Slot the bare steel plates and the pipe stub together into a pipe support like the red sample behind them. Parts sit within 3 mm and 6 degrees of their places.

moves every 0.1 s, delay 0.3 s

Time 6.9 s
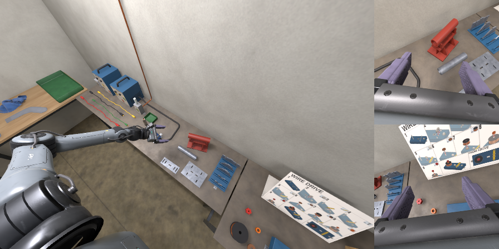C558 R647692194525559577583529451094e567621110 L465691349576558530527515405094e370601286 E536557

hold
B500500503
B499500510
B497499519
B496499529
B496498538
B495498547
B493498554
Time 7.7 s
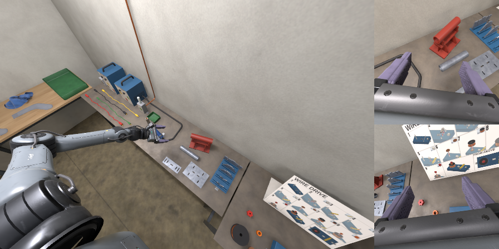C558 R647692196524559577583529452094e567621110 L463691348576558531528515405094e370601286 E536557

B492497561
B492497567
B492497572
B492497575
B491496577
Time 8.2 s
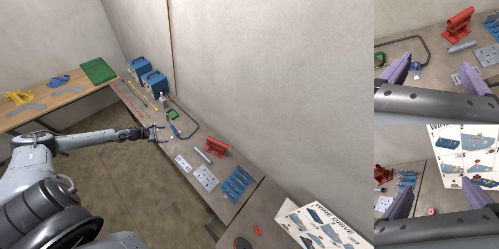C557 R644692201524559578584529453094e564621114 L459690352575558532529515405094e368601292 E536557

B490496579
B490496579
B491496578
B492497575
B492497572
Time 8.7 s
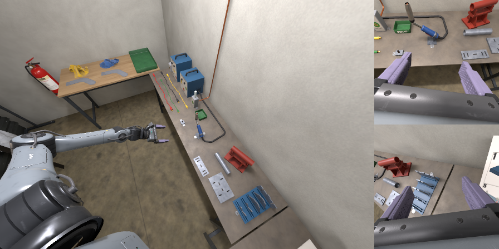C558 R643694201523559578584528454094e563623113 L456693351575558532529515406094e366603290 E536557

B492497568
B492497562
B493498555
B495498548
B496498539
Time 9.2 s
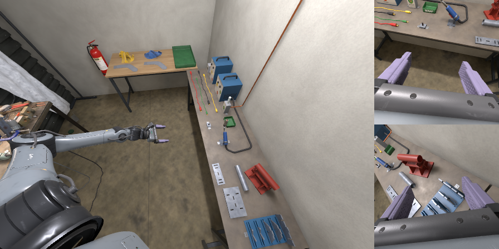C557 R646692203523559578584528454094e566621116 L460691353575558532529515406094e369601291 E536557

B496499530
B497499521
B499499511
hold
hold
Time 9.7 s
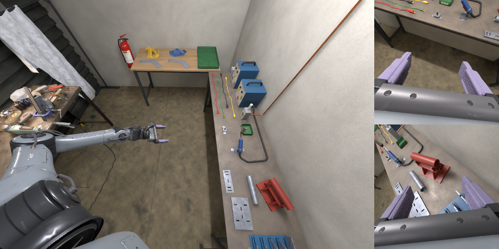C557 R647693199525559577583528451094e566622114 L465692353576557530527515405094e371603292 E536557

hold
hold
hold
R500504500e500504500 L500504500e500504500
R500511500e500511500 L500511500e500511500
R500519500e500518500 L500519500e500519500
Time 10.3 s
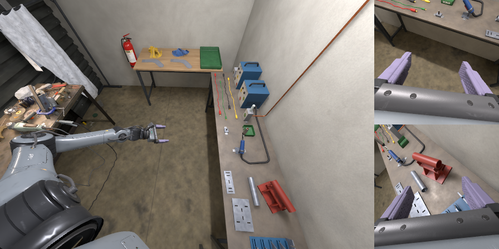C558 R644693199525559577582528451094e564622115 L463692354576557530526515405094e368602292 E536557

R500524500e500522501 L500524500e501524499
R500526500e501523502 L500526500e502525499
R500523500e500521501 L500523500e501522500
R500519500e500520499 L500519500e500519500
R500519500e500520499 L500519500e499519500
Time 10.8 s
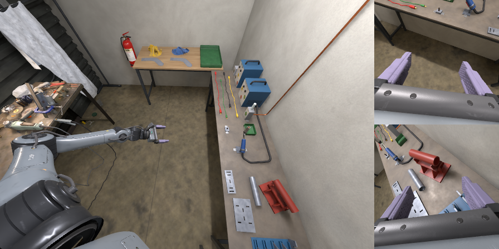C557 R647696198525559577583529452094e568624114 L465695352576558531527515405094e371605289 E536557

R500517500e499520499 L500518500e499518500
R500511500e499515498 L500511500e498512501
hold
hold
L500500500
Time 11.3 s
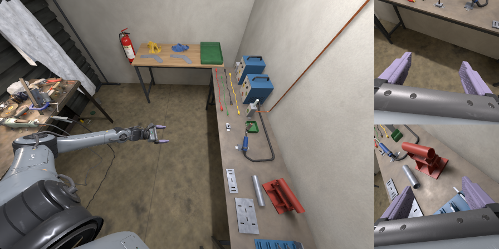C557 R648695197525558577583529451094e568623113 L466694352576558530527515405094e372604290 E536557

hold
hold
E495501
E478503
E450506
E419510
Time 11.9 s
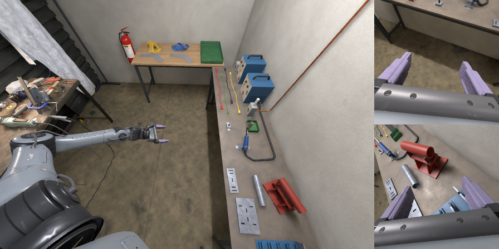C557 R645691199526559577582529451094e565620115 L464690355576558530526515405094e369601293 E536557

E389514
E366517
E350519
E343520
E346519
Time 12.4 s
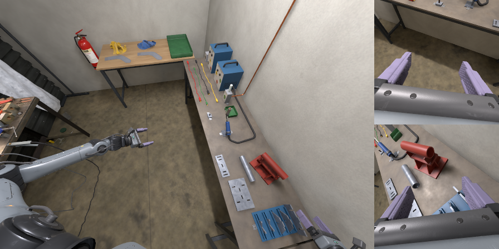C559 R653693235507559581592529472094e595622134 L440691343567558547548515414094e362602260 E518560

E357518
E376515
E403512
E436508
hold
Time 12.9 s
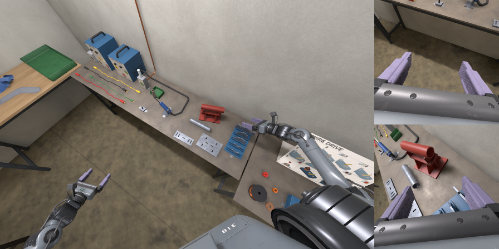C565 R601693344446559560583529548094e634622233 L376691263511558581596515476094e383602150 E471566

hold
hold
hold
hold
hold
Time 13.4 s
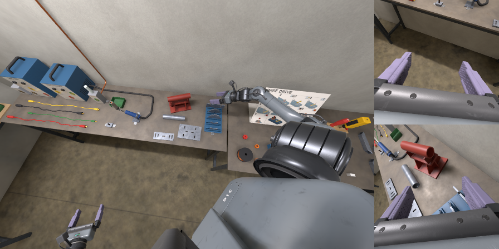C568 R548688380425559532556529578094e625617293 L378687212476558578597515518094e432598112 E451568

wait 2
R497501499500499500500
R491503498500498500500
R485504497500497500500e496500509
R480506496500495500500e495499513
R477508495500494500500e493499516
R474509494500493500500e491498518
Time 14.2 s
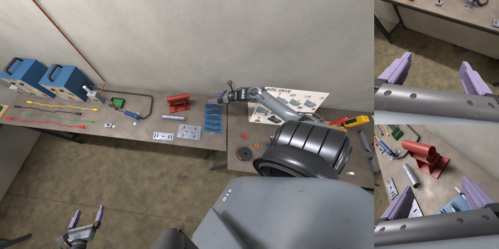C568 R544689380424558530553529580094e624618295 L378687211476558578597515519094e433598112 E450568

R473509492500492500500e490496520
R474510492501492499500e489495522
R477512492501491498500e489493523
R480513492501490497500e488491524
R486513494502491496500e489489524
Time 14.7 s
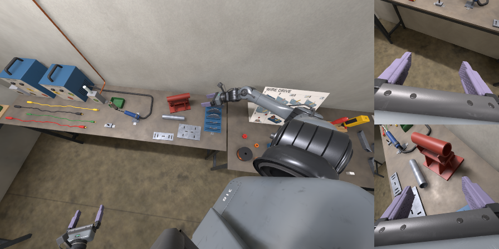C568 R531694376421559520542528586094e620616304 L378687211476558578597515519094e433598112 E450568

R493513496503491495500e490487523
R500513498503491494500e491485523
R507511502503492494500e492483522
R514510505504492493500e493481519
R520509508504493493500e494481517
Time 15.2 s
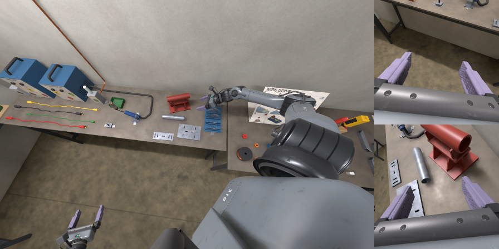C568 R523701373423564508528522593094e613611317 L378687211476558578597515519094e433598112 E450568

R525508511504494493500e495481515
R530506512505495493500e498480513
R532503513505496493500e499480511
R532501514504497493500e500483509
R531499514504497493500e500485508
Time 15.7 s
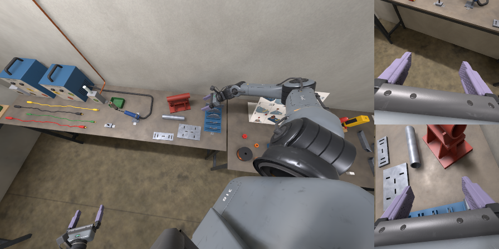C568 R533706377431573504518512598094e609601327 L378687211476558578597515519094e433598112 E450568

R529499511503498494500e501486505
R525498510503499495500e501488504
R520499508502499496500e501491503
R515498506501499498500
R509499503501500499500
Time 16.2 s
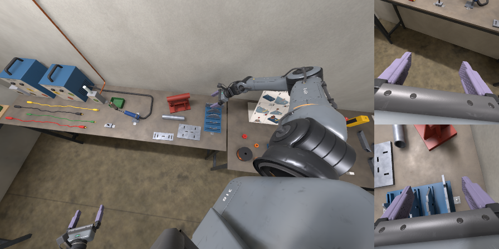C568 R550706384441580506513502599094e610592332 L378687211476558578597515519094e433598112 E450568

R503500501
hold
hold
hold
R500502500500500500460
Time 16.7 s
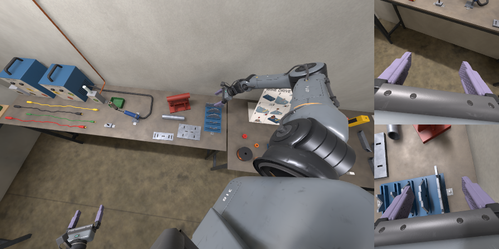C568 R555705387443582507513500599094e610589333 L378687211476558578597515519094e433597112 E450568

R500504500500500500460
R500508499499499500460
R500512499
R500516500500500500460
R500518500500500500460
R500518500500500499473
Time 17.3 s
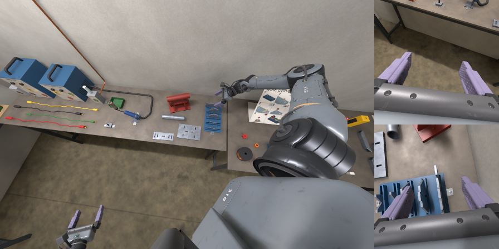C568 R555707386443582506512500599086e609591332 L378687211476558578597515519094e433597112 E450568

R500518501
R500517500500500500500
R500515500
R500513501
R500512500
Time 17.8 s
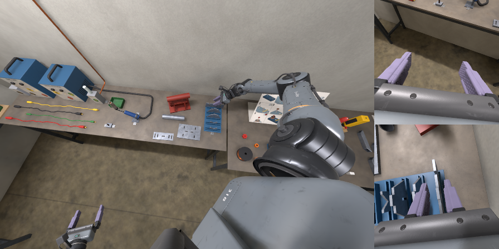C568 R555717387444582506512501599030e604600332 L378687211476558578597515519094e433597112 E450568

R500512499
R500511500
R500508501
R500505500
R501503500
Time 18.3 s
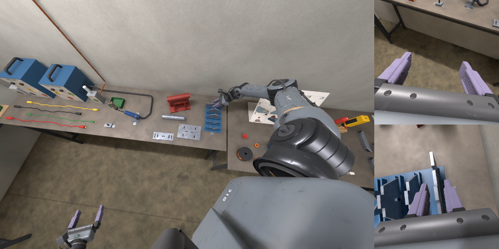C568 R555724386443582506512501599030e599607330 L378687211476558578597515519094e433597112 E450568

hold
hold
hold
R500500500500500500470
hold
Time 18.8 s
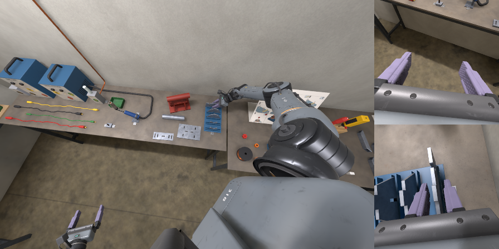C568 R555727387443582506512501599030e597610330 L378687211476558578597515519094e433597112 E450568

hold
hold
hold
hold
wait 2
R500496500
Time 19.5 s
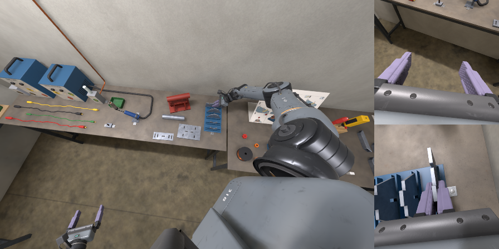C568 R555727387443582506512501599011e597610330 L378687211476558578597515519094e433597112 E450568

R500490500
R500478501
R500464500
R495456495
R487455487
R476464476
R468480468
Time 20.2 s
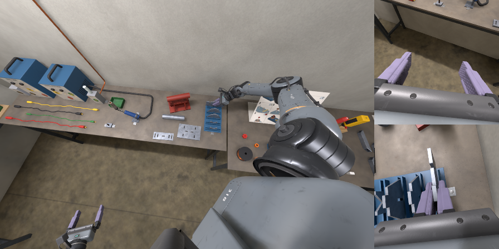C568 R555718386443582506512501599011e604601331 L378687211476558578597515519094e433597112 E450568

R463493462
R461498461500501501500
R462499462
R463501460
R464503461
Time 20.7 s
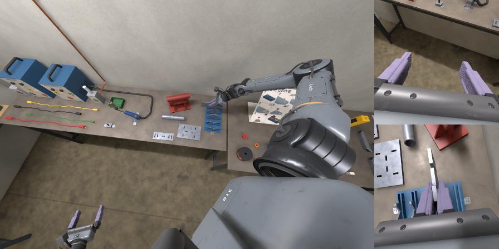C568 R542703372444582506512501599011e612585333 L378687211476558578597515519094e433597112 E450568

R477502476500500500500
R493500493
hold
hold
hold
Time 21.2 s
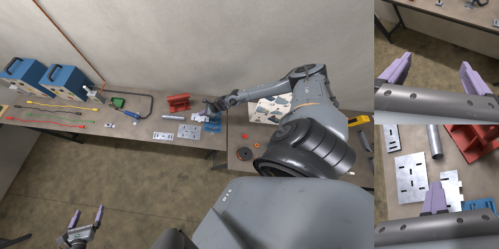C568 R523704353443582507513500599000e611589332 L378687211476558578597515519094e433597112 E450568

R500502501500500498540
R501504501500500495540
R502507502499501492540
R504510503498501489540
R504511504498500487540
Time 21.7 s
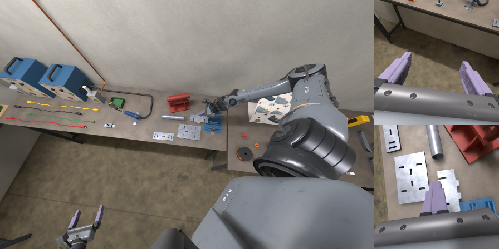C568 R524704353444583507513500599000e610590332 L379687211476558578597515519094e433597112 E450568

R504512504498500486540
R504512504498501485540
R505512504498501485538
R504511504498501486500
R505511503498501486500
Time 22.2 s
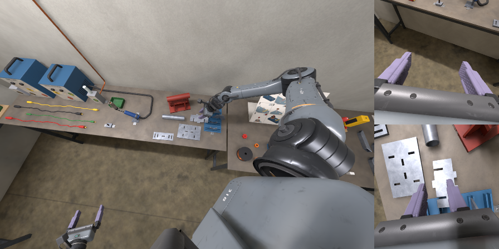C568 R525709355463593505514500599046e605595333 L378687211476558578597515519094e433597112 E450568

R505511503499501485500
R504511504499500485500
R504511504498500485500
R504510504498501486500
R504509503498501486500
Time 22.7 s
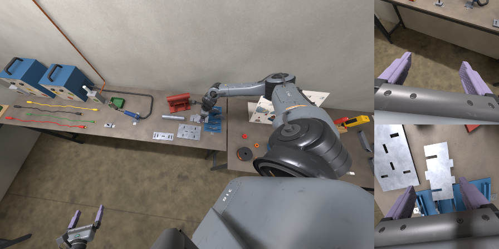C568 R528716357489599502516499599084e593604335 L378687211476558578597515519094e433597112 E450568

R504509503498501487500
R503506502499500491500
R502503501500500494500
hold
R500501500500500499500
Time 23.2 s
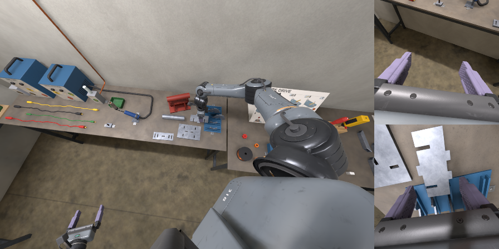C568 R530721359516599498517499599084e575612335 L378687211476558578597515519094e433597112 E450568

hold
R500500500
hold
R500504500
R502509500
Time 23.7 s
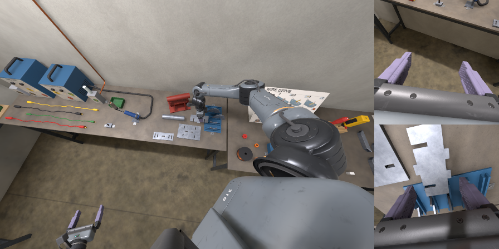C568 R531722359521598498516498599084e571613335 L378687211476558578597515519094e433597112 E450568

R503515499500500501500
R504518500
R504517499500500501500
R502514500
R502512500
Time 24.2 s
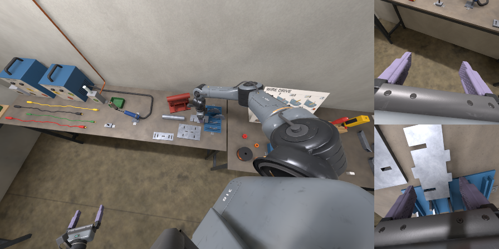C568 R532727359520598498517498599084e570614334 L378687211476558578597515519094e433597112 E450568

R501509500
R501505500
hold
hold
hold
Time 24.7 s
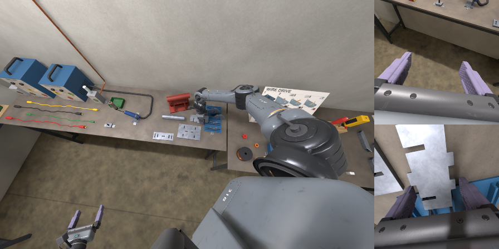C568 R533734359520598498517498599084e568617332 L378687211476558578597515519094e433597112 E450568

R500500500500500500460
R500500500500500500460
R500500500500500500460
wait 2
R500500500500500500460
R500499500500500500490
R500499500500500500490
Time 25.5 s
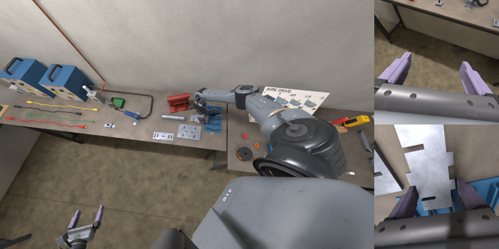C568 R533734359520598498517498599070e568617332 L378687211476558578597515519094e433597112 E450568

R499496500500500500490
R498491501
R497481500
R495472496500498501500
R497472486499493502500
R503482471499488503500
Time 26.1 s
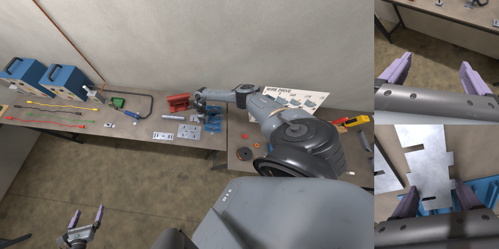C568 R533731359520598498517498599069e568617333 L378687211476558578597515519094e433597112 E450568

R508493459499485504500
R510499455498483505500
R509500456498482505500
R509499457498483505500
R509499456498483505500
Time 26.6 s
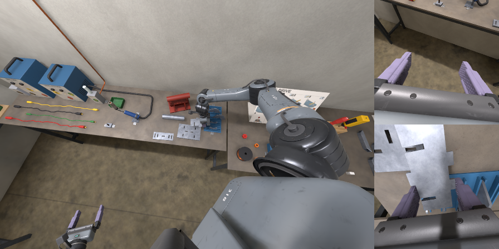C568 R534722345515599501497500600069e581611335 L379687211476558578597515519094e433597112 E450568

R509500456498483505500
R509500456498483505500
R509501457498483505500
R508508463498485504500
R505520472499489503500
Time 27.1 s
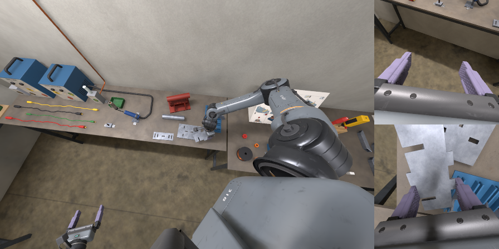C568 R539722320506600501464501593069e594608333 L378687211476558578597515519094e433597112 E450568

R502524483499493502500
R502519493
R500510500500500501500
R500503501
hold
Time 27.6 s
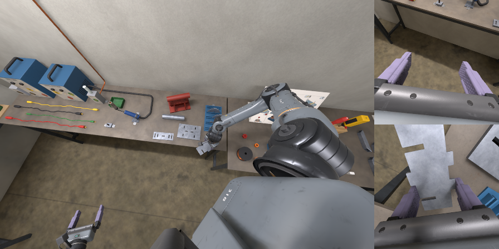C568 R542731305501600500445501583069e597611329 L378687211476558578597515519094e433597112 E450568

hold
hold
R500502501
R499505501
R499507501499500501500
R499508502
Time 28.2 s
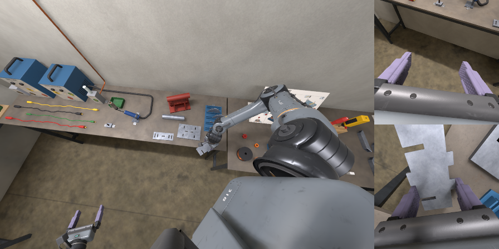C568 R542733305500600500445500584069e596612328 L378687211476558578597515519094e433597112 E450568

R500507502500500501500
R500504500
R500501499
hold
R500499501
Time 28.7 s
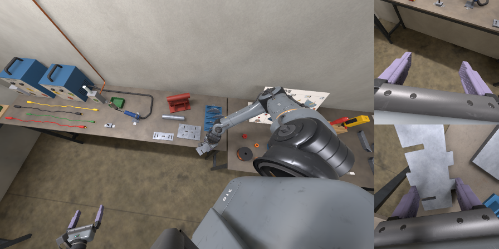C568 R542738306499600500445500584069e595615327 L378687211476558578597515519094e433597112 E450568

hold
R499500501500500500514
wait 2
R500500500
R501499500
R501494500
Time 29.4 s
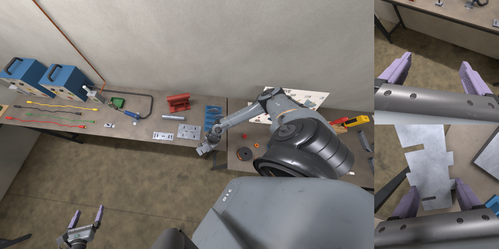C568 R542738306500600500445500584074e595615327 L378687211476558578597515519094e433597112 E450568

R500487500
R500475500
R500465500
R500456500
R500452500
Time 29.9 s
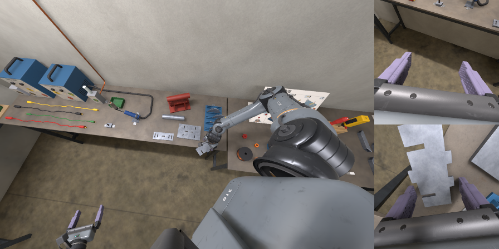C568 R542735306499600500445500584083e596613328 L378687211476558578597515519094e433597112 E450568

R500454500
R500460500
R500472501
R500484500
R500492500
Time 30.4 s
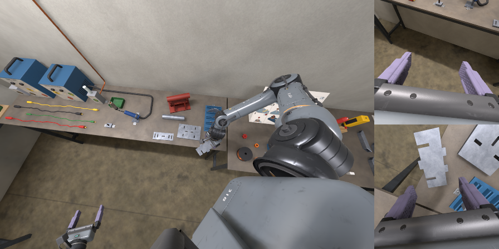C568 R542712306499600500445499584083e602601333 L378687211476557578597515519094e433597112 E450568

hold
hold
hold
hold
B500503495
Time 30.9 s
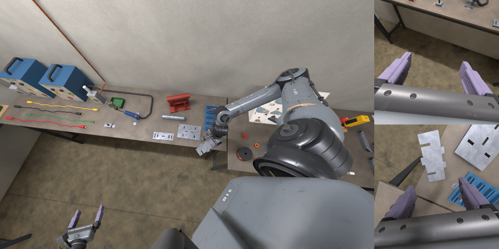C568 R542703306499600500445500584083e603596334 L378687211476558578597515519094e433597112 E450568

B499508486
B498515475
B498521465
B498526456
B498531448
B498536442
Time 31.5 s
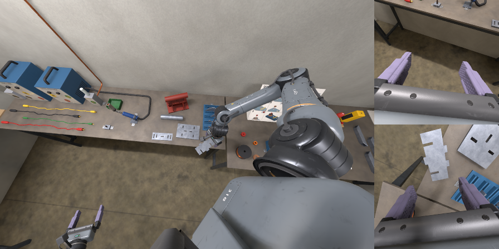C568 R543703305499600500446500584083e604596332 L378687212477557578597515518094e431597112 E450568

B498540435
B498542429
B498544425
R500500500 B498546423
B497547422
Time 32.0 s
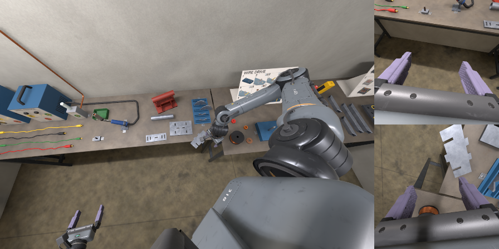C569 R546706300499600500449500586083e608599326 L379690211479558579598515515094e430600110 E450568

B497547422
B498546423
B498544426
B498542430
B498538436
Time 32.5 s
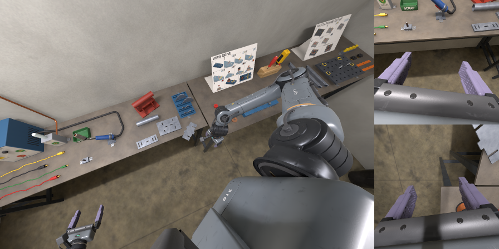C568 R544703300499600500448500585083e605597327 L378687211478558579598515516094e429598110 E450568

B498535442
B498531449
B498525457
B498520466
B499514476
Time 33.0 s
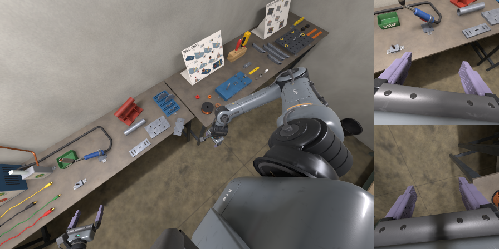C569 R541703302499600500448500585083e602596329 L375686212478558579597515517094e426597111 E450568

B499508486
hold
hold
hold
hold
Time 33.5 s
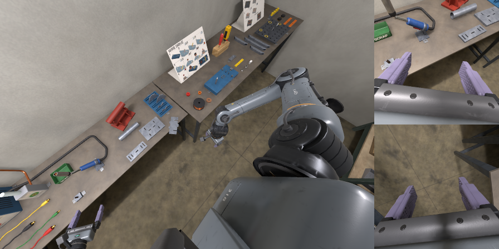C567 R541702305499600500446500584083e602595333 L377685211476558578597515519094e432596112 E450568

hold
hold
R498501499499501501500
R489503494497504503500
R476506486494510506500
R459508478490516510500e494519494
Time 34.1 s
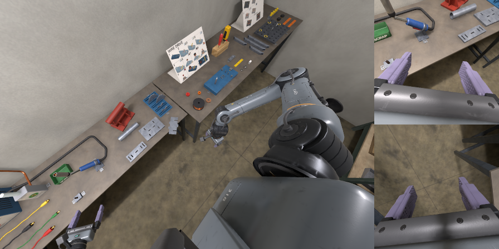C567 R541702305499600500446500584083e602595334 L378685211476558578597515519094e432596111 E450568

R444508472485522514500e494526489
R431505469480528517500e493530486
R420499470476533520500e493534481
R412491475472536523500e494538474
R409483485469540525500e495540467
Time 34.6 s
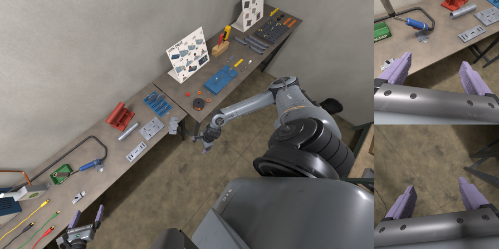C567 R520705295479596483471510595083e599603331 L378685211476558578597515519094e432596111 E450568

R414476502467542526500e497539461
R427472521466543527500e499537455
R446474539467544528500e502534449
R470480553470543527500e503530446
R495488560474541526500e504524444
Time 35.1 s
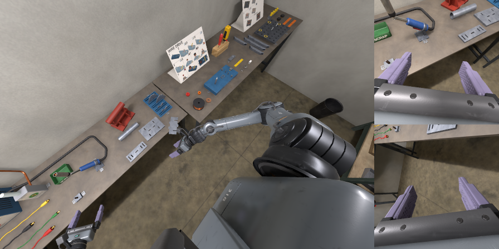C567 R473697288424560473523562575083e596624316 L377685211476558578597515519094e432596111 E450568

R518496561479539524500e505519444
R537504556484536520500
R549509546489531516500
R552511535493526513500
R548511524496521510500
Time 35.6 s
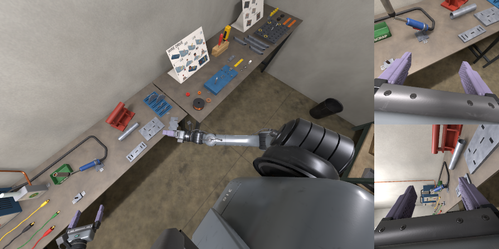C567 R467690317404514525517597514083e597638287 L377685211476558578597515519094e432596111 E450568

R538508514498516507500
R525505507499510504500
R511502503
R503500502
R500500501500501500500
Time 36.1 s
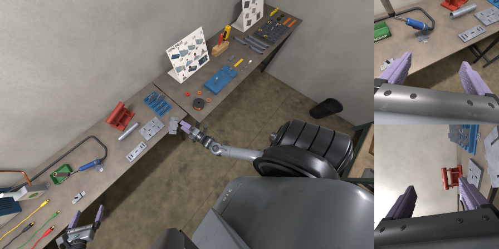C567 R491695331420500559501600500083e599641267 L378685211476558578597515519094e432596111 E450568

hold
hold
R500502500 L500503500
R500509500e500509503 L500509500e500509500
R500517500e501517503 L500517500e500517500
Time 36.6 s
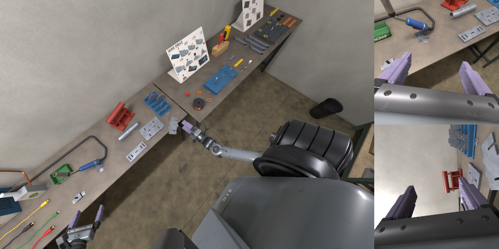C567 R493696332421500562500600500083e599641265 L377685211476558578597515519094e432596111 E450568

R500523500e499522501 L500523500e500523500
R500525500e497522500 L500525500e501525501
R499524500e497522500 L500524500e501524501
R500520500e500520500 L500521500e500520500
R500519500e501519500 L500519500e499519500
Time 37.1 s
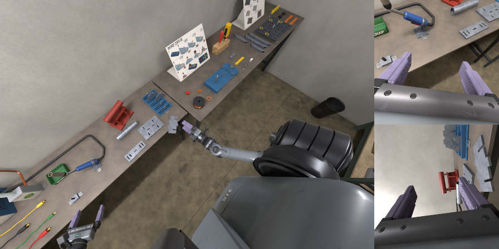C568 R494702329422500563500600500083e598646261 L377692210477558578597515518094e430601110 E450568

R500520500e500520500 L500519500e500519500
R500520500e500520500 L501520500e500519500
R500517500e502519500 L500517500e499517499
R500511500e505516500 L500511500e499512498
hold
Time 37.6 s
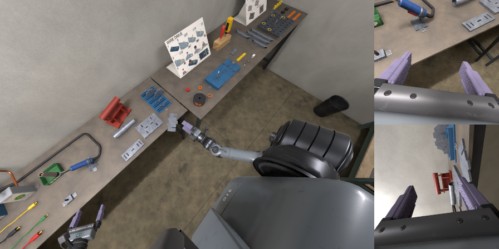C569 R491699326422500563500600500083e594642258 L373688207477557579597515517094e426598107 E450568

hold
hold
hold
L500500500
R500502500500500500460
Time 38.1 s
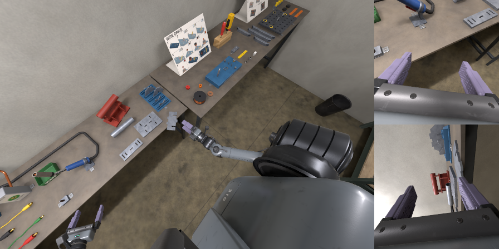C568 R497696334421500562500600500083e602642267 L381686214476558578597515519094e435597114 E450568

R498507501500500500460
R497514502500500500460
R495524504500500500460
R492529506500500500468
R489528508
R486523511
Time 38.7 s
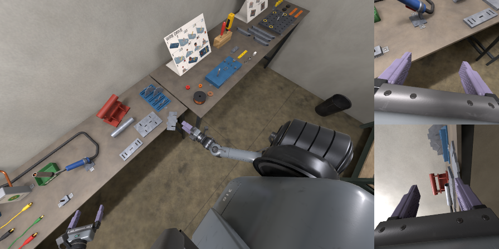C568 R496700335421500562500600500062e599643268 L381686214476558578597515519094e435597114 E450568

R482513515
R480504516
R481501515
R484501513
R488501510
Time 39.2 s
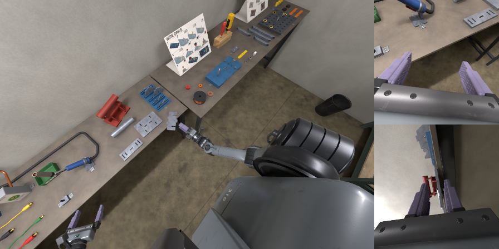C568 R489712340421499562500600500030e583648272 L381686214476558578597515519094e435597114 E450568

R493500506
R497500502
hold
hold
R500500500500500500470
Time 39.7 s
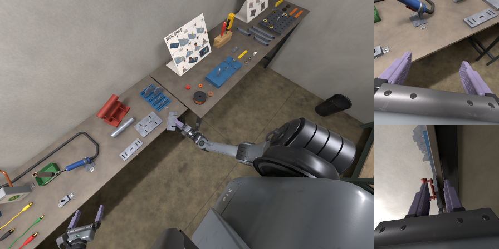C568 R481713346421500562500600500030e575649276 L381686214476558578597515519094e435597114 E450568

hold
hold
hold
hold
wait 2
R500495500
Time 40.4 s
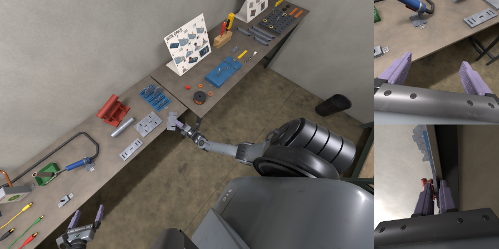C568 R481713347421500562500600500009e575649276 L381686214476558578597515519094e435597114 E450568

R500489500
R500479501
R500471501500500500500
R499469502498500497500
R498471502495500494500
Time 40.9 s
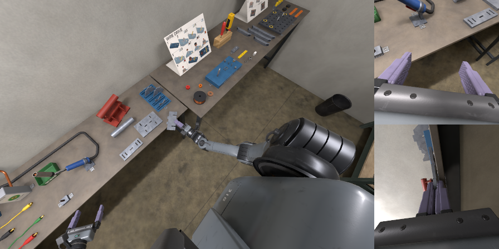C568 R481711346421501562501600499006e578648276 L381686214476558578597515519094e435597114 E450568

R497475503493500492500
R497479503492500491500
R497482503492500491500
R497483502492499490500
R497484502492499490500
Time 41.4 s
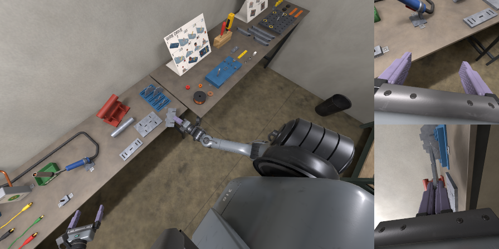C568 R481697347423514562511599491006e592645277 L381686214476558578597515519094e435597114 E450568

R498484503492500490500
R498485502492500490500
R498484502492500490500
R498484502491500490500e496499511
R498484503491500489500
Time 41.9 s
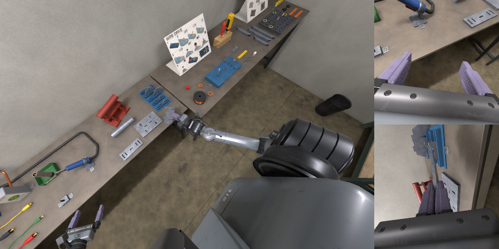C568 R479688348428540557531592475006e599642283 L381686214476558578597515519094e435597114 E450568

R498485502492500490500
R498485502493500491500
R499489501494500493500
R500492501496500495500
R500496500
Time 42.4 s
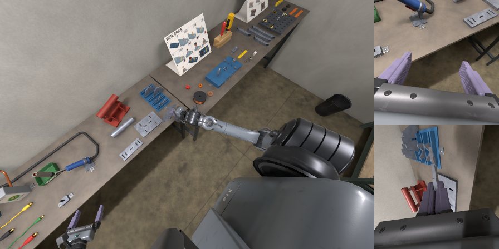C568 R479680349439564548550577461006e596641290 L381686214476558578597515519094e435597114 E450568

hold
hold
hold
hold
hold
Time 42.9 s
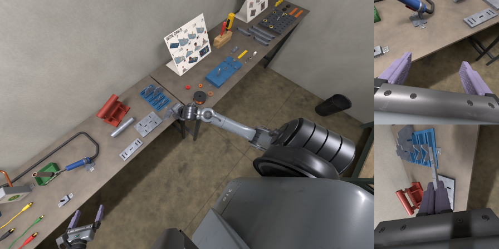C568 R478677349445572543556570456006e592642292 L381686214476558578597515519094e435597114 E450568

R500499501
hold
R499498501
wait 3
R500498500 L500499500
R500493500e499495499 L500494500e500494500
R500486500e499487499 L500487500e500487500
R500479501e500481500 L499480500e500481500
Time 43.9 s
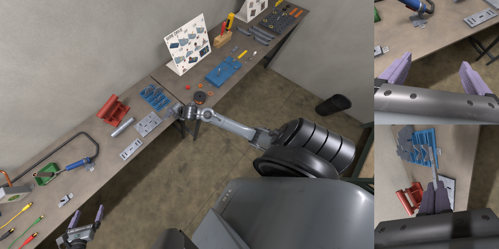C568 R478677350445572543556570456006e592642292 L381686214476558578597515519094e435597114 E450568

R500474501e499480500 L500476501e499476499
R500474501e499480500 L500476501e499476499
R500478500e500480500 L499480500e500479500
R500480500e500480500 L500482500e500481500
R500479500e500480500 L501480500e500480500
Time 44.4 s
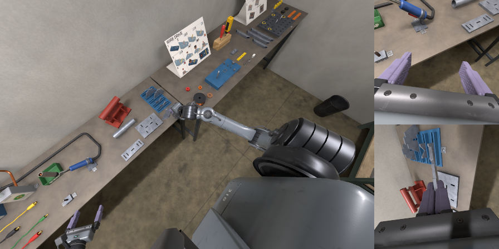C568 R474671344445572543557570456006e588638287 L378681207475557578597515520094e432592108 E450568

R500480500e500480500 L500480500e501481500
R500480500e500480500 L499482500e501482500
R500480500e500480500 L500481500e500481500
R500480501e500480500 L500481501e500481500
R500484500e501480500 L500486500e501485502
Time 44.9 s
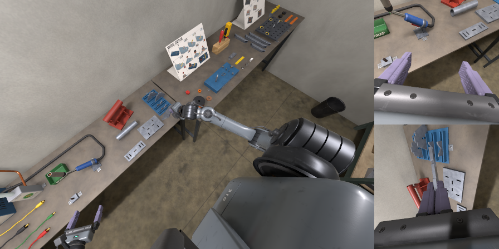C568 R476678345446572544556570455006e589644286 L377687210477558578597515518094e430598109 E450568

R500491500e501486500 L500493500e502492502
Re501495501
hold
hold
hold
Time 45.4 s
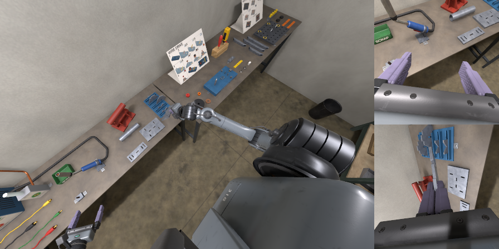C568 R475679347446572544556570455006e588644289 L377689212477558578597515518094e430599112 E450568

hold
B501498504
B502493512
B504486522
B506480533
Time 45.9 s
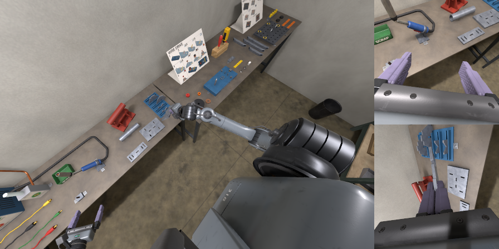C568 R475679347446572544556570455006e588645289 L376689212477558578597515518094e430600112 E450568

B507475543
L500500501 B509470552
B511466559
B513462565
B514459571
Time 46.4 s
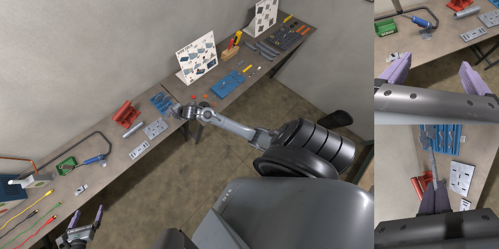C568 R475679345445572543556570456006e589644288 L378688209476558578597515519094e432599110 E450568

B515457575
B515456577
B515455578
B515456577
B515457575
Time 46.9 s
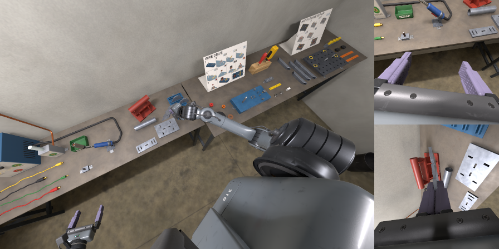C568 R471678347444572541558570458006e586643294 L378688208474558577596515522094e435598110 E450568

B514459571
B513462566
B511466559
B509470552
B508475543
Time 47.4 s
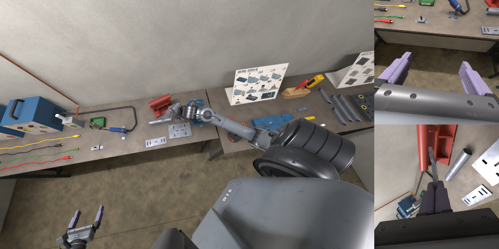C568 R470678347444572542558570457006e585643293 L377688209474558578597515522094e434598111 E450568

B506481533
B504487523
B502493513
hold
hold
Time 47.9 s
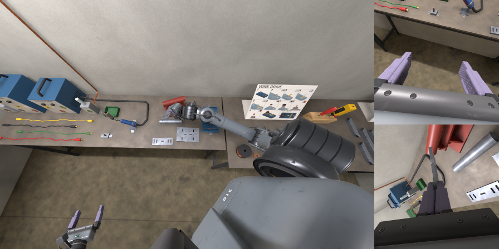C568 R470677344444572542557570457006e584642290 L376686206474557578597515521094e432597108 E450568

hold
hold
hold
R499499500
R498499498500498500500
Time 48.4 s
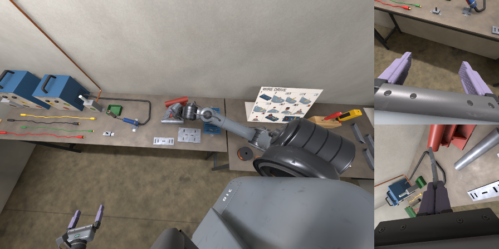C568 R475676348445572543557570456006e589642292 L379686212476558578597515519094e433597112 E450568

R496499496500495499500
R493499494501493498500
R491500492501491497500
R489501489501488495500e490499512
R488502487502484494500e489497517
R487504484503479492500e488494523
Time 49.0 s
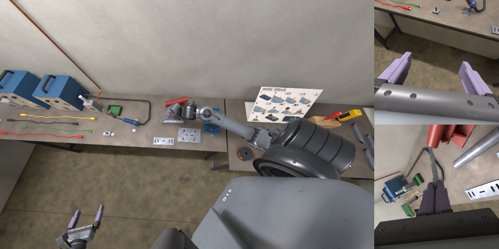C568 R473677347444573539561569460006e588642293 L379686212476558578597515519094e433597112 E450568

R487509477505472490500e487488531
R491514473509466488500e489482539
R498519473511463487500e493478540
R507522477512463488500e497476536
R513523482514465490500e504476531
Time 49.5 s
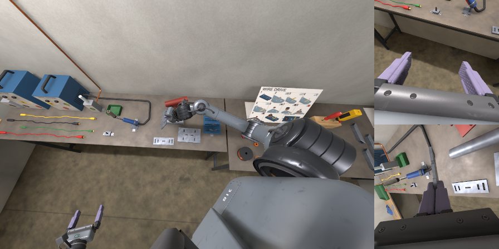C568 R466679337444579523580560490006e581639304 L379686212476558578597515519094e433596112 E450568

R520525485515466493500e510475527
R526527489515467495500e515474523
R530525493515469497500e519475518
R533523497514472498500e520476515
R534521499513476500500e521476512
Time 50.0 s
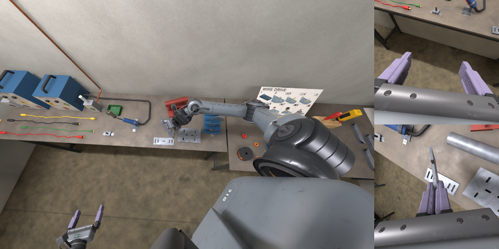C568 R471692326452587508574536558006e581626322 L379686212476558578597515519094e433597112 E450568

R534519501512479501500e520478509
R534516503510481502500e519479507
R532513504509483502500e517481505
R529511505508486502500e514484504
R526509504506489502500e511487503
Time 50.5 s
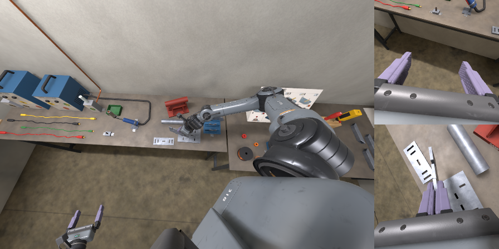C568 R488706324451587506535513593006e592613330 L379686212476558578597515519094e433597112 E450568

R521506503504491502500e509489502
R515503503503494501500e506492501
R508501502e503496501
R503500500501499500500
hold
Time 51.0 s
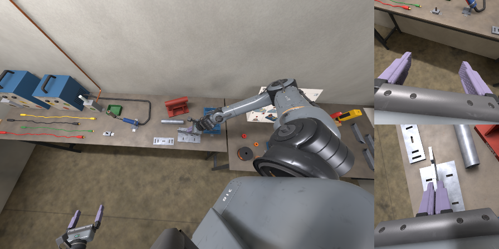C568 R504712326446584504510502599006e600605332 L379686212476558578597515519094e433596112 E450568

R500499501
hold
R500500501
R500504500
R500508500
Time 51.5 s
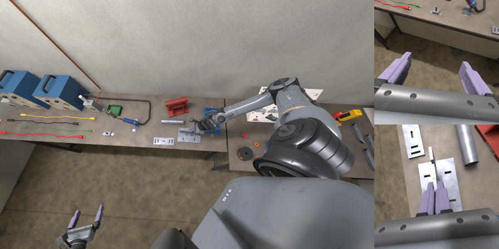C568 R506712326446584504507500600006e601604332 L379686212476558578597515519094e433596112 E450568

R500510499
R500511500
R500512501
R500511501
R501509500499500501500
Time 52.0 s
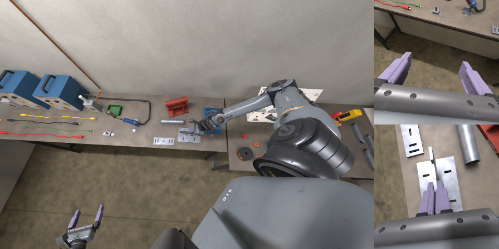C568 R506716326446584504507500600006e600606331 L379686212476558578597515519094e433596112 E450568

R501508500
R500507500
R499505500
R500505501
R500504501
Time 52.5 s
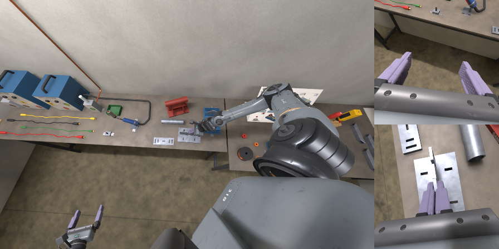C568 R506722327445584503507501600006e598610330 L379686212476558578597515519094e433596112 E450568

R500501500
hold
hold
R500501500500500499522
hold
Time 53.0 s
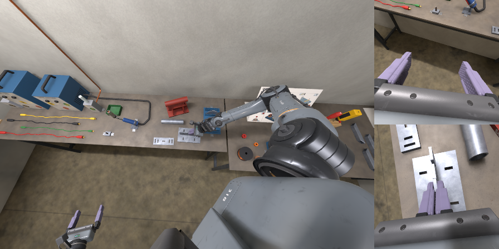C568 R506725327445583503507501600006e597612329 L379686212476558578597515519094e433596112 E450568

hold
hold
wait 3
R500500500
R500498500
R502493500
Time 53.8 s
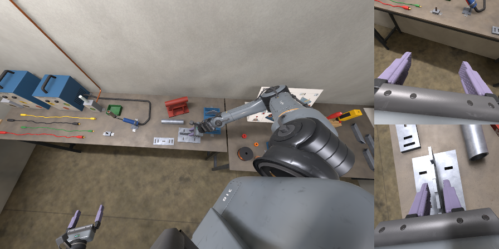C568 R506725327445584503507501600028e597612329 L379686212476558578597515519094e433596112 E450568

R506485501
R513475503
R522472510
R531482523
R537494532
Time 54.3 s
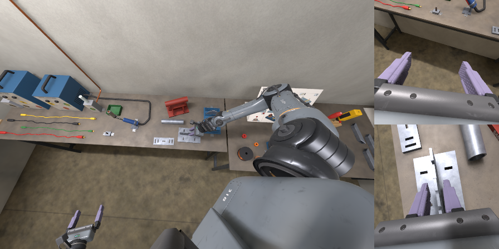C568 R507722327445584503507501600028e598609330 L379686212476558578597515519094e433596112 E450568

R539499536
R539499537500499501500
R539499537
R539498537
R539498537
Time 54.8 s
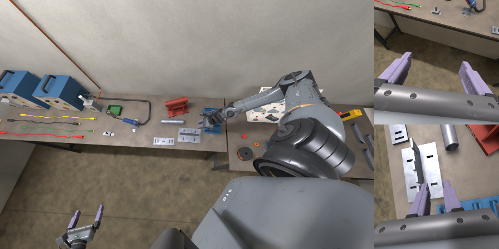C568 R524714340445584504507501600028e607595333 L379686212476558578597515519094e433596112 E450568

R540499537
R539499536
R536502534500499501500
R527513526
R516523515
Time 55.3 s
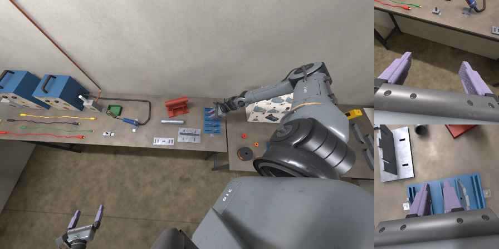C568 R546713360445583503506501600028e611587333 L379686212476558578597515519094e433596112 E450568

R506528506
R501527501
R500522499
R500515500
hold
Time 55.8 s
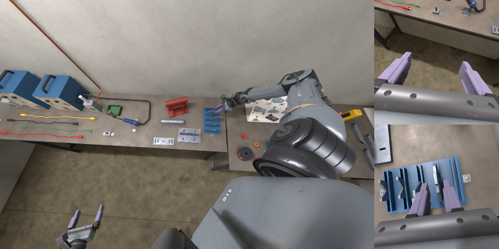C568 R558721372444583502505501600028e608596332 L379686212476558578597515519094e433596112 E450568

R500502500
hold
hold
hold
hold
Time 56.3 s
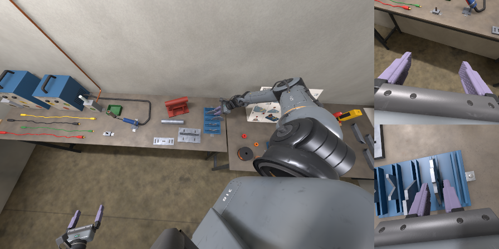C568 R558728372444583502505501600028e605603330 L379686212476558578597515519094e433596112 E450568

R501499499
hold
hold
hold
R500500500500500500472
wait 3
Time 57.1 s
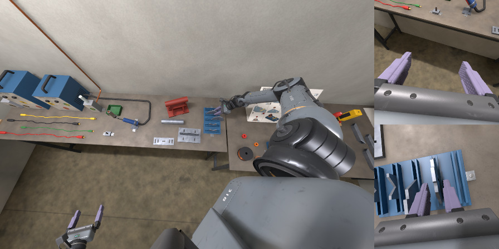C568 R558728372444583502505501600028e605602330 L379686212476558578597515519094e433596112 E450568

hold
hold
R500499500
R500493499
R500484499
R500471500
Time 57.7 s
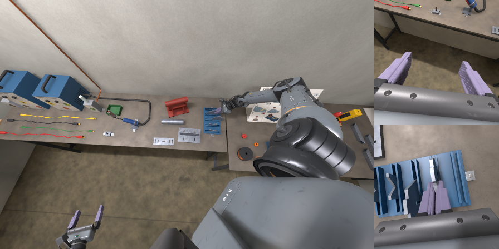C568 R558728372444583503505500600006e605602330 L379686212476558578597515519094e433596112 E450568

R497461498499502500500
R491456495500506500500
R483460490500511501500
R478474485500515501500
R474487483500517501500
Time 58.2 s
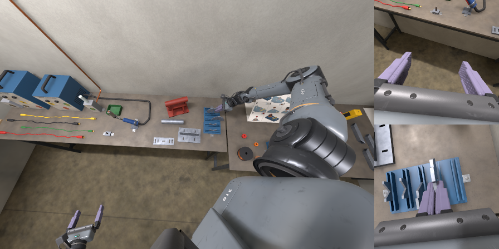C568 R557714371445583504508500600006e610591333 L379686212476558578597515519094e433596112 E450568

R472495482500517501500
R473499482500517501500
R473500481500518501500
R474500481500518500500
R474500482500517500500
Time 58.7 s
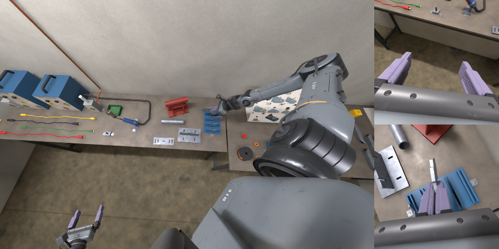C568 R544704363448583521537500593006e614579333 L379686212476558578597515519094e433596112 E450568

R474500482500517501500
R474500482500518501500
R474500481500518500500
R474500481500517500500e485528497
R475500481501517500500
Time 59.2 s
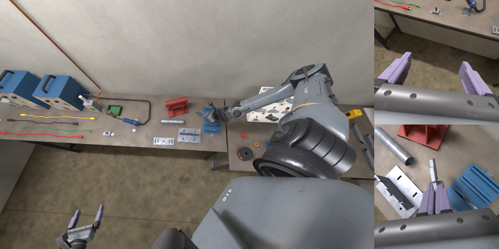C568 R530705352458583537567501575006e612588332 L379686212476558578597515519094e433596112 E450568

R475500481501518500500
R476500481500518500500
R475500481500517500500
R475500481500517500500
R475500480500518500500
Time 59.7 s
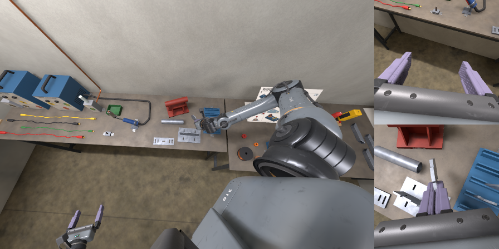C568 R516705341473583549588500548006e604605330 L379686212476558578597515519094e433597112 E450568

R475500480501518500500
R475499480501517500500
R476501481500517500500
R478506482500516500500
R482510485500512500500
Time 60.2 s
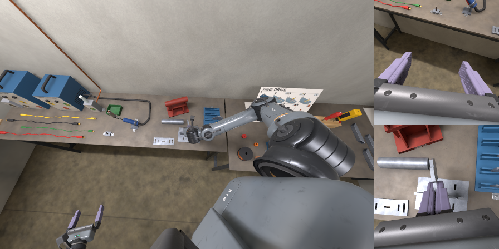C568 R503705330492583555599500515006e589623322 L379686212475558578597515520094e433597112 E450568

R489511492501507501500
R497511497
hold
R500501500500500500500
hold
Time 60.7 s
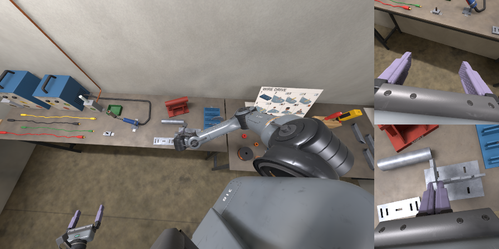C568 R494710323504583556600500493006e573633316 L379686212475558578597515519094e433597112 E450568

hold
R500503500
R499508500500500499500
R499510500
R500511500
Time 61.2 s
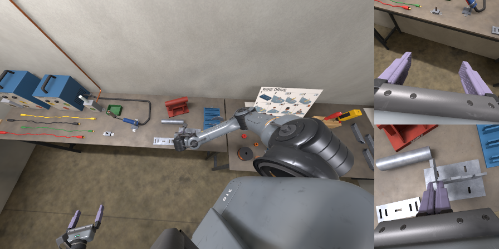C568 R494711323504583556600501493006e572633315 L379686212476558578597515519094e433597112 E450568

R500511500501500500500
R500511500
R500510500
R500509500
R500508500
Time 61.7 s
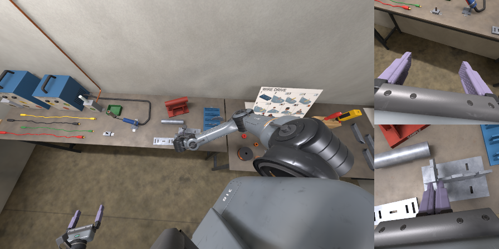C568 R493718323505583556600500493006e570635314 L379686212476558578597515519094e433597112 E450568

R500507500
R500508500
R500509500
R500508500
R500507500
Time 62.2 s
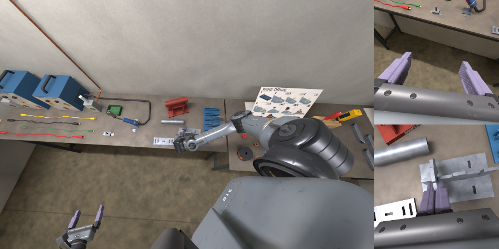C568 R493723323504583556600500493006e569636312 L379686212476558578597515519094e433597112 E450568

R500506500
R500506500
R500506501
R500504500
hold
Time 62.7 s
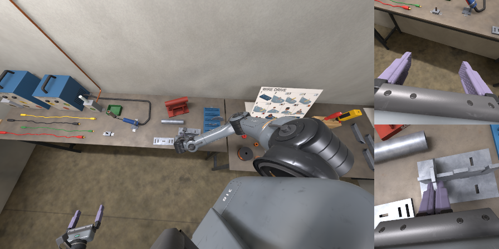C568 R493727323504583556600500493006e567637311 L379686212476558578597515519094e433597112 E450568

R499501500
hold
hold
R500502500500500500522
hold
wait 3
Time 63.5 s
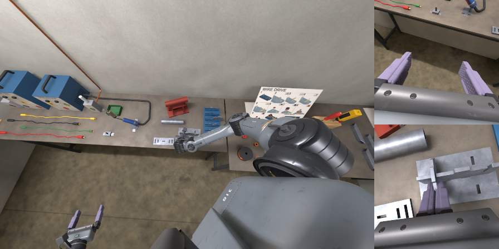C568 R493729323505583556600499492006e566638310 L379686212476558578597515519094e433597112 E450568

hold
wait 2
R500498500
R500493498
R500486496
R501474493500499500500
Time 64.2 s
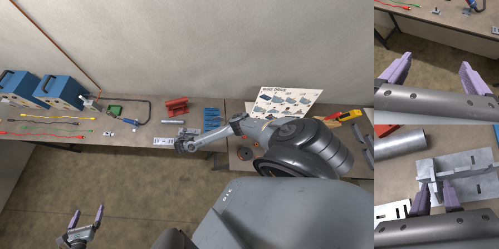C568 R493729323505583556600499493028e566638310 L379686212476558578597515519094e433597112 E450568

R505465492500496500500
R516474501500490500500
R527487512500484500500
R532496517500481500500e536472524
R531499518500481500500e533471521
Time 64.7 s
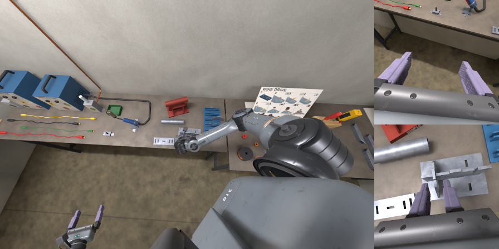C568 R495717320502583556600500497028e570634314 L378686212476558578597515519094e433597112 E450568

R530501517499481500500e529468521
R530501518500481500500e526466520
R531501518500481500500
R531500517499481500500
R531500517499481499500
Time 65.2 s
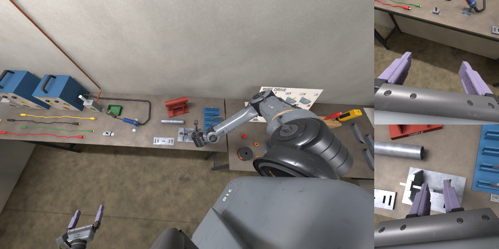C568 R512715329482583553595500532028e588619327 L379686212476558578597515519094e433597112 E450568

R531501517500481500500
R531501517500481500500
R531500517500482500500
R531500517500481500500
R531501516499481500500
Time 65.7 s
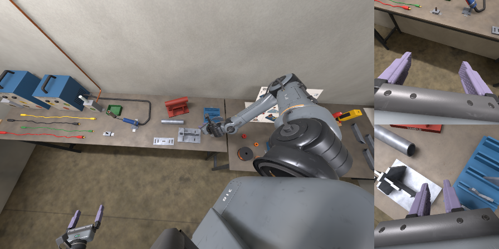C568 R529715339465583543577499564028e601601333 L379686212476558578597515519094e433597112 E450568

R532501516499481500500
R532500516500481500500
R532500516500481500500
R532501516499481500500
R532501516499481500500
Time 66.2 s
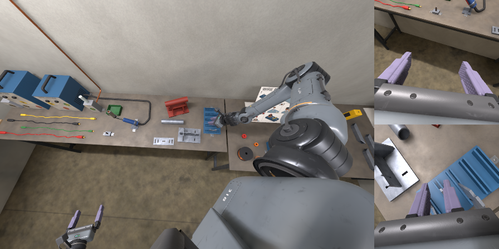C568 R546715348452584527549499587028e609589334 L379686212476558578597515519094e433597112 E450568

R531501515500482500500
R528504513500484500500
R523510511500487500500
R512518506500492500500
R503525501
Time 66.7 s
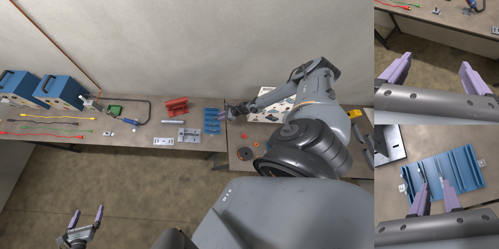C568 R564716357446584509515500599028e612584334 L379686212476558578597515519094e433597112 E450568

R499523499
R500517499
R501509501
hold
hold
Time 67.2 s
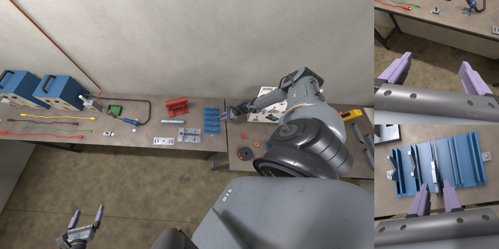C568 R568726359445584503505500600028e608593333 L379686212476558578597515519094e433597112 E450568

hold
R500500500500500500472
hold
hold
hold
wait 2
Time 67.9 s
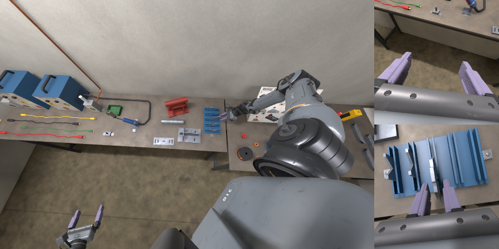C568 R569728359445584503505500600020e607596332 L379686212476558578597515519094e433597112 E450568

R500496500
R500490500
R499479500500501500500
R497467499500502500500
R492466496500506500500
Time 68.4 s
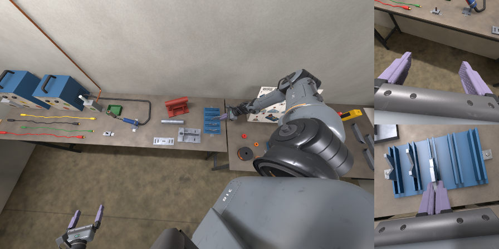C568 R569727359446584503506500600006e607595333 L379686212476558578597515519094e433597112 E450568

R484479491500513501500
R477492486499517501500
R476496484499518501500
R477495486500518501500
R479495486500518501500
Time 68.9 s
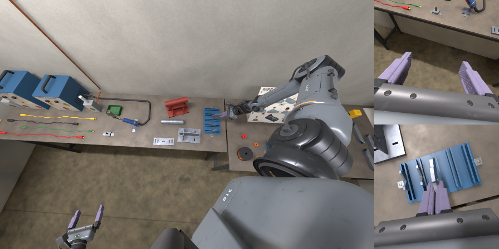C568 R564714356447584511520500598006e613582333 L379686212476558578597515519094e433597112 E450568

R478496485500518501500
R478496485500518500500
R478496485500519500500
R478495486500519500500
R478496485500518501500e489514503
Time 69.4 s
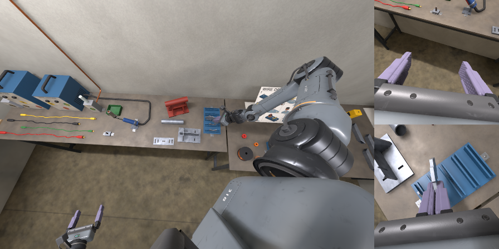C568 R551712348454584529553500585006e613583333 L379686212476558578597515519094e433597112 E450568

R479496485500518501500e486517503
R478495485501518500500e488520500
R478496485500518500500
R479496484500518500500
R480496485500518500500
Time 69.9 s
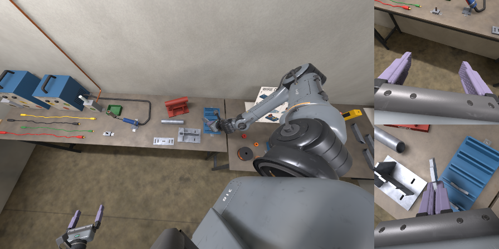C568 R539710339467584543579500561006e608590334 L379686212476558578597515519094e433597112 E450568

R479496484500518500500
R479496484501518500500
R478496484501519500500
R479496484500519500500
R480498485500517500500
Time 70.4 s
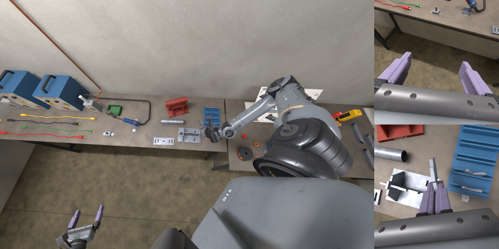C568 R528708330484584552596500530006e600603333 L379686212476558578597515519094e433597112 E450568

R482502486500516500500
R486507489500512500500
R492511494500506500500
R497509499501502500500
R499504500
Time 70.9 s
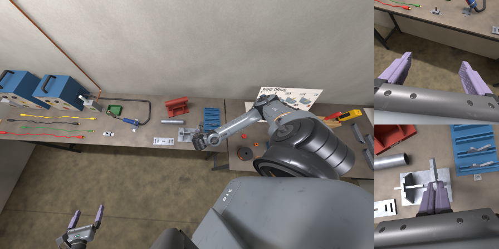C568 R517708322502584554600500496006e592621323 L379686212476558578597515519094e433597112 E450568

hold
hold
hold
R500503501500501500500
R500507501
R501510500
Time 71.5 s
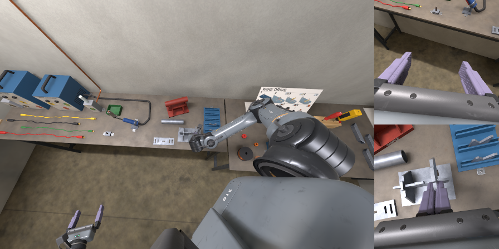C568 R516711321504584554600500493006e588625321 L379686212476558578597515519094e433597112 E450568

R500511500
R500511500
R500511500
R500510500
R500509500
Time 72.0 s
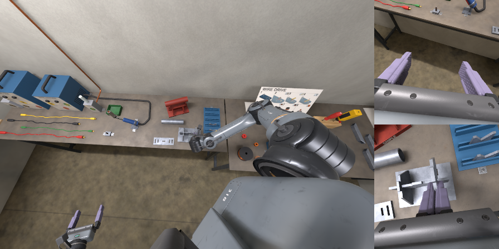C568 R516715321504584554600500492006e587626320 L379686212476558578597515519094e433597112 E450568

R500508500
R500507500
R500508500
R500509500
R499508500
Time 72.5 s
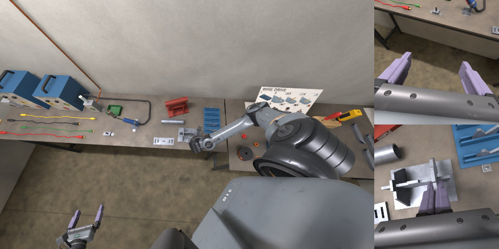C568 R516721321504584554600500492006e585628318 L379686212476558578597515519094e433597112 E450568

R499507500
R500506500
R500506500
R500505500
R500504500
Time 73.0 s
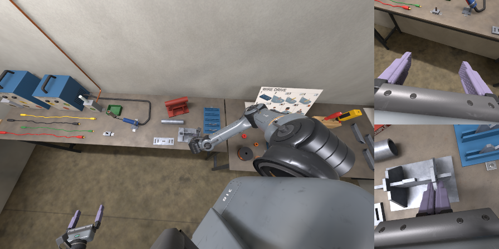C568 R516726321504584554600500492006e584630317 L379686212476558578597515519094e433597112 E450568

R500502500
hold
hold
R500501500500500500540
R500501500500500500540
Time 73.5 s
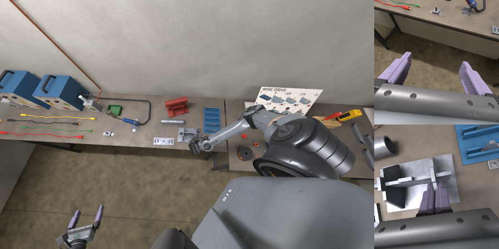C568 R516729321504584554600500492006e583631316 L379686212476558578597515519094e433597112 E450568

R500501500500500500540
R500501500500500500540
R500501500500500500540
R500500500500500500540
R500500500500500500537
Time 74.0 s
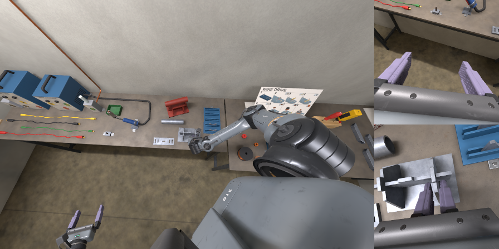C568 R516729321504584554600500492024e583631316 L379686212476558578597515519094e433597112 E450568

hold
hold
hold
hold
hold
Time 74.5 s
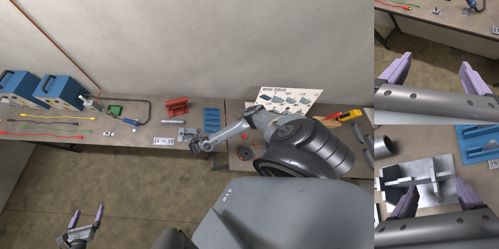C568 R516729321504584554600500492080e582631316 L379686212476558578597515519094e433597112 E450568

R500496499
R500491497
R498482494500499500500
R497471491500498500500
R491470491500494500500
R482479493500488500500
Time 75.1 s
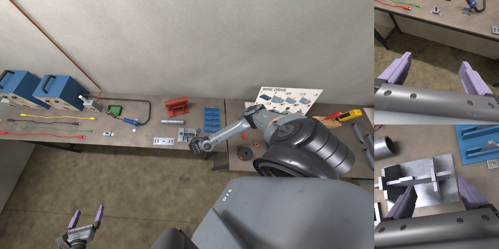C568 R516727320504584554600500492082e583630317 L379686212476558578597515519094e433597112 E450568

R476490497500484500500
R475497499500482500500
R475500500500482500500
R475501500500482500500
R475501500500482500500
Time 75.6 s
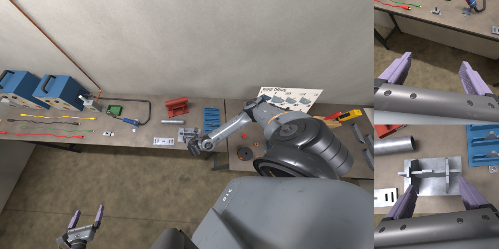C568 R508715316495584554600500509082e581625324 L378686212476558578597515519094e433597112 E450568

R476501500500482500500
R476501500500482500500
R475501499500482501500
R475501499500482501500
R476501500500482500500
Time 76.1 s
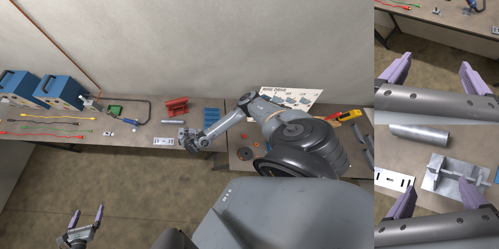C568 R495715316477584550590500543082e573622329 L379686212476558578597515519094e433597112 E450568

R476501500500482500500
R476501499500482500500
R476501498499482500500
R476501499499482500500
R477500499500483501500
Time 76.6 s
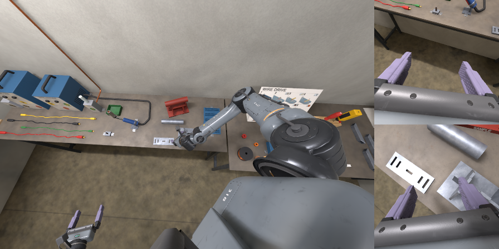C568 R481716316461583539570500571082e567618332 L379686212476558578597515519094e433597112 E450568

R477500499500483501500
R477501498500482500500
R476501499500482500500
R478502499500482500500
R479504498500483500500
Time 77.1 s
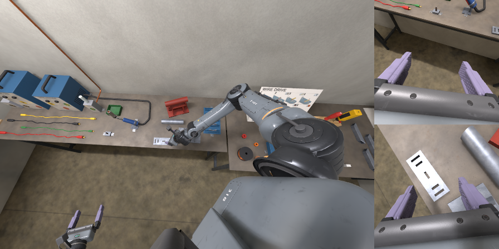C568 R468717315450583523543500590082e560616334 L379686212476558578597515519094e433597112 E450568

R480509498500485500500
R483516498500487500500
R488519499500490500500
R494517500500495500500
R499511500
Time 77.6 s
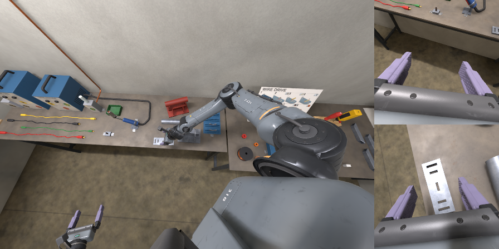C568 R456719314445583506511500599082e551614334 L379686212476558578597515519094e433597112 E450568

hold
R500501500
hold
hold
R500505500
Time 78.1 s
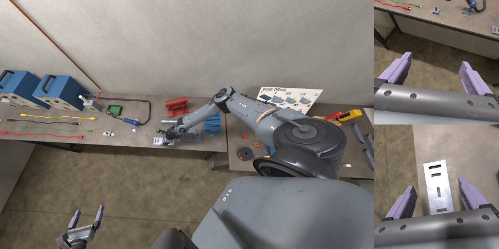C568 R452726314444583501502500600082e545617330 L379686212476558578597515519094e433597112 E450568

R500512500
R500521499
R500526499
R500522500
R500515500
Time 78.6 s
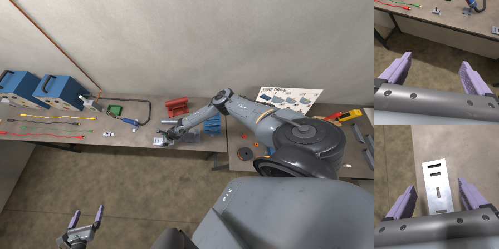C568 R452730314444583501502500600082e544619329 L379686212476558578597515519094e433597112 E450568

R500507501
hold
hold
hold
hold
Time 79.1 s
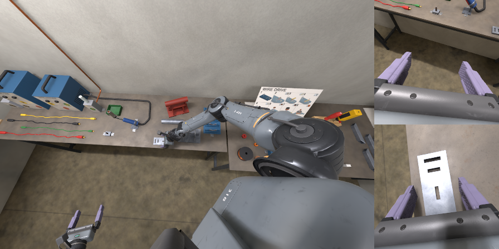C568 R452739314444583501502500600082e541624323 L379686212476558578597515519094e433597112 E450568

R500500500500499500460
R500500500500499500460
R500500500500500500460
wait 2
R500500500500500500460
R500500500500500500460
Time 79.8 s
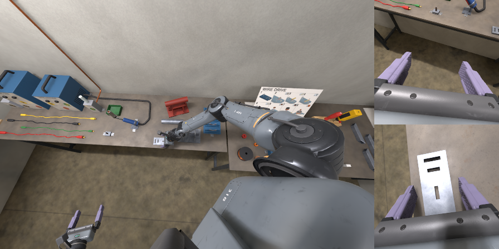C568 R452739314444583501501500600079e541624323 L379686212476558578597515519094e433597112 E450568

R500500500500500500490
R500497500500500500490
R500491500500500500490
R499479501
R499465502
R507456504
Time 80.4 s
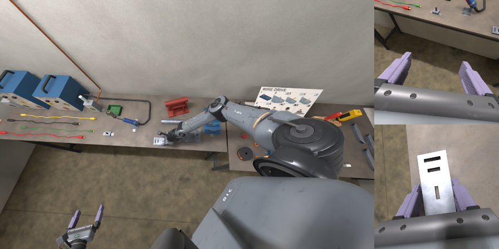C568 R453739314445583501501500600058e541624323 L379686212476558578597515519094e433597112 E450568

R518454506499501501500
R530462508
R540475511500501500500
R547486512500502500500
R550493512
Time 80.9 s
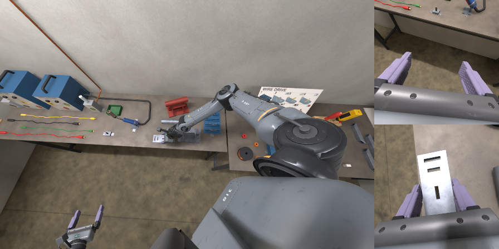C568 R456721315444583501502500600058e551614334 L379686212476558578597515519094e433597112 E450568

R551496512500502500500
R550497513500502500500
R547497513
R544498511500501500500
R533499509500502500500
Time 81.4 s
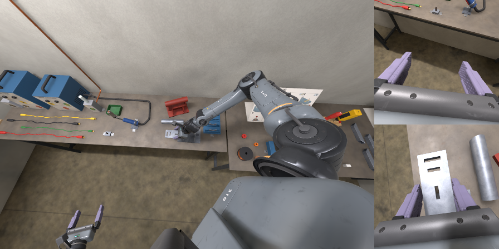C568 R482713321445583503505500600058e574604341 L379686212476558578597515519094e433597112 E450568

R520504505
R508505503
hold
hold
R501498500
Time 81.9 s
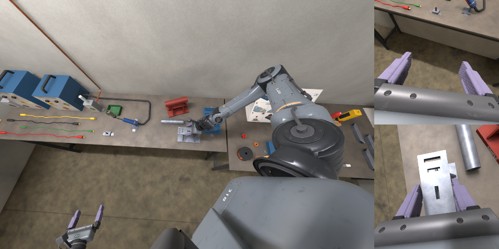C568 R502714327445583504507500600058e588598341 L379686212476558578597515519094e433597112 E450568

hold
R500501500
R500505500501500499500
R500507500502500499500
R501506500501500499500
R501505501
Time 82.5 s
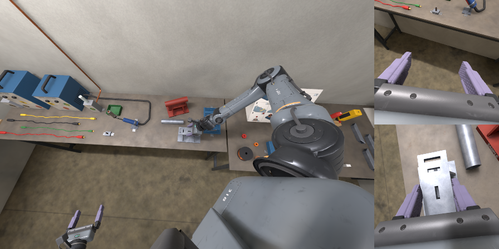C568 R503715327445583504508500600058e588599340 L379686212476558578597515519094e433597112 E450568

R500504501
R500504501
R501504500
R500502500
hold
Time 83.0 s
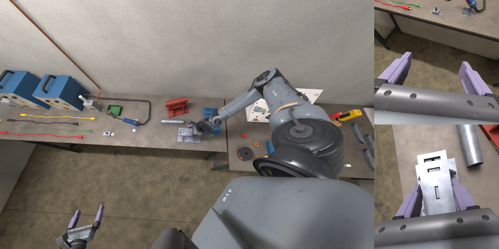C568 R503719327446584505507499600058e586601340 L379686212476558578597515519094e433597112 E450568

hold
R501501501500500500513
hold
R501500500
hold
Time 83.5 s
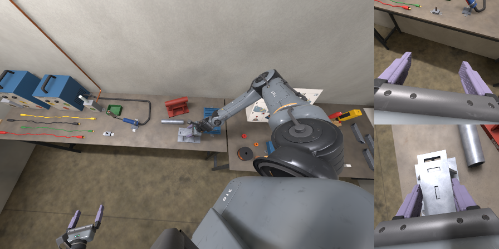C568 R502721327446584505507499600058e585602339 L379686212476558578597515519094e433597112 E450568

hold
hold
R500499500
R502495500
R504489500
R509479500
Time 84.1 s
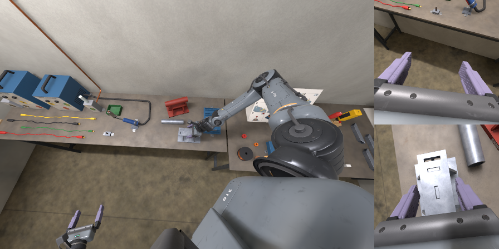C568 R503721327446584505507499600071e585602339 L379686212476558578597515519094e433597112 E450568

R515473501
R528482509
R539497515
R545505518499499499500
R545506519
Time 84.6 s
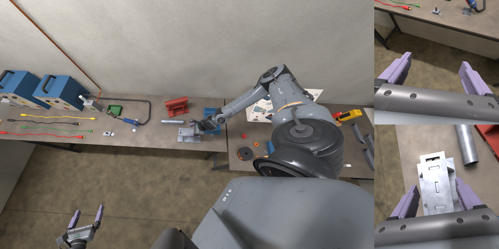C568 R507712327446584505508499600071e592596340 L379686212476558578597515519094e433597112 E450568

R544506519500499500500
R544507519
R545507519499499500500
R544507519
R540506517
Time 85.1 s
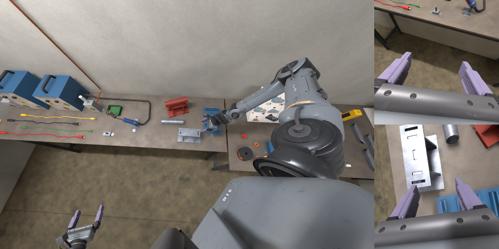C568 R530713337446584504506499600071e603588338 L379686212476558578597515519094e433597112 E450568

R534506514
R521507510e498501501
R510508505
R502505502500499500500
hold
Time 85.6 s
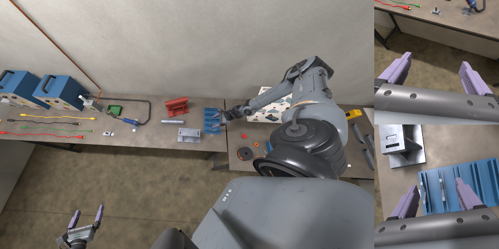C568 R552717346446584503505500600071e609584336 L379686212476558578597515519094e433597112 E450568

hold
hold
R499507500500501500460
R500514500500501500460
R500522499500500500460
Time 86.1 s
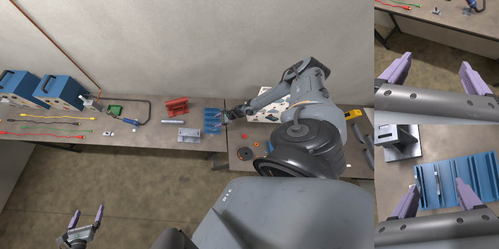C568 R555719348446584502505500600071e607586336 L379686212476558578597515519094e433597112 E450568

R500526499
R499523499
R500516500500500500470
R500508501
R500502500
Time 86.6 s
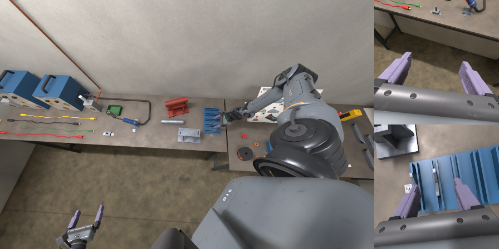C568 R555728347446584502505501600059e603594336 L379686212476558578597515519094e433597112 E450568

hold
hold
hold
hold
R500500500500500500472
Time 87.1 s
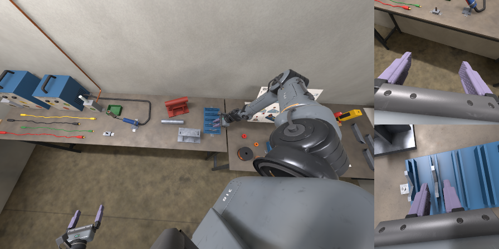C568 R555732347446584502505501600029e600598335 L379686212476558578597515519094e433597112 E450568

hold
hold
hold
R500496500
R500490500
R500479501
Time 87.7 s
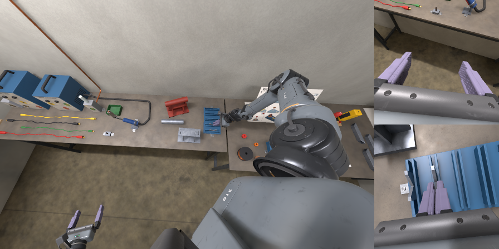C568 R555732347446584502505501600006e601598335 L379686212476558578597515519094e433597112 E450568

R499465501500501500500
R493460499500505500500
R483464495500511500500
R474475492500516500500
R471487492500518500500
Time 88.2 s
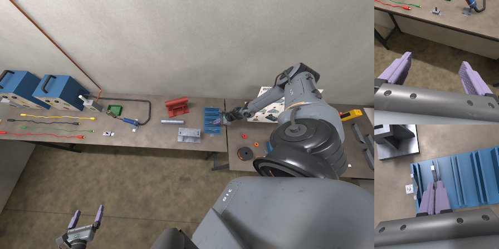C568 R555723347447585503506500600005e605589336 L379686212476558578597515519094e433596112 E450568

R471495492500519500500
R472498492500519501500
R472499491500518501500
R472498492500518500500
R472498492500519500500
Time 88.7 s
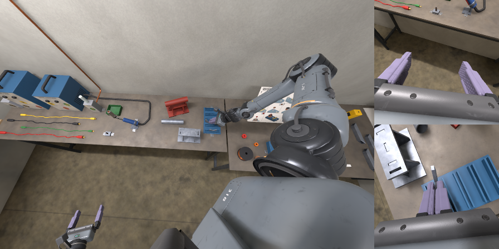C568 R542711344450585518534500594005e609583336 L379686212476558578597515519094e433597112 E450568

R472498491500519500500e480517505
R472498491500519500500
R472498492501519500500
R473499491500518500500
R473498491500518500500
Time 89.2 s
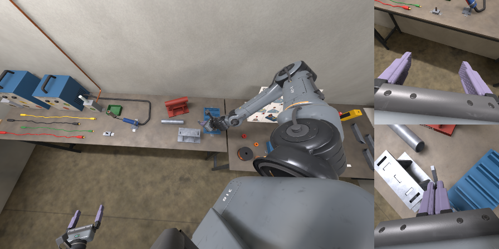C568 R527710339459585534565501576005e600592338 L379686212476558578597515519094e433597112 E450568

R473498491500519499500
R473499490500519499500
R473498490500519500500
R473498490500519500500
R473498490500518500500
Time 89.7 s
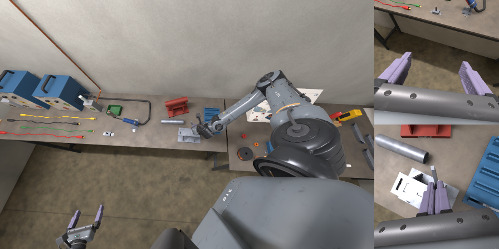C568 R512709334475585547588500548005e588604338 L379686212476558578597515519094e433596112 E450568

R473498490501519500500
R475498491501518500500
R476498491500517500500
R482500494500513500500
R488504496501508500500
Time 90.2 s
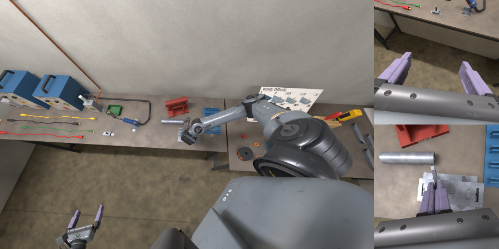C568 R497708328493585553599500514005e577625324 L379686212476558578597515520094e433596112 E450568

R494505499501504501500
hold
R500500500
hold
hold
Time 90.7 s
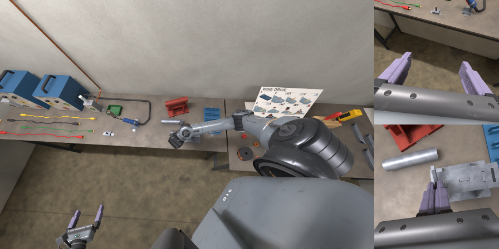C568 R488710325504584554600500492005e568635313 L379685212476558578597515519094e433596112 E450568

R500503500500500499500
R500507500
R500508500
R500507500
R500506500
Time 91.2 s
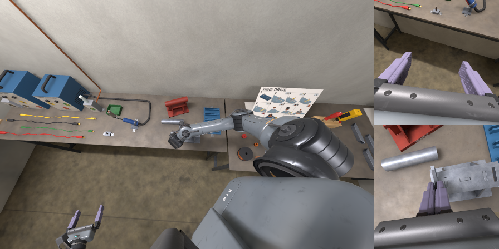C568 R488711325505584553600499492005e568635313 L379686212476558578597515519094e433596112 E450568

R500505500
R500505500
R500505500
hold
hold
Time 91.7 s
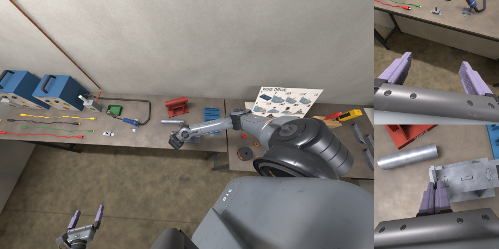C568 R488714325505584554600500492005e566635314 L379686212476558578597515519094e433596112 E450568

R500501500500500500523
hold
hold
hold
hold
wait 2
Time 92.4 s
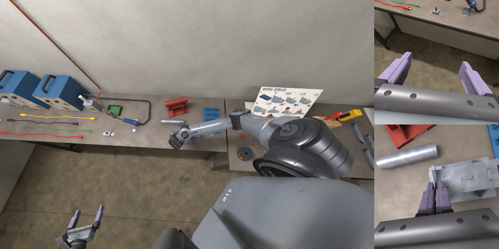C568 R488715325505584553600499492015e565635314 L379686212476558578597515519094e433596112 E450568

R500495498
R500488495
R502478492500498500500
R505472492500496500500
R514482498500490500500
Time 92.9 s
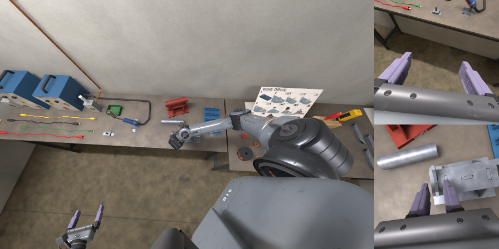C568 R488714324505584553600500492028e566635314 L379685212476558578597515519094e433596112 E450568

R521497504500485500500
R525503508500483500500
R525504507500482500500
R525505506500482500500e509453541
R526506506499482500500e509455533
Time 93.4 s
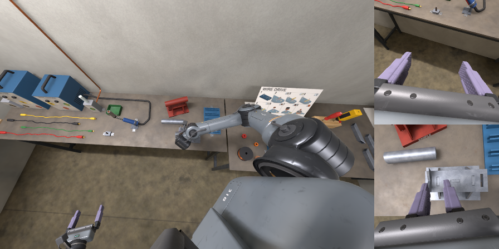C568 R495706323495584553599500510028e575631318 L379686212476558578597515519094e433596112 E450568

R527506505499482500500e507459526
R527505505499482500500
R527505505500482500500
R527506505500482500500
R527505505500482500500
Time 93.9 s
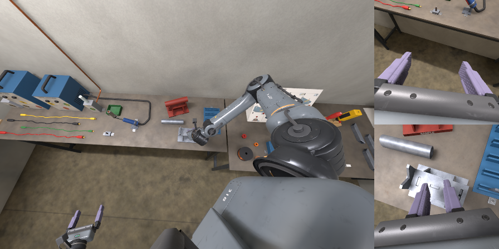C568 R509708327477584548590500543028e580607338 L379686212476558578597515519094e433597112 E450568

R526504505500482500500e526487497
R526505505500482500500e528488495
R527505504500482500500e526488495
R526505505500482500500e525488494
R526505505500482500500
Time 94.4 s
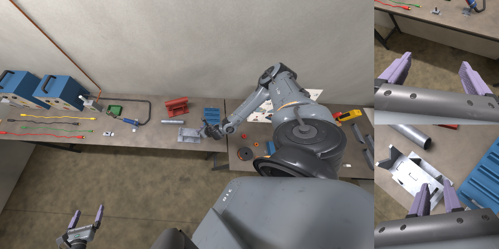C568 R523711330462585537570500571028e590596341 L379686212476558578597515519094e433597112 E450568

R527505504499482500500
R526505504499483500500
R527504505500483500500
R527505504500482500500
R527506504500482500500
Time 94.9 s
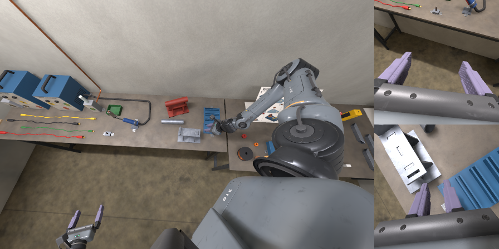C568 R538714332452585522542500591028e602589338 L379686212476558578597515519094e433597112 E450568

R525508504500483500500
R519516503499487500500
R512524502499492500500
R505527500500496500500
R502527499
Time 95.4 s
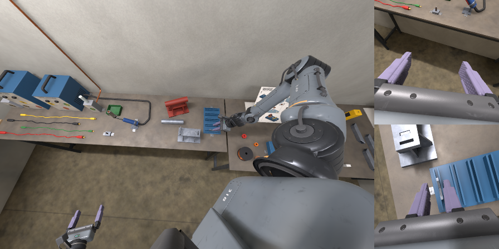C568 R552717335447585505510500599028e607585337 L379686212476558578597515519094e433597112 E450568

R500522500
R499515500
R500508501
hold
hold
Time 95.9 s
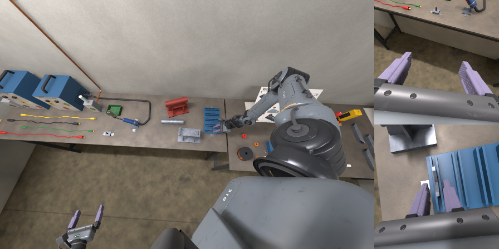C568 R554731335447585502505501600028e600596337 L379686212476558578597515519094e433597112 E450568

hold
R500499500500500500472
hold
R500500500
hold
hold
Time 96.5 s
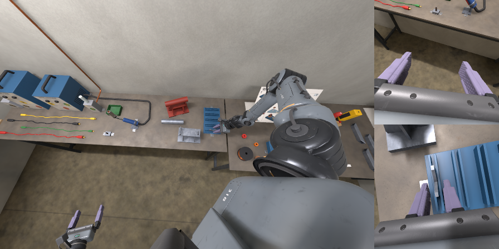C568 R555732335447585502505501600028e599598336 L379686212476558578597515519094e433597112 E450568

hold
hold
hold
R500497500
R500491500
R500479500500501500500e517481499
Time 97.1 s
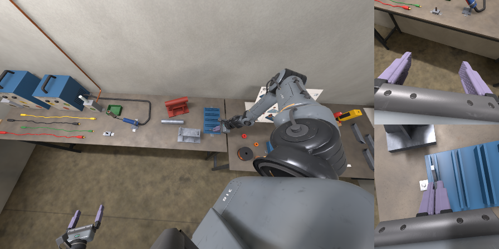C568 R554732335447585502505501600005e599598336 L379686212476558578597515519094e433597112 E450568

R500466500500502500500e526471497
R497464499500506500500
R489472498500512501500
R484483496500517501500
R484492496500518500500
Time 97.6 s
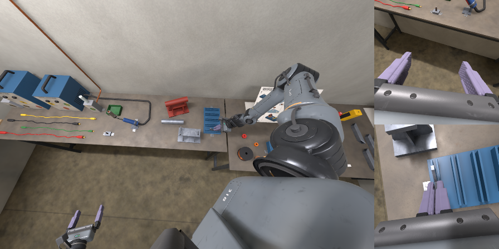C568 R555723335447585503507500600005e605590336 L379686212476558578597515519094e433597112 E450568

R486496496500518500500
R485496496500519500500
R486497495500519500500
R486497495500518500500
R486497495500518500500
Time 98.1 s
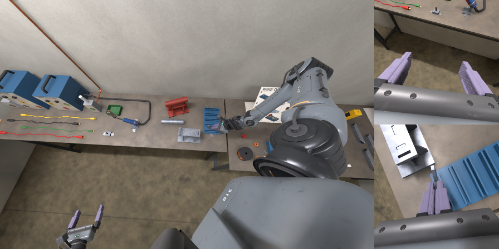C568 R547714333450585519536500593005e608586336 L379686212476558578597515519094e433597112 E450568

R486497496500518500500
R487497495500518500500
R487496496501519500500
R486496495500519500500e485514502
R486497494500518500500
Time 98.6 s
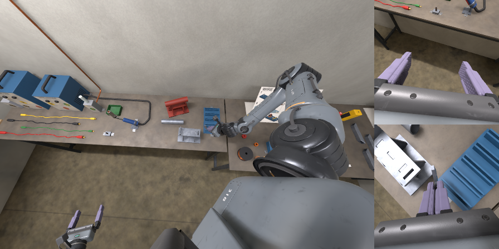C568 R540713330460585534566501575005e604592336 L379686212476558578597515519094e433597112 E450568

R486497495500518500500
R488497494500518500500
R488497495500518500500
R487497495500519500500
R486497494500518499500
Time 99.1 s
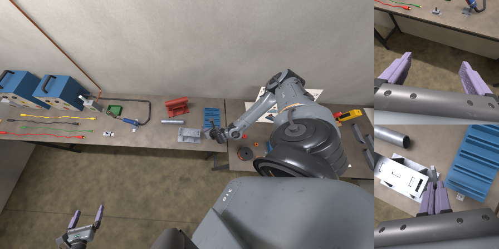C568 R532711328475585546588501547005e597600336 L379686212476558578597515519094e433597112 E450568

R486496493500518499500
R488497494500518500500
R490498495500516500500
R491499497501513500500
R493503499501508500500
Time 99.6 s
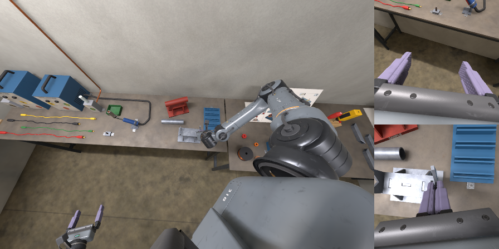C568 R525709324493585552599500514005e594611331 L379686212476558578597515519094e433597112 E450568

R496504500500504501500
R499502500500502500500
hold
hold
hold
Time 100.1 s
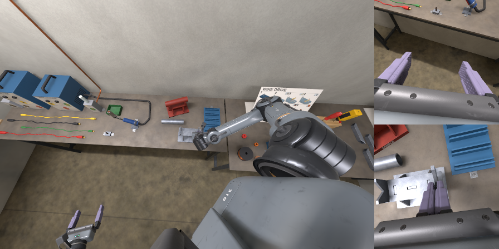C568 R521710322504585553600500493005e595621322 L378686212476558578597515519094e433597112 E450568

hold
R500503500
R500507501
R500507501
R499506500
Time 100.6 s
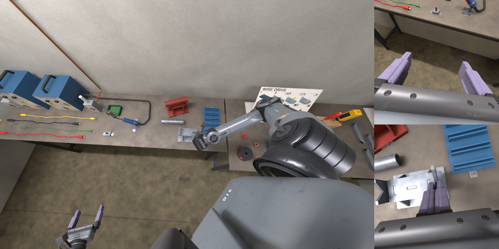C568 R521710322504585553600500492005e594622321 L379686212476558578597515519094e433597112 E450568

R499506499
R500506500
R500505500
R500505500
hold
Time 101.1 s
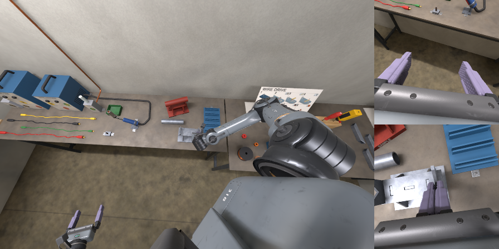C568 R521714322505585553600500492005e592623321 L379686212476558578597515519094e433597112 E450568

hold
R500502500500500500540
R500502500500500500540
R500502500500500500540
R500502500500500501540
R500502500500500501540
R500500501500500500540
R500499500500500500527
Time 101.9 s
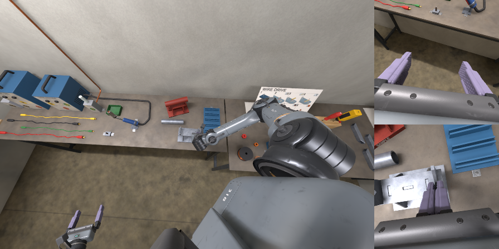C568 R521715322505585553600499492005e592623321 L379686212476558578597515519094e433597112 E450568

hold
hold
hold
R500499500
R500494498
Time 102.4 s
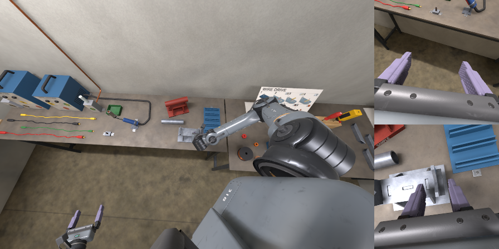C568 R521716322504585553600500492046e591623322 L379686212476558578597515519094e433597112 E450568

R499488496
R497478494500498500500
R494472494500495500500
R488481503501490500500
R481495512501485501500
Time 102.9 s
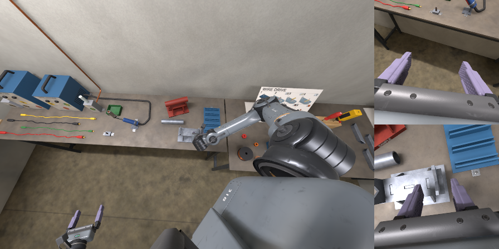C568 R521713322504585553600500492055e592622322 L379686212476558578597515519094e433597112 E450568

R477501516501482501500
R478502515501482501500
R479502515501482501500e490486515
R480501516501482501500e493487512
R480501514500482501500e493487511
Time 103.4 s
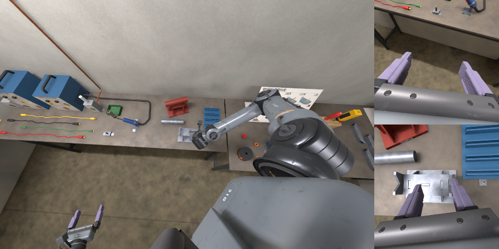C568 R513705324491584553599501514055e590616329 L379686212476557578597515519094e433597112 E450568

R478501515501482501500
R479502515501482501500
R479502514501482501500
R479501514501482501500
R479501514501482501500
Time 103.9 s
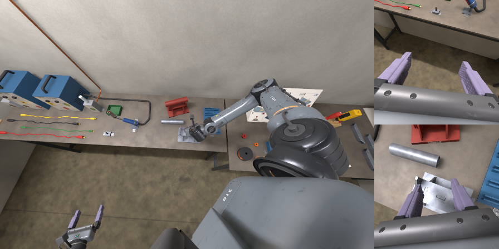C568 R501706333472583549588502547055e585609336 L379686212476557578597515519094e433597112 E450568

R480502514501482501500
R480502513500482501500
R480502513500482501500
R480501513501482501500
R480501513501482501500
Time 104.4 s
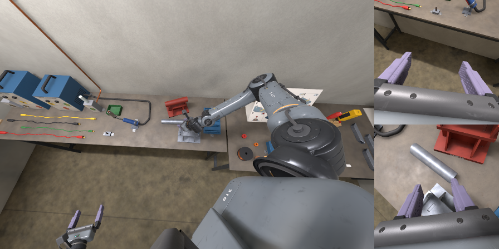C568 R490707340456581538567502574055e582605339 L379686212476558578597515519094e433597112 E450568

R480502513501482501500
R480503513501482501500
R481504512501483501500
R483508512501484501500
R484513511500485501500
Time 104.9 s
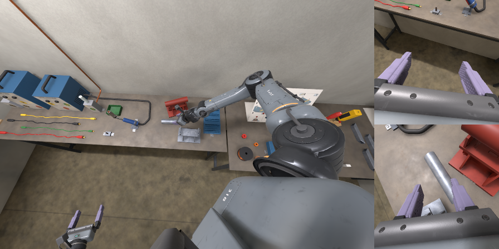C568 R478709348444580521537501593055e576604341 L379686212476558578597515519094e433597112 E450568

R486519509500487501500
R489524506501490501500
R495523503501494500500
R498517501
R500508501
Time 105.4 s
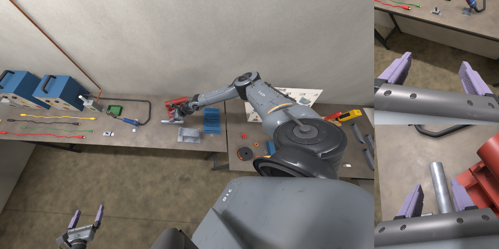C568 R469715354438579504508501600055e565607340 L379686212475558578597515520094e433597112 E450568

hold
hold
hold
R500507500
R500515500
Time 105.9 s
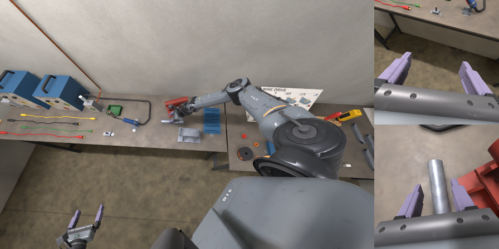C568 R467722355438579502503500600055e559611337 L379686212476558578597515519094e433597112 E450568

R500523499
R499527499
R499524499
R500517500
R501509501
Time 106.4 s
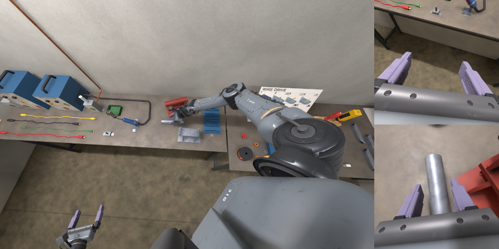C568 R467730355438579502503500600055e556615334 L379686212476558578597515519094e433597112 E450568

hold
hold
hold
R500500500500500500460
R500500500500500500460
R500500500500500500460
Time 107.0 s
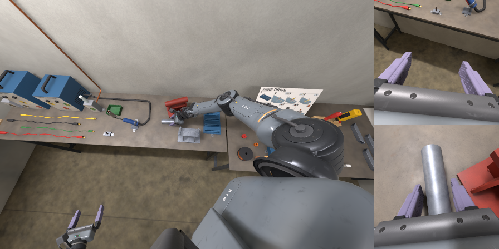C568 R467736355438579502503500600055e550621329 L379686212476558578597515519094e433597112 E450568

hold
R500500500500500500460
hold
R500497500
R500491500
R499479502
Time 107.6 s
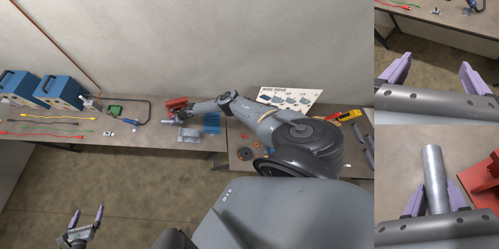C568 R467736355438579502503500600042e550621329 L379686212476558578597515519094e433597112 E450568

R499465503
R502455500
R506450496
R513453490
R522460482499501501500
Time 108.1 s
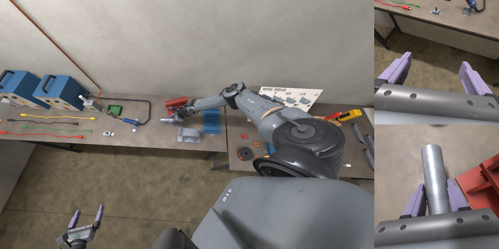C568 R467725355438579502503500600042e556615334 L379686212476558578597515519094e433597112 E450568

R530470475
R535480471500501500500
R537487469500501500500e534485499
R539490468e531487497
R537491469500501500500e529487496
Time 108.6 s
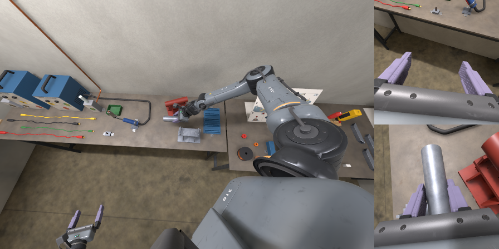C568 R479704345438579503504500600042e576600343 L379686212476558578597515519094e433597112 E450568

R534492472500502500500
R525496479
R515502488
R506503495
R502501498
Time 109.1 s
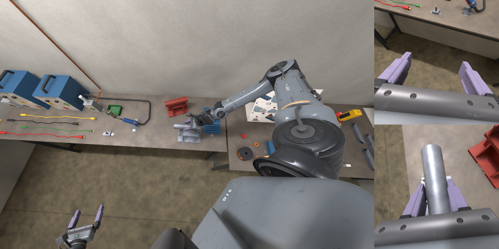C568 R499700329439579505507500600042e593592341 L379686212476558578597515519094e433597112 E450568

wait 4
R500499501
R499499501
hold
hold
hold
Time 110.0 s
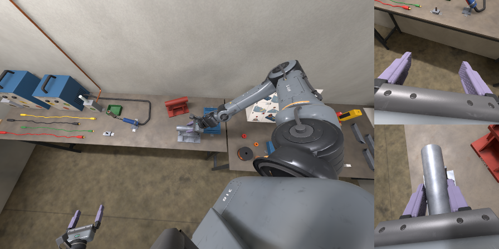C568 R502701327439579504507500600042e596592340 L379686212476558578597515519094e433597112 E450568

R501502500
R501506500
R500509500
R500509501500500501500
R501507500
R501505500
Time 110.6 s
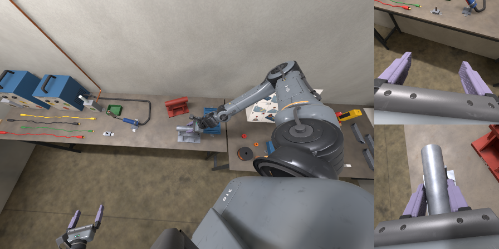C568 R502703327439579504507500600042e595593340 L379686212476558578597515519094e433597112 E450568

R500504501
R500504501
R501504500
R500503500
R500501500
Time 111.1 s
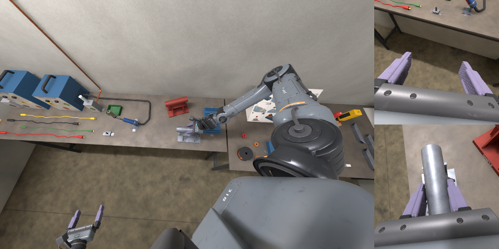C568 R502708327438578504507500600042e593596340 L379686212476558578597515519094e433597112 E450568

hold
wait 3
R501499500
hold
hold
hold
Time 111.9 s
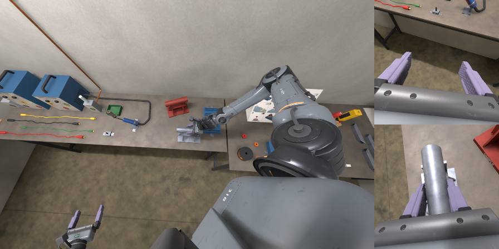C568 R502709327438578504507500600042e592597339 L379686212476558578597515519094e433597112 E450568

hold
R500501500500500500526
hold
hold
hold
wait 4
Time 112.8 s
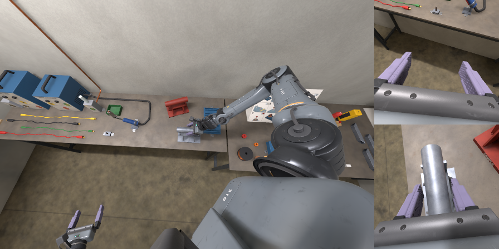C568 R502710327438578504507500600063e592597339 L379686212476558578597515519094e433597112 E450568

R502497500
R504493500
R508486500
R513476499
R517468499
R518463499
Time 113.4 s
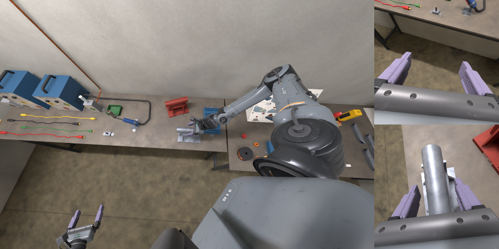C568 R503707327438578504507500600068e594596339 L379686212476558578597515519094e433597112 E450568

R516463499
R514465499
R511472499
R508481499
R504490500
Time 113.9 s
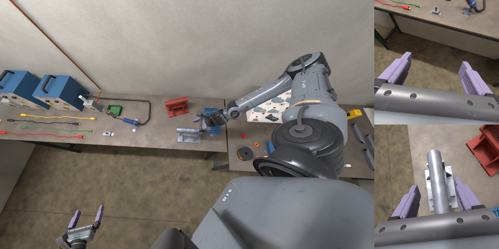C568 R512689326438578505507500600068e606582338 L379686212476558578597515519094e433597112 E450568

R501496500
hold
hold
hold
hold
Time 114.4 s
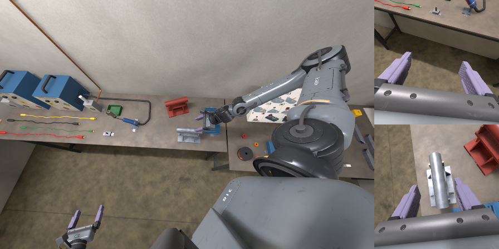C568 R515682326438578504507500600068e612575336 L379686212476558578597515519094e433597112 E450568

hold
hold
hold
hold
hold
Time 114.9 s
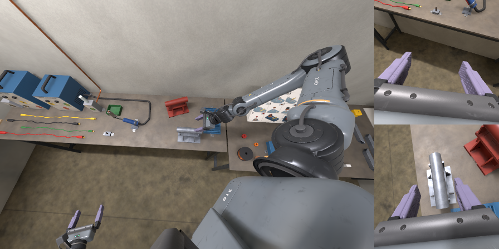C568 R515682326438578504507500600068e612575336 L379686212476558578597515519094e433597112 E450568

hold
hold
hold
hold
hold
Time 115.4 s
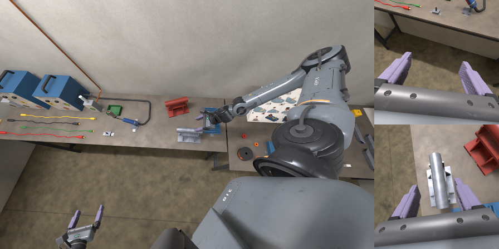C568 R515682326438578504507500600068e612575336 L379686212476558578597515519094e433597112 E450568

done
